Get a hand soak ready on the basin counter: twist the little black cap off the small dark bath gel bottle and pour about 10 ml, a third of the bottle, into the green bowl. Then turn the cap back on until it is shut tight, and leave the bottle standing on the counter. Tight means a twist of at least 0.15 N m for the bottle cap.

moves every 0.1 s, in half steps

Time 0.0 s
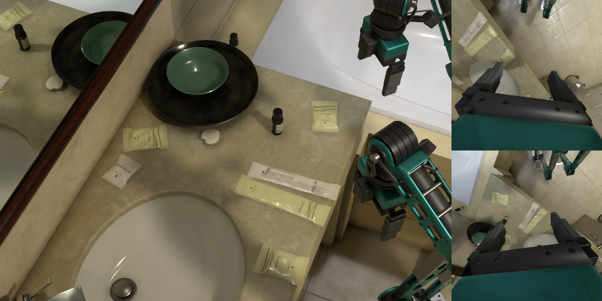C555 R567799497500600500537500407094e602772555 L556799416500600500537500407094e599777366

hold
R497504499497506497500 L500500500500516500500e506490499
R491512500490516491500e508502503 L500500500500540500500e514476498
R485520500485526485500e508508508 L500500500500556500500e519468498
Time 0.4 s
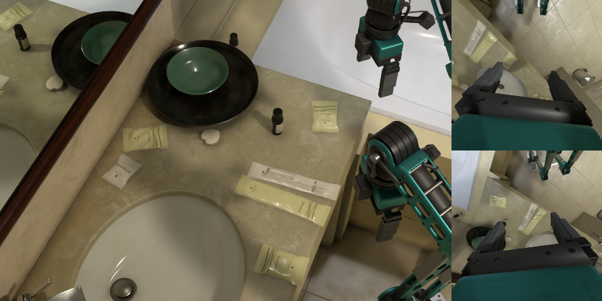C555 R565800497504600495529494404094e602773556 L556800416500600500518500402094e601774366

R482524499479532483500 L500500500500560500500e520466500
R478528499476538480500 L500500500500560500500e519468503
R474532501474544476500 L500498500500560500500e515476504
R473532499474546476500 L500498500500560500500e512482503
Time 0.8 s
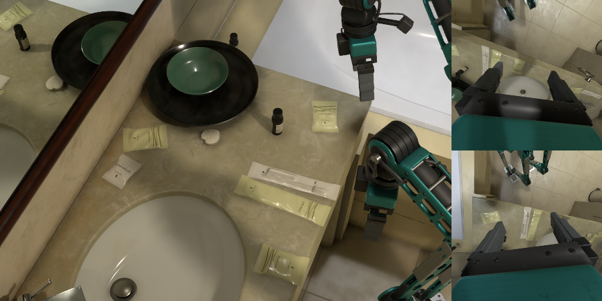C555 R561806497515596476501476403094e600781559 L556800416500600500477500403094e605768366

R471530498472544477500 L500500500500560500500
R471530500472542477500e485584520 L500500500500558500500
R473528499475540478500e500558515 L500502500500554500500e496504500
R473528499478540479500e529506511 L500500500500552500500e505490502
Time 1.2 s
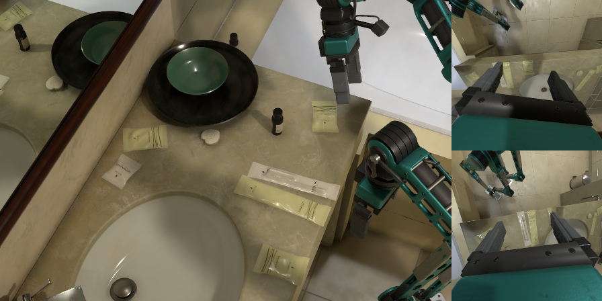C555 R554813496519584449461459418094e598796563 L556800417500600500434500425094e605768366

R473530503475542478500e548476509 L502498499500556500500
R469534509474544476500 L500500500500558500500
R465538515473546475500 L498502501500560500500e496506502
R463540521472546475460 L500500500500560500500e501498502
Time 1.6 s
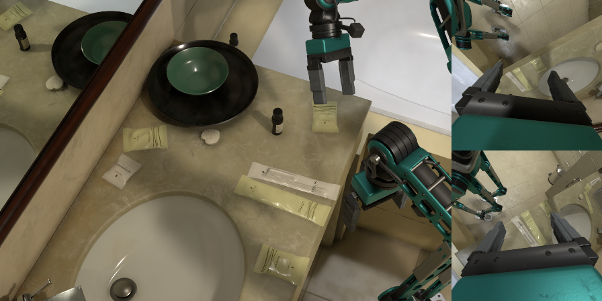C555 R547821499512568428429455446094e607792565 L556800416500600500408500461094e605768366

R465544529472546477460 L502498499500560500500
R465550540474544476460 L500500500500558500500e503492503
R464556551474544476500 L497502499498560501500
R464560562475542478462 L500498500498560501500e500500500
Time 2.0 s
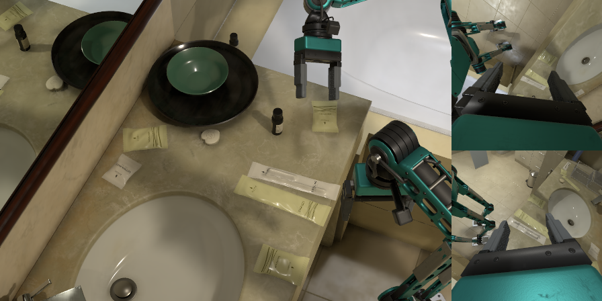C555 R539832509495551414409462483071e613791566 L556799416500600499400500506094e605767366

R467562569478538481500 L500500500500560500500
R469564573480534480500 L500500500500560500500e503496501
R471564577481532482500 L500500500500560500500e505492502
R472566576481532482500 L500500500500558500500
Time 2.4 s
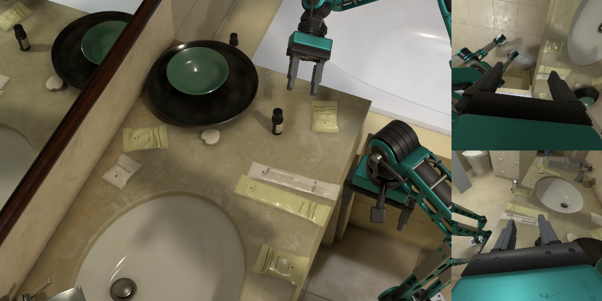C555 R532846525479538410404475512046e611794566 L556799416500600500413500549094e605767366

R474570569479534483500 L500500500500558500500
R474574555478536481500 L500500500500560500500e503494503
R481574535481534482500 L500500500499560498500
R489568514484530483500 L500500500500560500500e500500500
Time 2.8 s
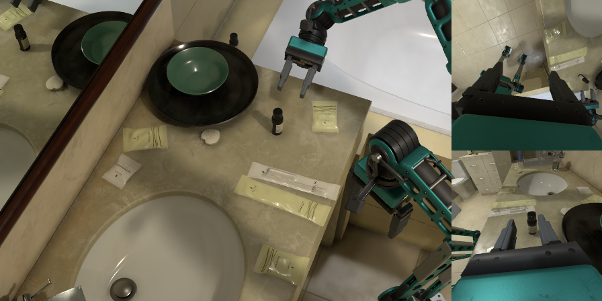C555 R527862535460529413408493539046e606801566 L556799417500600500444501583094e605767366

R492556501487524486500 L500502500500560500500
R495538498491516491500 L500500500500550500500e500498500
R497518499497508497500 L500500500500526500500
hold
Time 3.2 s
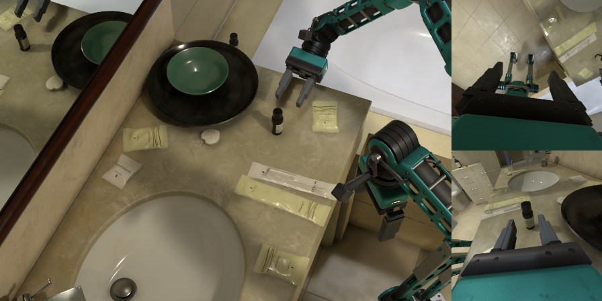C555 R526869535453526416413500549046e603804566 L556800416500600500470500595094e605767366

R501500497500500500500
R500500500
R496504495
R489512481
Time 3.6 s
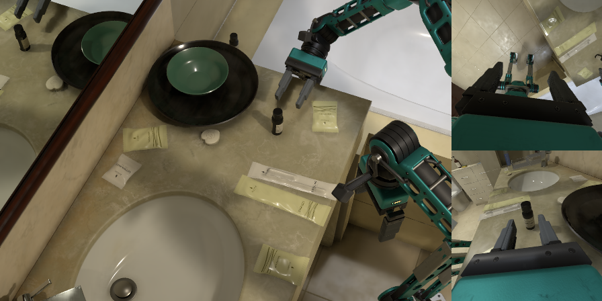C555 R526870534453526416413500549046e603804566 L556800416500600500470500595094e605767366

R481518467
R475524459
R475526459
R478522466
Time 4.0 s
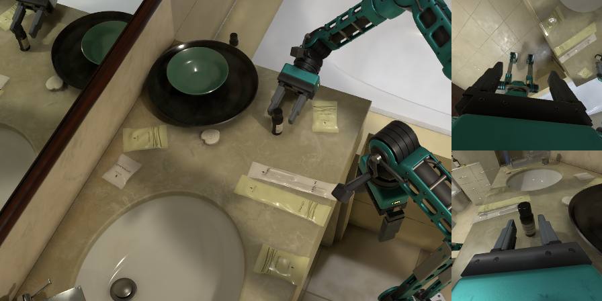C555 R521875526453526416413500549046e598808565 L556800416500600500469500595094e605767366

R484516474
R489510481
R492506488
R496504495
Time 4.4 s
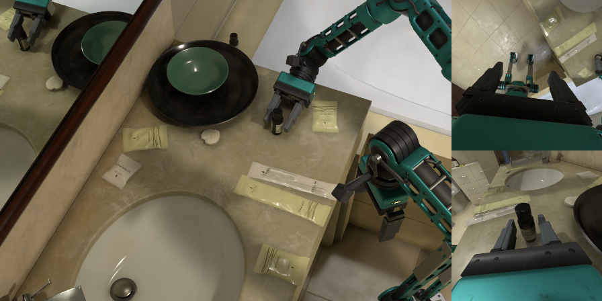C555 R518877522453526416413500549046e596810564 L556800416500600500469500595094e605767366

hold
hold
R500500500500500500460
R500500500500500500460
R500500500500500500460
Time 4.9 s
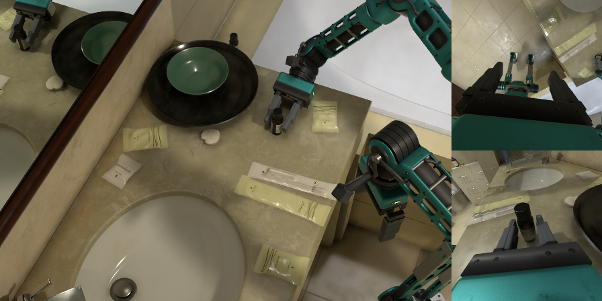C555 R518877522453526416413500549035e596810564 L556800416500600500469500595094e605767366

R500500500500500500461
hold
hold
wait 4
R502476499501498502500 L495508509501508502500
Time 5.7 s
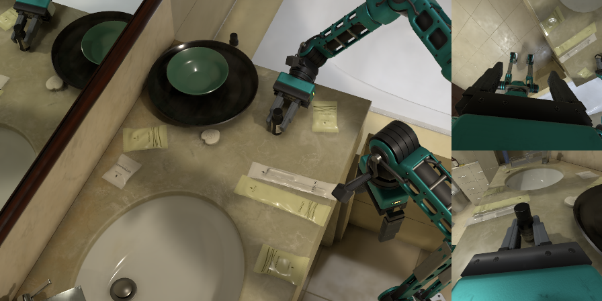C555 R518877522453526416413500549028e596810564 L556800416500600500469500595094e605767366

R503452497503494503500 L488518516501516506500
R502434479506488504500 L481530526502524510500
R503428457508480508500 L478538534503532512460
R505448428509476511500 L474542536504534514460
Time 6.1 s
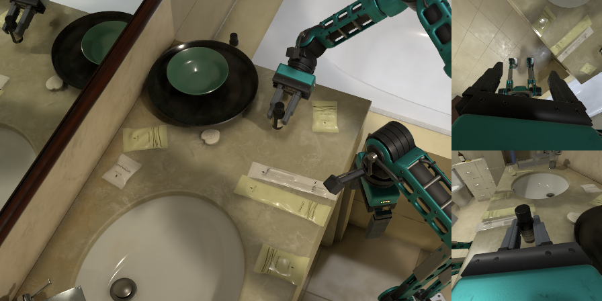C555 R519864517460528413409495540029e600805566 L553806422494600502487497599094e602771367

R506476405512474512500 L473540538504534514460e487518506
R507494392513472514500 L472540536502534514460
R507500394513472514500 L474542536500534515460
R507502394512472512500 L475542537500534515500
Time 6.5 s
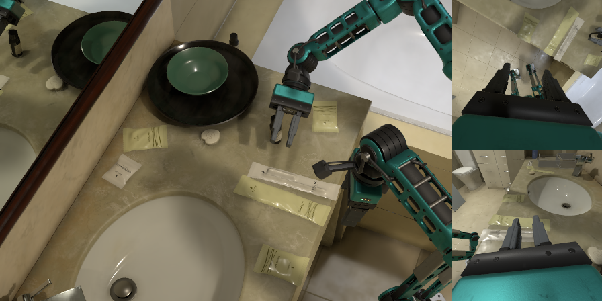C555 R520861495475533409404482520022e596808564 L547815430484598506513496599062e599775369

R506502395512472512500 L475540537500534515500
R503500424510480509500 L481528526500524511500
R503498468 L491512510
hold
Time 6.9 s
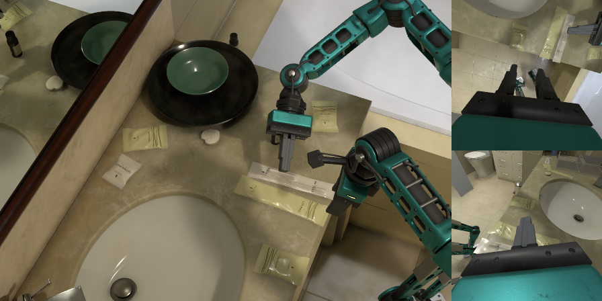C555 R521861479486538409403475504000e589813561 L543821435478597509531498595040e597779370

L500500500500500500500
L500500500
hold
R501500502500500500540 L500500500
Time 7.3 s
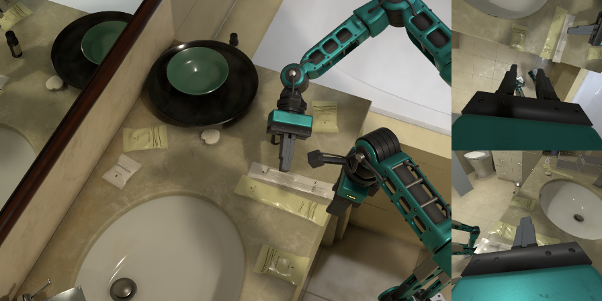C555 R521861479486538409403476504000e589813561 L543821435478597509531498595040e597779370

R501494517497504499540
R503490540496508495540
R504484568492512492540
R504480588491516489536
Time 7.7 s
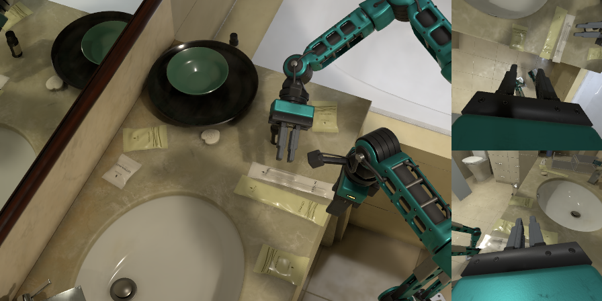C555 R522859488482536408403479511019e594809563 L543821435478597509531498595040e597779371

R506480596491518489500
R506486598489518490500
R505492599489518490500
R505496599489516490500
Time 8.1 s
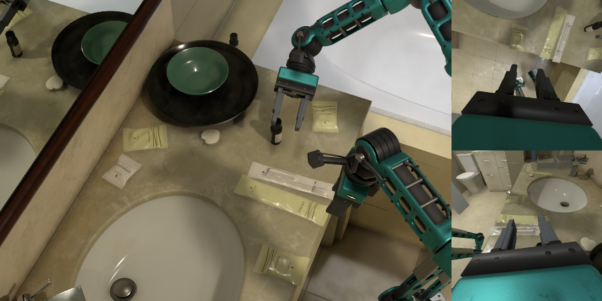C555 R523856509472531409404489526046e602803566 L543821435478597509531498595040e597779370

R506504598491516489500
R507516593491516489500
R502536565492514492500
R500554530496508495500
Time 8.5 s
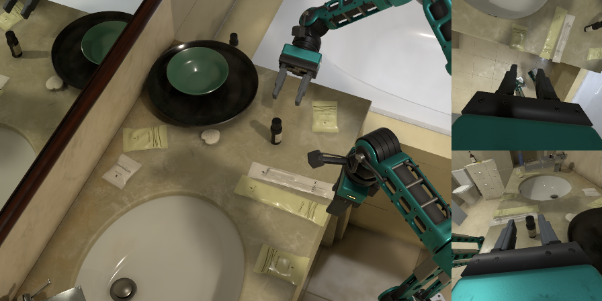C555 R524858528464527411407497536046e603802566 L543821435478597509531498595040e597779370

R500556509497504497500
R499546503
R500526500499502498500
hold
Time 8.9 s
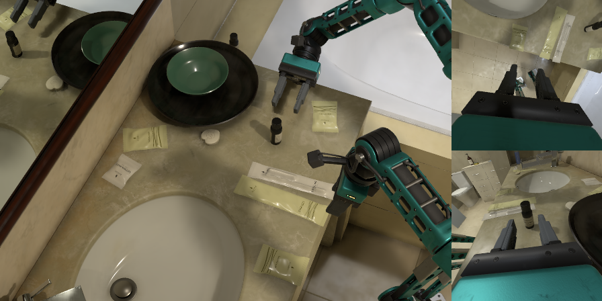C555 R524869530462525411408500539046e599806565 L543821435478597509531498595040e597779370

hold
hold
R492508482
R485518465
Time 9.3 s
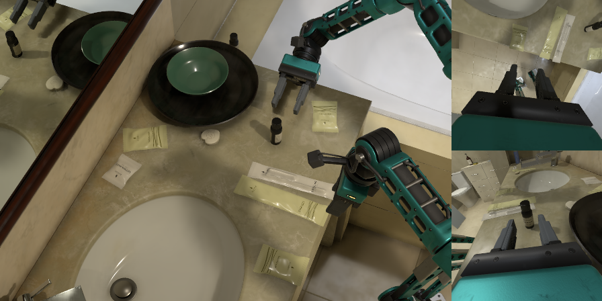C555 R524870528462526411408500540046e598807565 L543821435478597509531498595040e597779370

R480526454
R478526451
R480522456
R485518467
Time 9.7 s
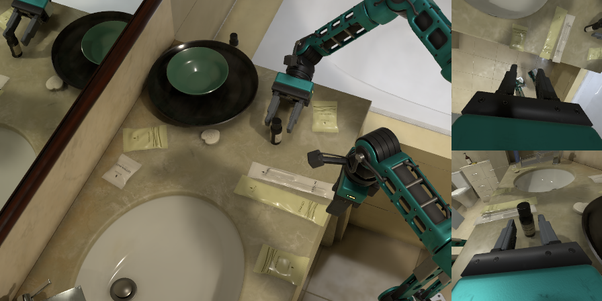C555 R519875518462526411408500540046e594811563 L543821435478597509531498595040e597779371

R489514476
R493510484
hold
hold
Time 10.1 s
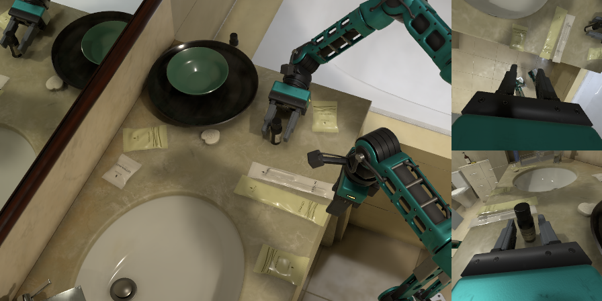C555 R517877515462526411408500540046e592813563 L543821435478597509531498595040e597779370

R500500500500500500460
R500500500500500500460
R500500500500500500460
R500500500500500500460
R500500500500500500464
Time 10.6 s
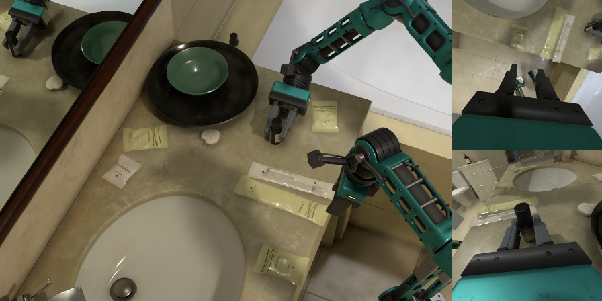C555 R517877515462526411408500540031e592813563 L543821435478597509531498595040e597779370

hold
hold
hold
R500480500503498501500 L496506506499504503500
R501456497503494503500 L492512512500510504500
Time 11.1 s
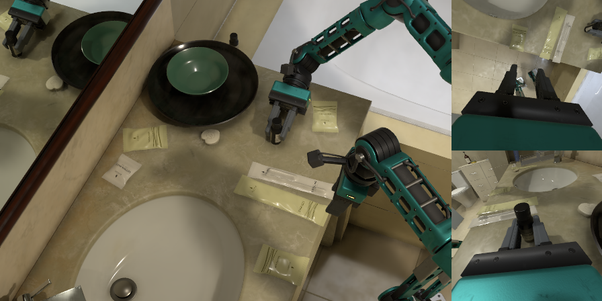C555 R517876515462526411408500539028e593812563 L542821436477597509532498595040e596780371

R502434486504490505500 L489518516499516507500
R505428467506486508500 L487522519498518510500
R506446440509480511500 L485524524498520510500
R508474415512476512500 L485526524498522510500
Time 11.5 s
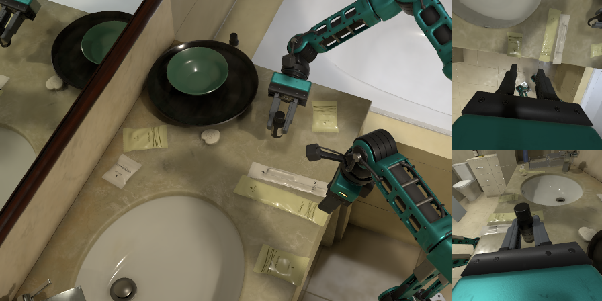C555 R518862507470529409405492529028e597807564 L540826440473596512544502590040e595783373

R507492403511476515500 L484526523499522512500
R507498403511476515500 L484524523499520512500
R510500404512476512500 L484524523498520510500
R508500405512476512500 L484526523498520510500
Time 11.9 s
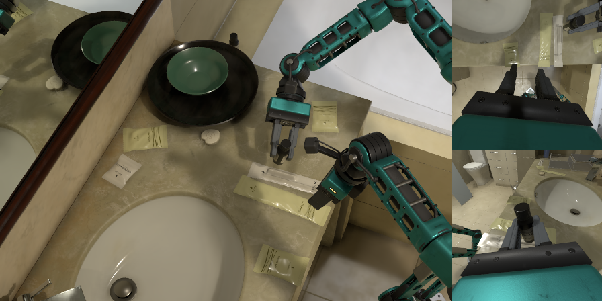C555 R520861486484535408402480509028e591812562 L536831445467593515558507581040e593786375

R508500405512476512500 L485528524499520512500
R508500405512476512500 L482532523497518512500e495510513
R508502405511478515500e448524466 L477542521497514508500
R508502409510478513500e446514463 L475550518500508504500
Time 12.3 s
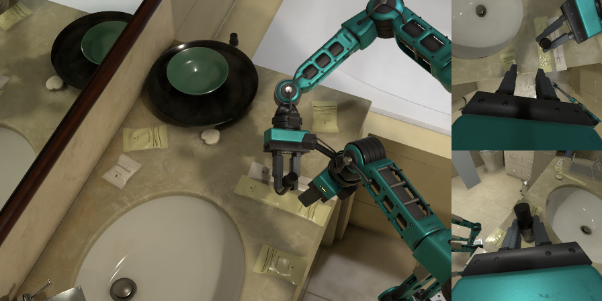C555 R522862464497542409405470489028e581818556 L532839450463591517567514573040e591790378

R506500425509482511500e453514464 L479546512
R504500446508488508500 L485532507
R504500474503494503500 L495516504
L498506501
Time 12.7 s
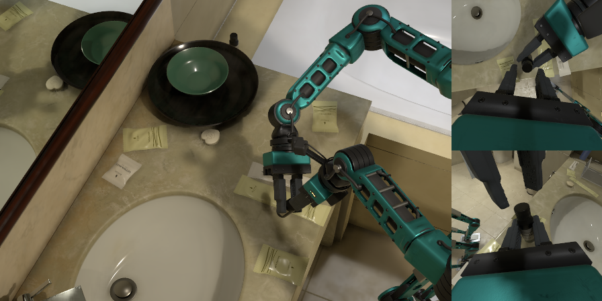C555 R523862452504547412409466478028e573820550 L529847452462591518568514572040e590795381

R500500500
hold
L500502500
L494518505
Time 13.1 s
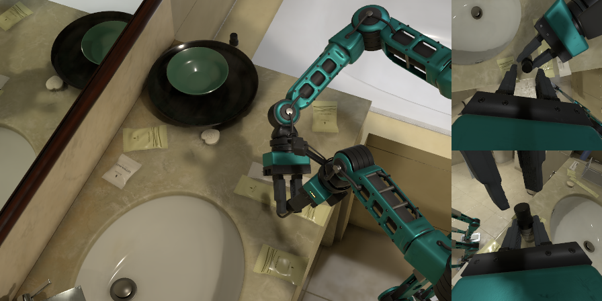C555 R523862452504547412409466478028e573820550 L528847452462591518568514572040e590795381

L488532508
L486532508
L490524507
hold
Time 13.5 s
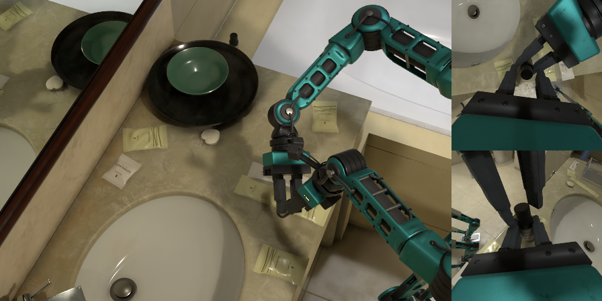C555 R523862452504547412409466478028e573820550 L526853454462591518568514572040e589799383

L500504500
L500500500500502500460
hold
L500500500500500500500
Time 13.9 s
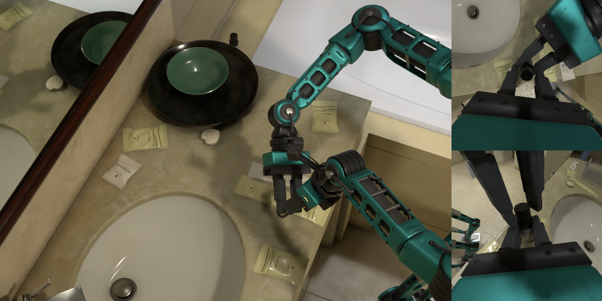C555 R523862452504547412409466478028e573820550 L526853454462591519569514571032e589799383

hold
hold
hold
hold
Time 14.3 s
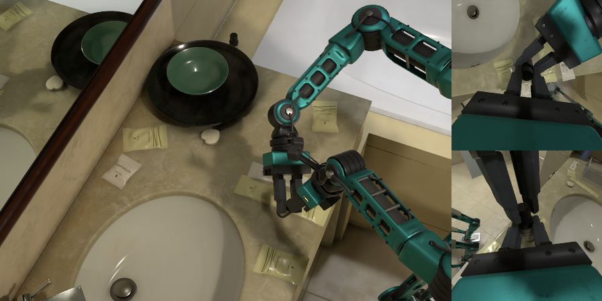C555 R523862452504547412409466478028e573820550 L526854454462591518568514572022e589799383

hold
R500500500498502501500 L500500500507482497500
R498500501498506501500 L500500500516460493500
R498498501496512502500 L500500500527434488500
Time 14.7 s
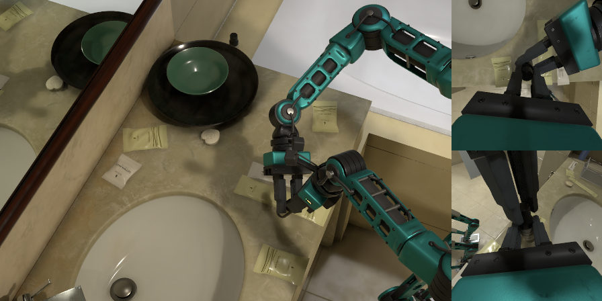C555 R523862452501546411408465480028e574820550 L526853454462591518553505585022e589800383

R498498501493516503500 L500498500536412482500e501498502
R498498501493516503500 L500498500539404480500
R498500501495514502500 L500500500540404482500
R497500499495514502500 L502500499540404482500e499502498
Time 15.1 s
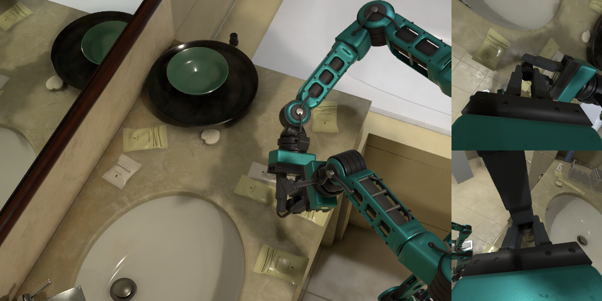C555 R523861452490542410407463493028e577820553 L526853454462590518484474595022e589800383

R497500499493514503500 L500500500539404480500
R498498501493514503500 L500498500539404480500e501498502
R498500501495514502500 L500500500541404479500
R498498501495514504500 L502498499542404481500
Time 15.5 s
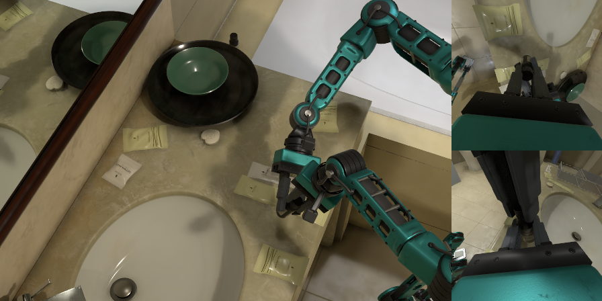C555 R522861452479537410408461505028e579820555 L526853454462591518423458548022e589801383

R498498501495514502500 L502498499540404482500e499500498
R498498501493514503500 L500500500539404480500
R496500502493514503500 L500500500541404479500
R497500499495514502500 L502500499541404479500e501500497
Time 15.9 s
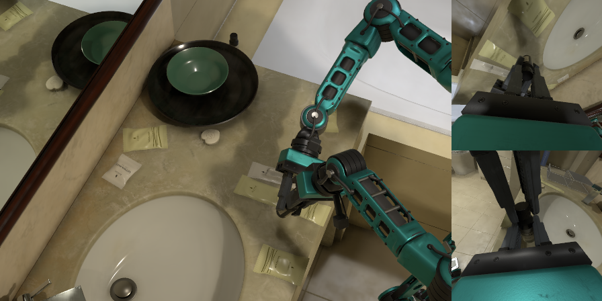C555 R522861452469533411410459516028e581820556 L526853454462591518410468471022e588802383

R497498499495514502500 L502498499539404480500
R498496501493514503500 L503498501539404480500
R496500502493514503500 L503500501542404481500
R497500499493514503500 L502500499542404481500
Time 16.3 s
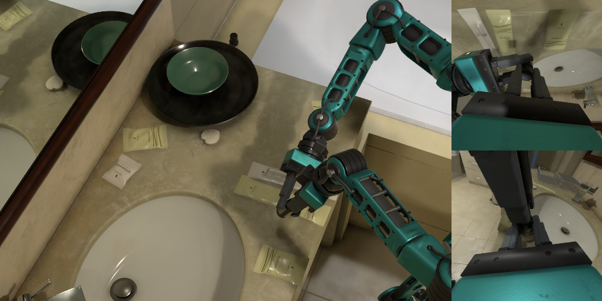C555 R522861452460528413413458526028e584822557 L526853454462591518445493417022e588802383

R497498499495516502500 L502500499541406479500e499502498
R497498499495514502500 L501500502541404479500
R497498499493514503500 L501498502540404482500
R498500501493514503500 L503500501542404481500
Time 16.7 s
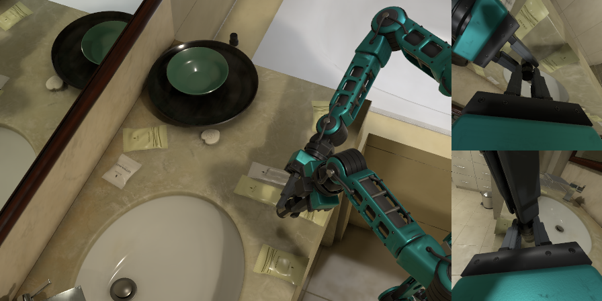C555 R521861452449522417418458539028e588829558 L526853454462591517524528407022e588804383

R498500501495514502500 L503500501542404481500e499506498
R497500499495514502500e523544497 L500498500542406481500
R496498502493516503500 L500498500542406481500
R498500501495516502500 L503498501541404479500
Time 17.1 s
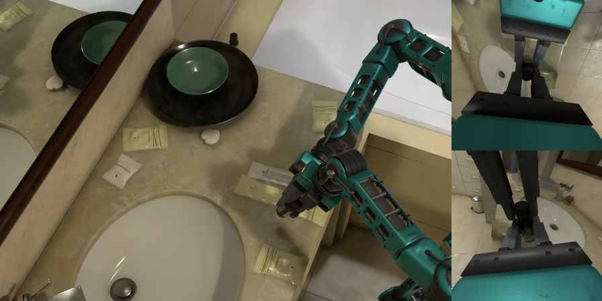C555 R521861453440518422423458549028e593839557 L526853454462591518576542450022e588805382

R497500499495514502500 L502498499539404480500e500506500
R496500500493514503500 L500498500540404482500
R496500502495514502500 L502498499538410483500
R498498501496508502500 L504494498524444489500
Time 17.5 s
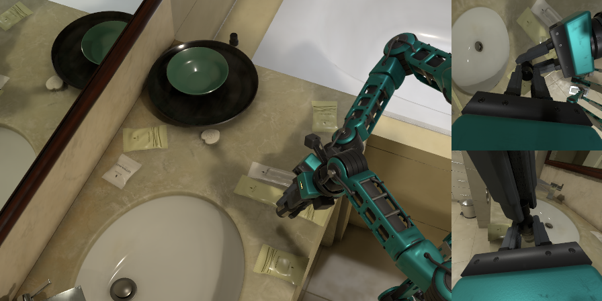C555 R520861453431514429430459559028e598848554 L526852454462591518590532530022e588808382

L504492498
L504492498
hold
hold
hold
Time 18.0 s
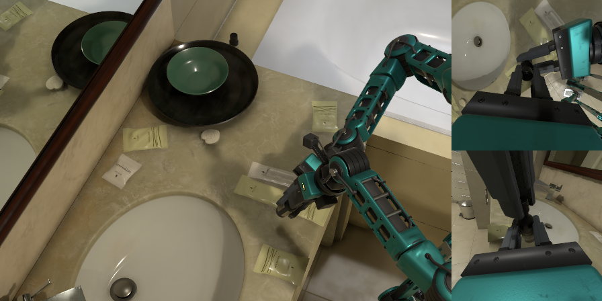C555 R520860453431513429431459559028e598849554 L527851453461590518589531533022e588807382

R498504501 L507486497e500486496
R496506502499502498500 L513470494e503476488
R493504510498504496500 L513470494
R486498524496510495500 L507480497
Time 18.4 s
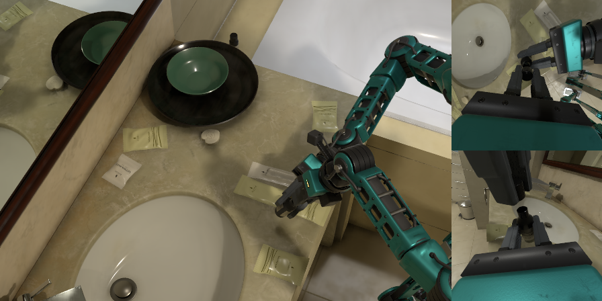C555 R519861454430513430431460561028e599850554 L529846453461590518589531533022e588804380

R476494544493518494500
R468492560490526491500 L502498499
R456490579485534487500
R448488595482540484500e528506503
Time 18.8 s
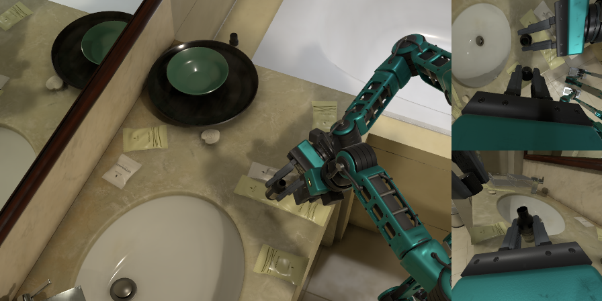C555 R514860464421514440439468573028e604850555 L529845452462591518589531533022e589803380

R446486601482542484500e522506501
R447488602482542484500e513504501
R447490602480542485500e505506498
R447490602478542486500e500508496
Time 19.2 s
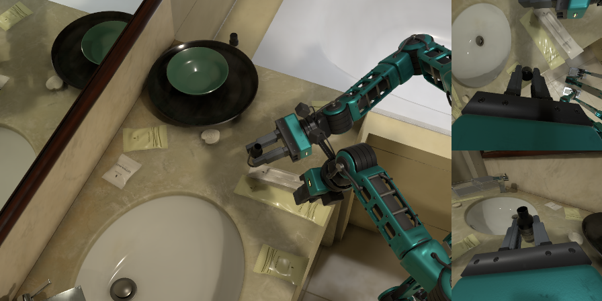C555 R500857489407518468466488593028e607851556 L529845452462591518589531533022e589803380

R447490602475540487500e497510493
R449494602472538491500e493512490
R451498601468536492500e492516488
R451498601464534494500e488520483
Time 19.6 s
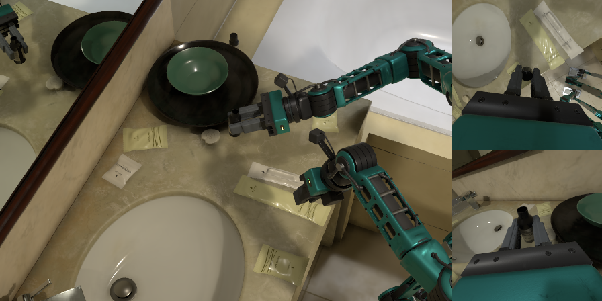C555 R489856512403522491494511599028e606853554 L529845452461590518589531533022e589803380

R451500601462532497500e485520481
R452502598461530500500e481520478
R451504596460530503500e476520476
R453506595460530503500e469516474
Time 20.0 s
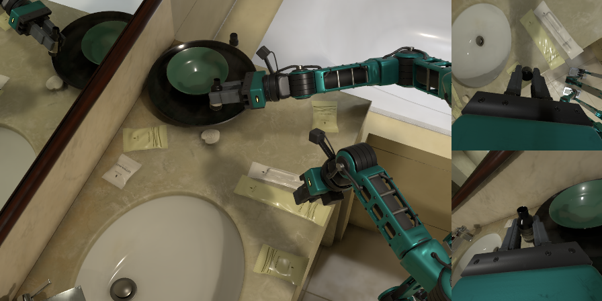C555 R478856534403523507516541590028e601857549 L529845452461590518589531533022e589803380

R453506595460528503500e464512474
R456506592460528503500
R461506581464524503500
R469504564473520503500
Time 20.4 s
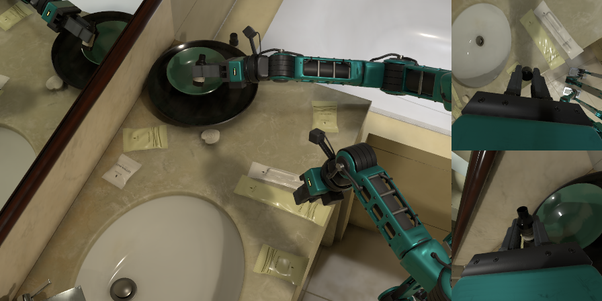C555 R469857552405525519531563571028e593858544 L529845452461590518589531533022e589803380

R483500536486512502500
hold
R500498500500500500500
hold
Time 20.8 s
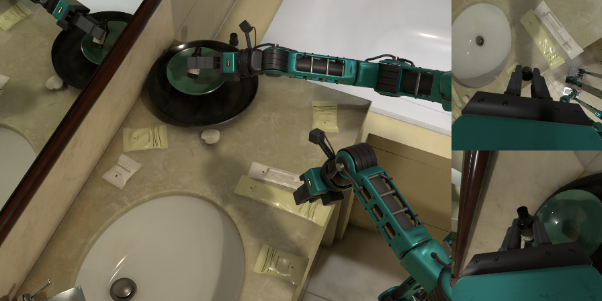C555 R466858558406526523535570562028e590857543 L529845452462591518589531533022e589803380

hold
R497500499490502502500
R497500497476506506500
R497502497470508507500
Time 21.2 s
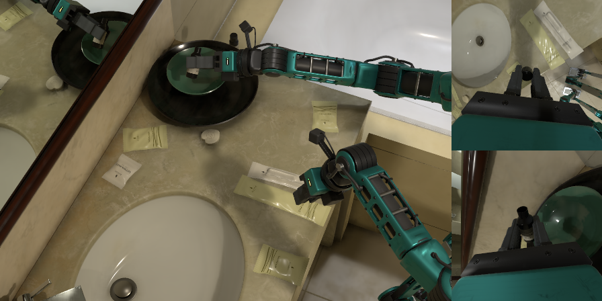C555 R466858558406526523534576555028e589858542 L529845452462591518589531533022e589803380

R498502496468510508500
R497500497466510508500
R497500497466510508500e488520468
R497500497466510508500
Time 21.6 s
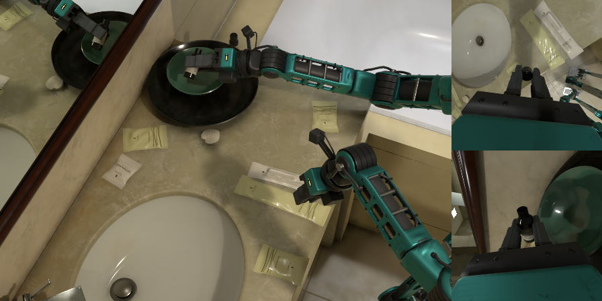C555 R465858558406526523532589532028e587862536 L529845452462591518589531533022e589803380

R497500497466508508500
R497498499466508508500
R497500499466510508500
R497500499473508508500
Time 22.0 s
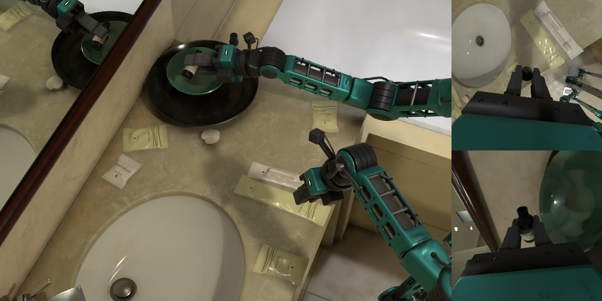C555 R464858557406526522528596505028e585865530 L529845452461591518589531533022e589803380

R497500499478506505500
R499500498484504503500
R500500500490504502500
R500500500495502502500
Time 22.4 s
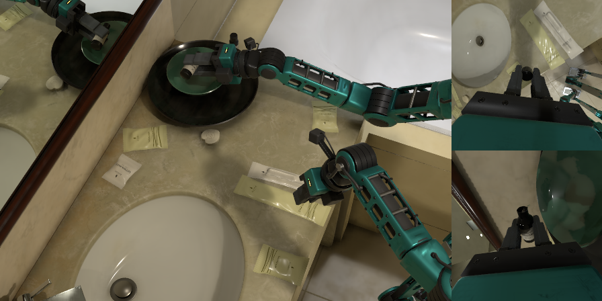C555 R464858557406526523525597492028e584866527 L529845452461591518589531533022e589803380

hold
hold
hold
hold
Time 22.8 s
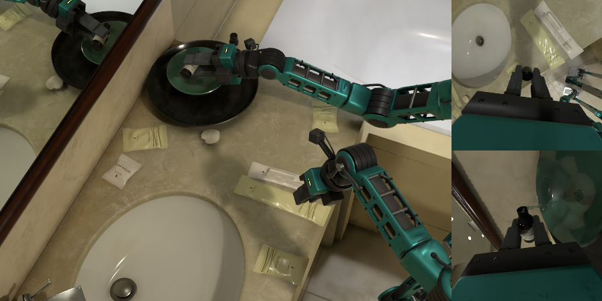C555 R464858557406526523524597491028e584866527 L529845452462591518589531533022e589803380

hold
hold
hold
hold
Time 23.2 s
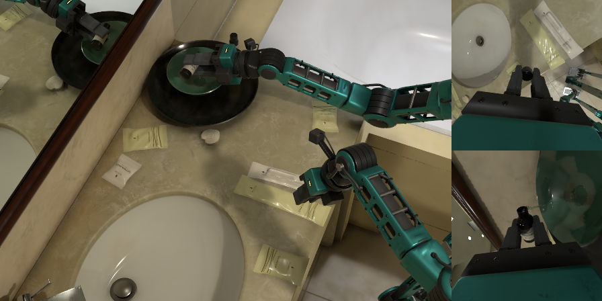C555 R464858557406526523524597491028e584866527 L529845452462591518589531533022e589803380

hold
hold
hold
hold
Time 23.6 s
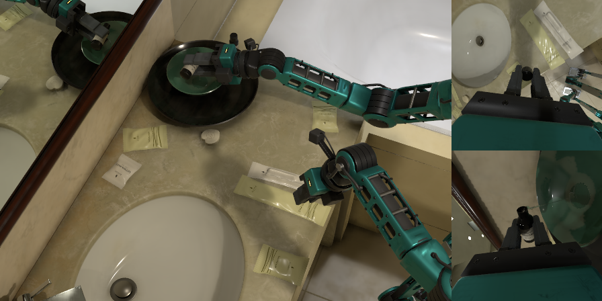C555 R464858557406526523524597491028e584866527 L529845452462591518589531533022e589803380

hold
hold
hold
hold
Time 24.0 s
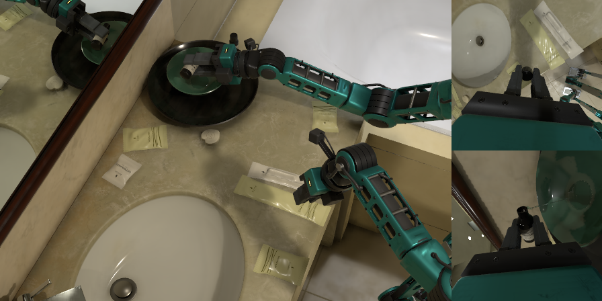C555 R464858557406526523524597491028e584866527 L529845452462591518589531533022e589803380

hold
hold
hold
hold
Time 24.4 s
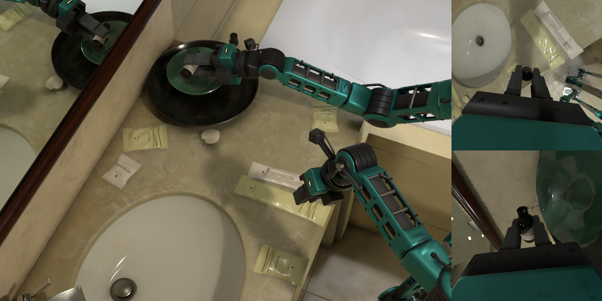C555 R464858557406526523524597491028e584866527 L529845452462591518589531533022e589803380

hold
hold
hold
R500500500502500499500
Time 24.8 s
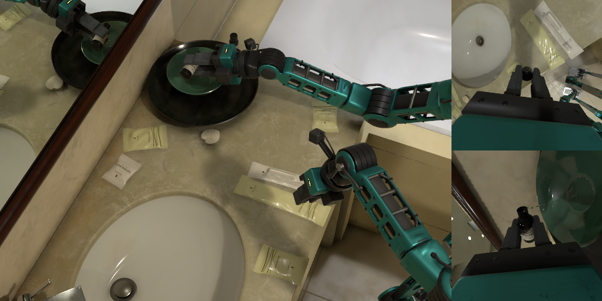C555 R464858557406526523524597491028e584866527 L529845452462591518589531533022e589803380

R501500502514496496500
R503500501530492493500e508494518
R503500503538490492500
R503498503542488490500
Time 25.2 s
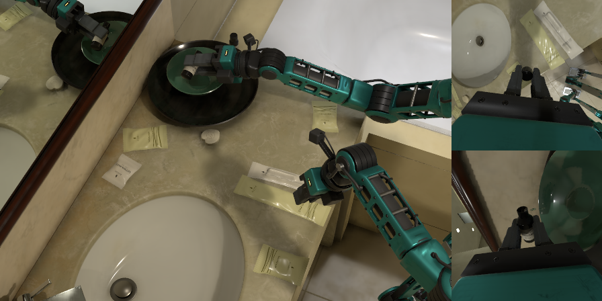C555 R464858557406525523528595510028e585865531 L529845452462590518589531533022e589803380

R503500503545488489500
R503500503547486488500
R504500505547486488500
R507500501548486490500
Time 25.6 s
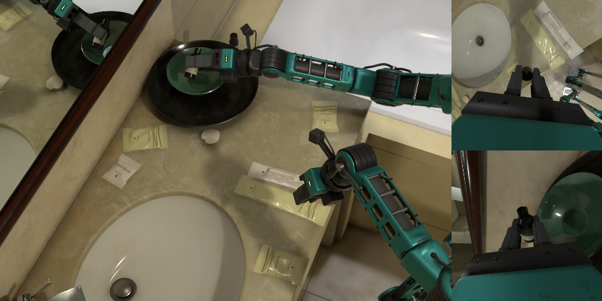C555 R465858558406526523534582546028e588860540 L529845452462591518589531533022e589803380

R516498477547482492500e524488529
R528496450545478493500e535496524
R538494428543476494500
R543494411542472497500
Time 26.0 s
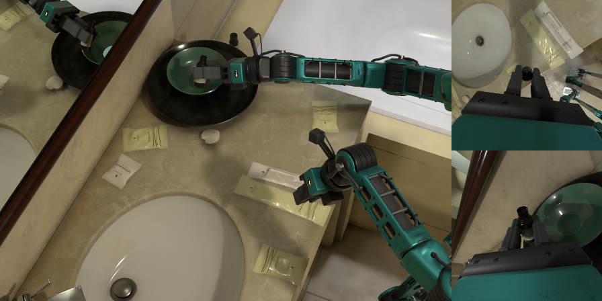C555 R471857548404524517528559576028e596858545 L529845452462591518589531533022e589803380

R546494403542470497500
R548494402541472499500e534492522
R550494401541470499500e529490520
R549496399541470499500
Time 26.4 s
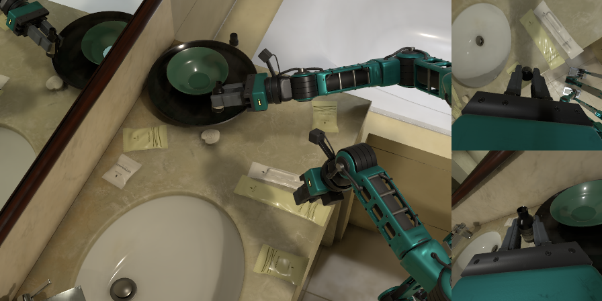C555 R482856527403522503510531595028e604856551 L529845452462591518589531533022e589803380

R549496399538468503500
R549500399535466504500
R550502397534464507500e510484513
R550504397530464509500
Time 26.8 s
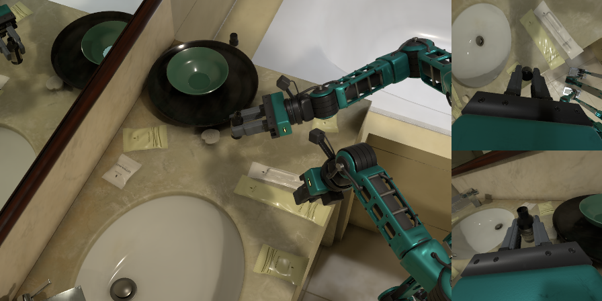C555 R493856505403521484485502599028e607852554 L529845452462591518589531533022e589803380

R551504398525462513500
R551506398524460514500
R552508396522458514500
R554508395518458516500e492500497
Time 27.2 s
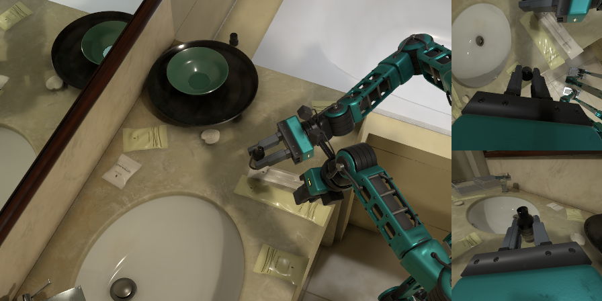C555 R505857482410517460457481589028e606850556 L529845452461591518589531533022e589803380

R555510397516458517500e487504495
R554510399516458517500e476498495
R548510415515462513500e472492497
R539508430513470510500e472490497
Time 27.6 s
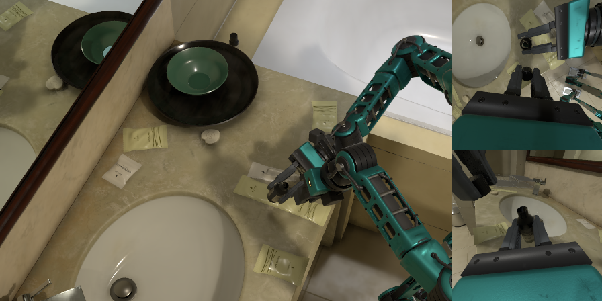C555 R516860460424513436437465569028e602850554 L529845452462591518589531533022e589803380

R526506451510478507500
R516502471505486506500
R508502488 L500500500
R503500497500498500500
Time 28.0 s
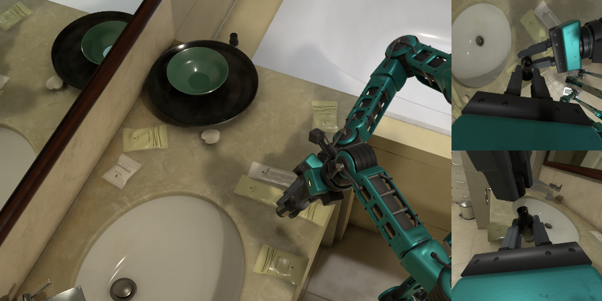C555 R520861453431513429431459560028e599850553 L529845452462591518589531533022e589803380

hold
hold
hold
R498500501
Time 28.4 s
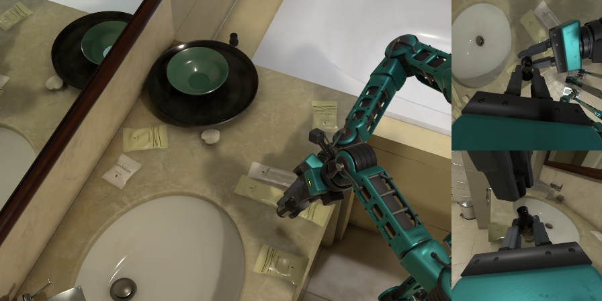C555 R521860453431513428431459559028e599849554 L529845452462591518589531533022e589803380

L496506502
L491522504
L490532507
L490528507
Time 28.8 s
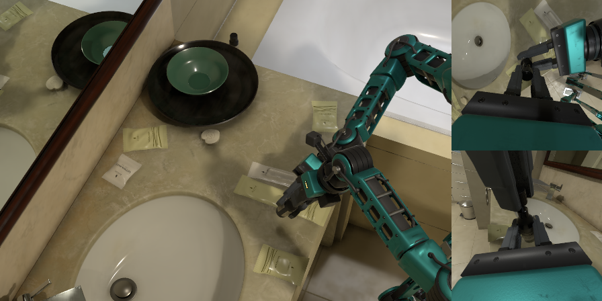C555 R520861453431513428431459559028e599849554 L528849453462591518589531533022e588805381

L491520504498504501500
L493516503493518503500
L494516501491524504500
L496514502495514502500
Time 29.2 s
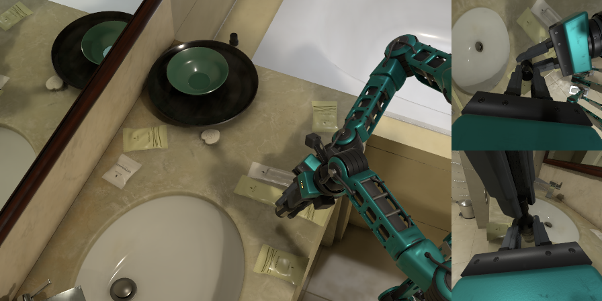C555 R520862454431514429431460560028e599849554 L526852454462590519591534522022e588807382

hold
hold
hold
L503502497
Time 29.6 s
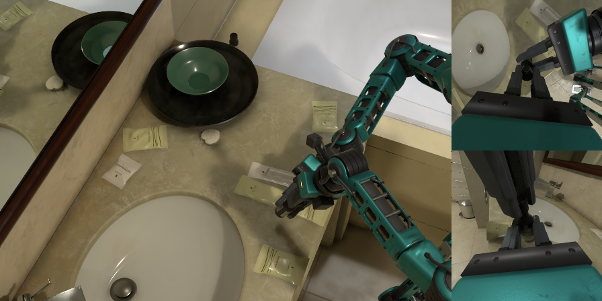C555 R520862454431514429431460560028e599849554 L526852454461590519591535521022e588807382

L506496495
L505498498
L503502501
R500498500500500500500 L502502504
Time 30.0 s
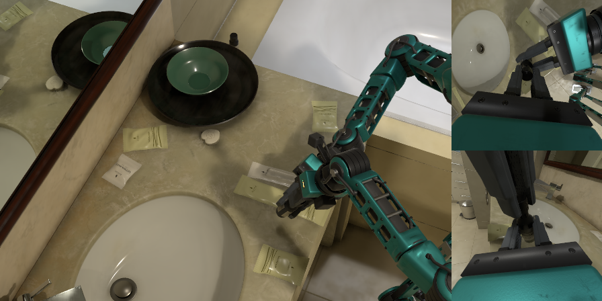C555 R520861453431513429431459559028e599849554 L527851453461590519591535521022e588807381

L500502504
L497502503
L496500502
L497502499
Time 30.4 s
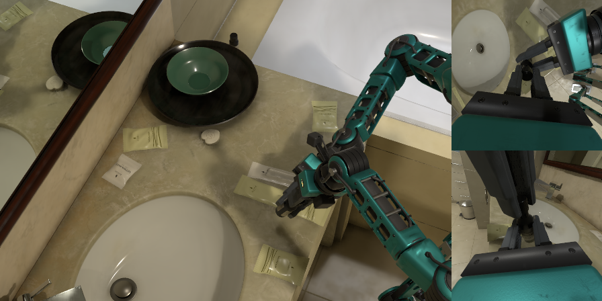C555 R520861453431513429431459560028e599849554 L527851454462591518592535521022e588806382

L498502496
L500504496
L503504497
L502504499
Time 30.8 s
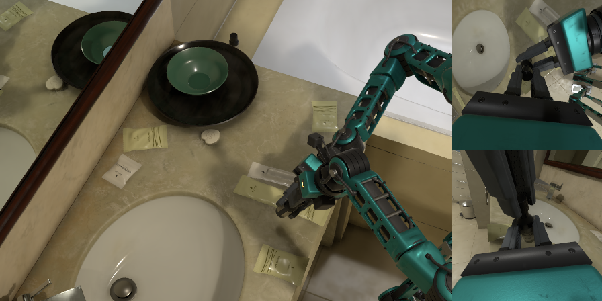C555 R520861453431514429430459559028e598849554 L527851453461590519591535521022e588807381

L499504503
L495510504
L495516504
L496516502
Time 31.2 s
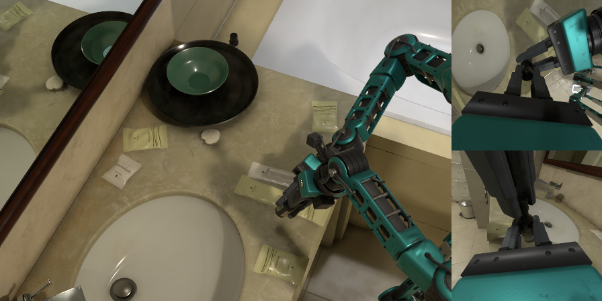C555 R520862453431514429431460560028e598849554 L526852454461590518591535521022e588807382

hold
hold
hold
L505500496
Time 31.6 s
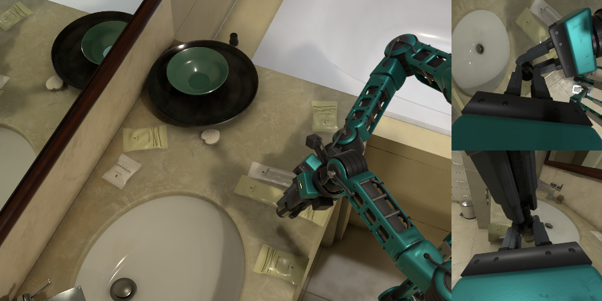C555 R521861453431513429431459559028e598849554 L526853454461590519591535521022e588808382

L509490491
L509492496
L507494501
R494506505 L505494506
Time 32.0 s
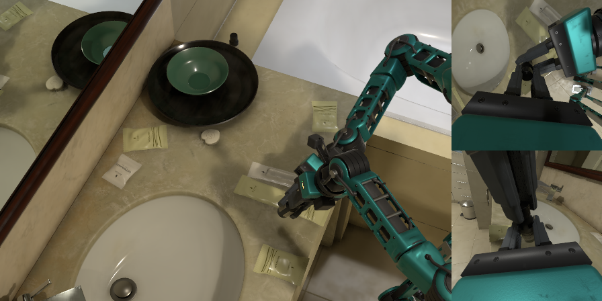C555 R521860453432513428430459559028e599849554 L527852454461590518591535521022e588807382

L502494505
L497496503
L496496500
L496498495
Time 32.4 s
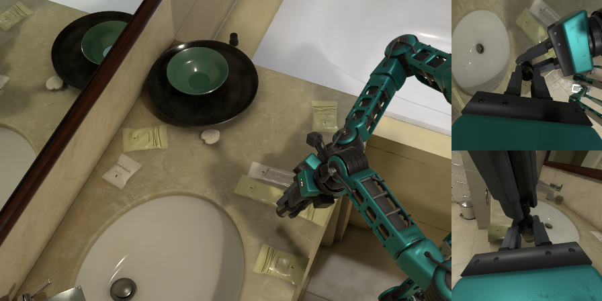C555 R520860453431513429431459559028e599849554 L526851454462591518592534520022e588807383

L499500494
L504502494e499496494
L506502495e499494494
L504502500e500492500
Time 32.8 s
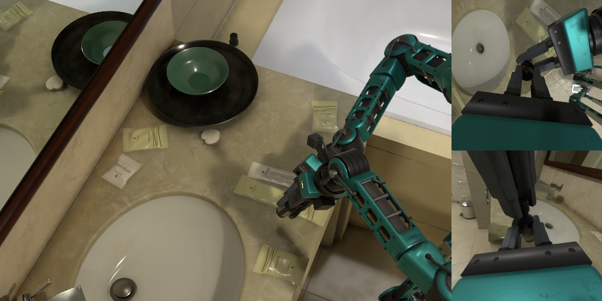C555 R521860453431513428430459559028e598849554 L527851453461590519591535521022e588806381

L499502503e498498510
L495508504
L495512504
L496512502
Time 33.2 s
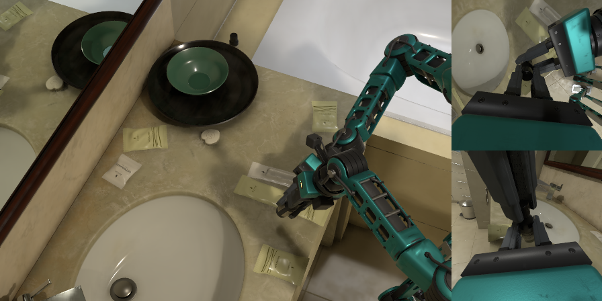C555 R520860453431513429431459559028e598849554 L526852454462591518592535521022e588807382

hold
hold
hold
hold
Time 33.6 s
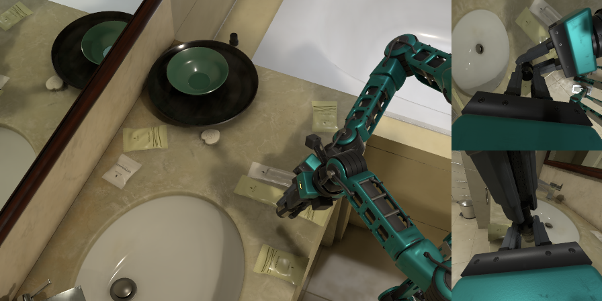C555 R520861453431514429431459559028e598849554 L526853454462590518591535521022e588807383

R499498498502496499500 L500502500487530506500
R501498497504490498500 L500502500474562511500
R501498497504488498500 L503502501465582515500
R502498499505486498500 L501502502460592518500e500488504
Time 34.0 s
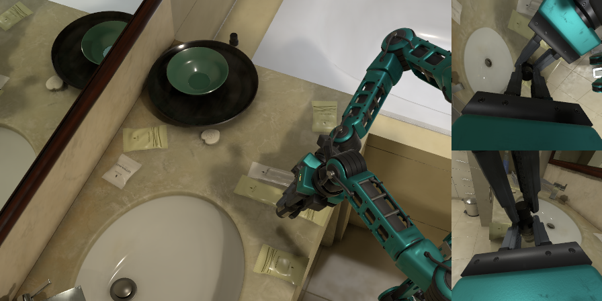C555 R521861453436516425427458554028e596844555 L526853454461590518588542479022e588807382

R502500499505484498500 L501504502458598519500
R501500497505484498500 L501504502458600519500
R501498497505486498500 L500502500458600519500e501488502
R502498499505486498500 L501502502458600519500
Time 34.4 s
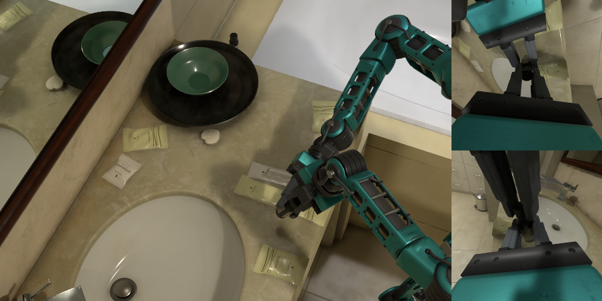C555 R521861452445521419421457543028e590835557 L526853454461590518541534415022e588804383

R504498498507484497500 L503502501458600519500
R501498497505484498500 L501502502458600519500
R501498497505486496500 L501504502458600519500e501494502
R502500499505486496500 L501504502458600519500
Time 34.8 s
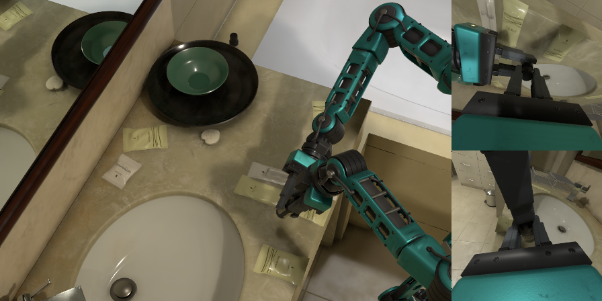C555 R521861452455526415415458532028e585825558 L526853454461590518466504406022e588803383

R500496500505484498500 L501502502458600519500
R500498500505486498500 L501502502458600519500e501496502
R500496500505486498500 L500502500458598519500
R500498500505486498500 L500502500458598519500
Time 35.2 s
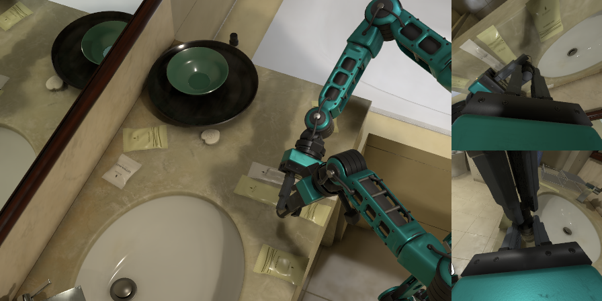C555 R522861452465531412411459520028e582819557 L526853454461590518414472458022e588802383

R500498500505486498500 L500502500458600519500e501492502
R500498500505486498500 L500504500458598519500
R502498499505484498500 L502502499458598519500
R502498499505484498500 L502502499458600519500
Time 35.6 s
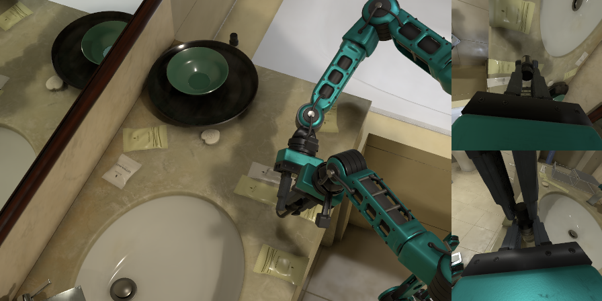C555 R522861452476536410409460508028e580818555 L526853454461590518417457537022e589801383

R500498500505486498500 L500502500458600519500e501494502
R500498500505486498500 L500502500458598519500
R500498500505486496500e488496492 L500502500458598519500
R503500501505486496500 L502502499458598519500
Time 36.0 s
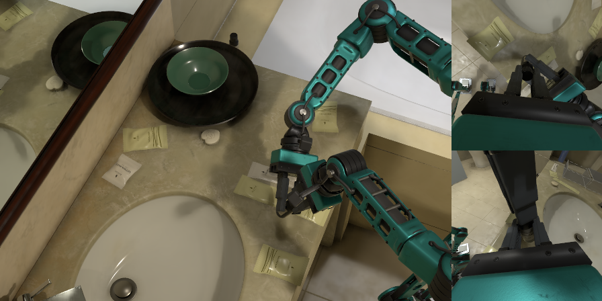C555 R522862452488541410408462496028e577818554 L526854454461590518474471592022e589800383

R502498499505486498500 L502502499458600519500
R501500502505486498500 L502502499460598518500e499494503
R500500500504488498500 L500502500465584515500
R501498502504490498500 L500500500471568513500
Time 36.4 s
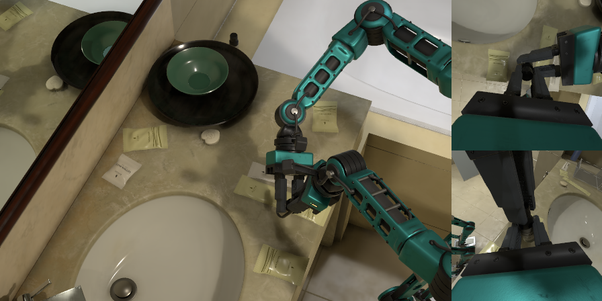C555 R523862452497545411408464485028e574818552 L526854454462590518543500590022e589799383

R501498502504490498500 L502500499476554511500
L502500499484540507500
R500500500502496499500 L503502501491524504500
hold
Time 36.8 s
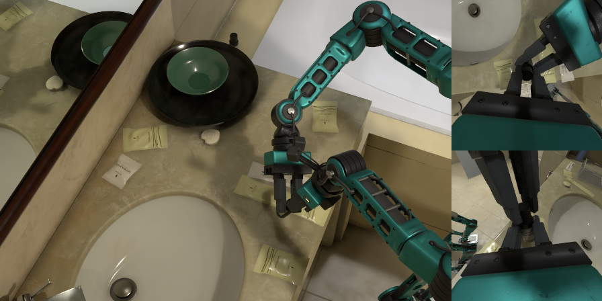C555 R523862452500546411408465481027e574818551 L526853454461590518567514573022e589799383

hold
hold
hold
L503502501497504499518
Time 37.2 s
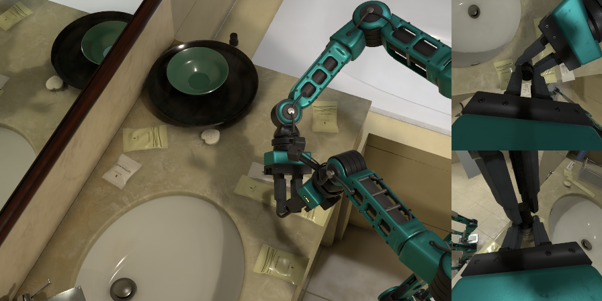C555 R523862452501546411408465481027e574818551 L526854454461590518567514573022e589799383

hold
L501500502
hold
hold
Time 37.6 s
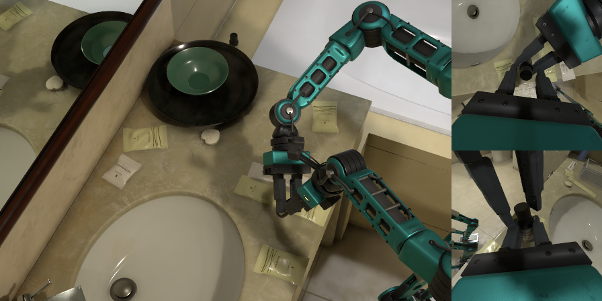C555 R523861452502547412409465480027e573818550 L526854454462591518568515572040e589799384

hold
L504494498
L511476495
R501500506499500498500 L518458487
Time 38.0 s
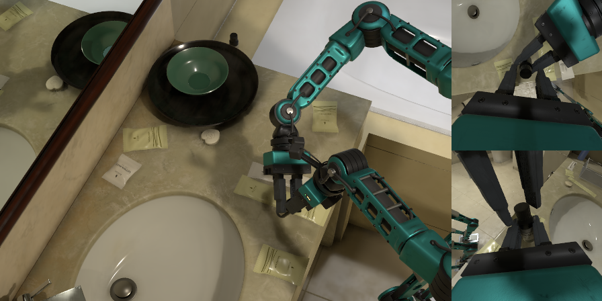C555 R523862452502547412409465480027e573818550 L527851454462591518568514571040e589798383

R499500518497504497500 L532442475
R497500532496508495500 L543436463e518452448
R498498549495512494500 L550442454
R497500567491516491500 L551452451
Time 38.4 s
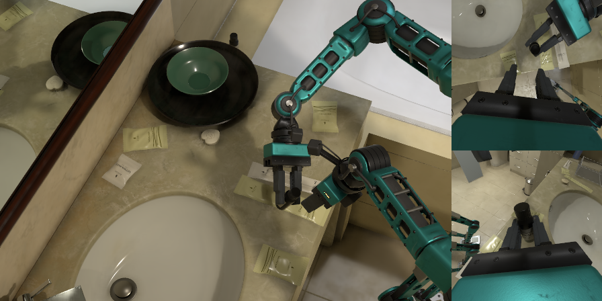C555 R522862459498544410406468486027e578817554 L536839446461591518568515572040e593789372

R494500584489520490500 L541466460
R491500594488522488500 L527478473
R492498595489522485500
R492498595489522485500 L503498497
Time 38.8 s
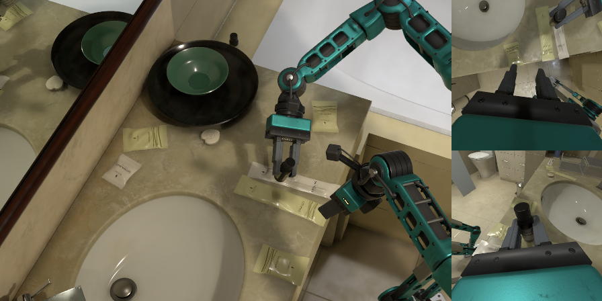C555 R521861479487537408403477504027e588813561 L542833440462591518568515572040e596786364

R491500598488522488500
R493502597488522488500 L500500500
R492502595487522486500
R491510594487524486500
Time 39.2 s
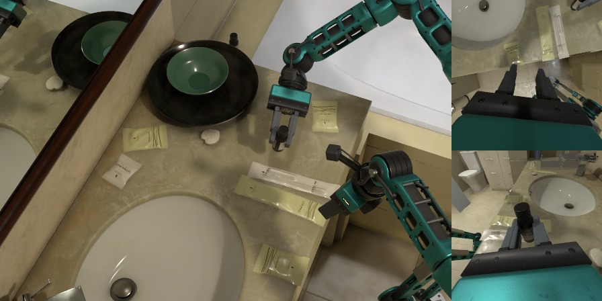C555 R519861501475530408403488522027e596809564 L542833440462591518568515572040e596786364

R493528587490524487500
R493542569491520489500
R497552537492514492500
R498552510496508495500
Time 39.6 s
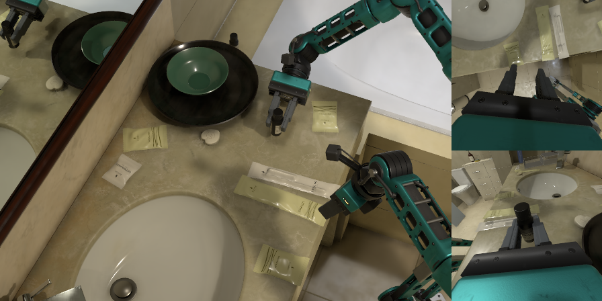C555 R518870515464526410407498537027e596810564 L542833440462591518568515572040e596786364

R498544501498504496500
R498530501499504498500
R500518500
R499510498
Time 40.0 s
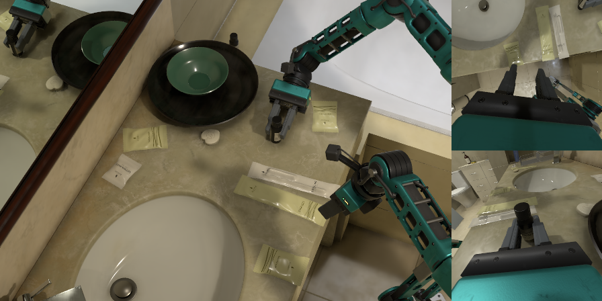C555 R518877515462526411408500540027e593813563 L542833440462591518568515572040e596786364

hold
hold
hold
R500502500500500500519
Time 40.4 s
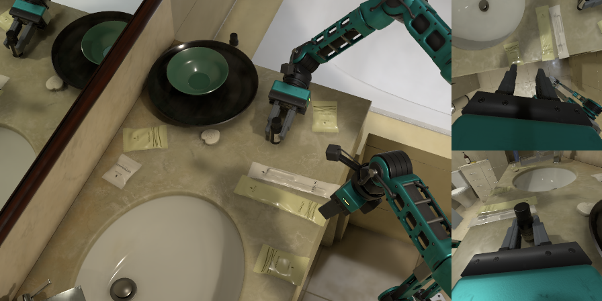C555 R517877515462526411408500540027e592813563 L542833440462591518568515572040e596786364

hold
hold
hold
hold
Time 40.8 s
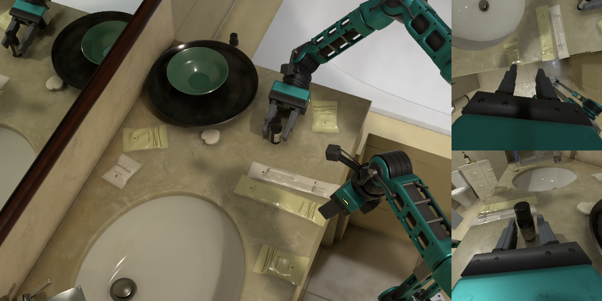C555 R517878515462526411408500540046e592813563 L542833440462591518568515572040e596786364

hold
R502498504
R507494516
R515486535
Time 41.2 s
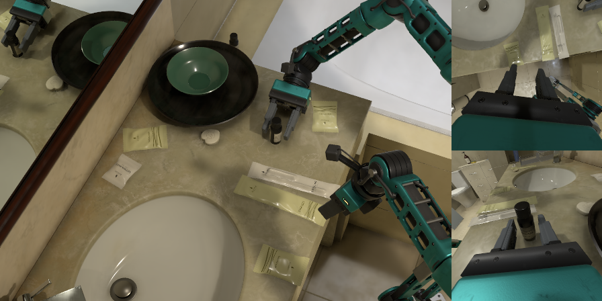C555 R518877517462526411408500540046e593812563 L542833440462591518568515572040e596786364

R524472555
R529456566e540476517
R527436560e549474516
R522426549e550472513
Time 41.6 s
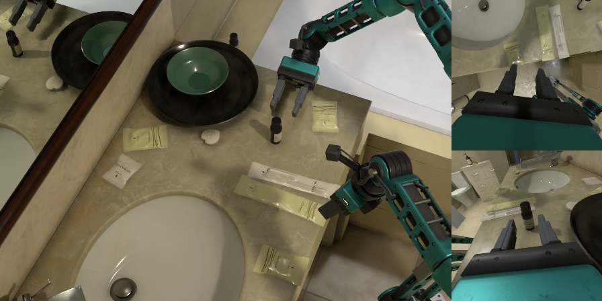C555 R524867529461526411408500540046e601807566 L542833440462591518568515572040e596786364

R515434535e539478509
R510452522
R505474511
hold
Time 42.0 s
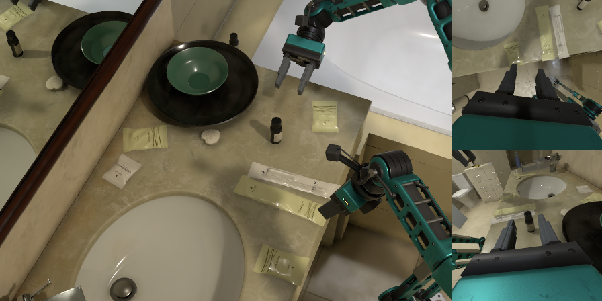C555 R526857535462526411408500540046e608804567 L542833440462591518568515572040e596786364

hold
hold
hold
hold
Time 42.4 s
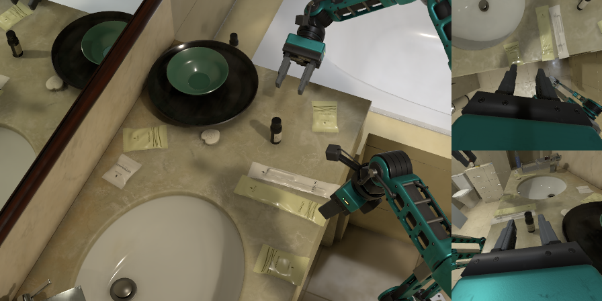C555 R526856535462526411408500540046e608804567 L542833440462591518568515571040e596786364

hold
hold
hold
hold
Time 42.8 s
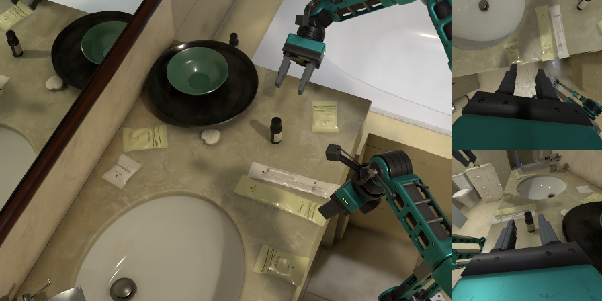C555 R526857535462526411408500540046e608804567 L542833440462591518568515571040e596786364

hold
hold
hold
hold
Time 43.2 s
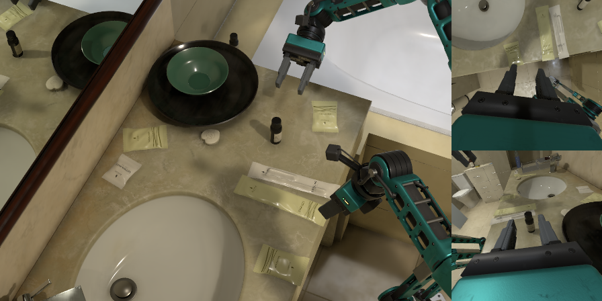C555 R526857535462526411408500540046e608804567 L542833440462591518568515571040e596786364

hold
hold
hold
hold
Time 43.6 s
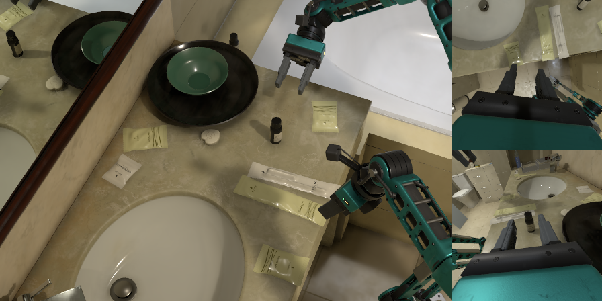C555 R526857535462526411408500540046e608804567 L542833440462591518568515572040e596786364

done
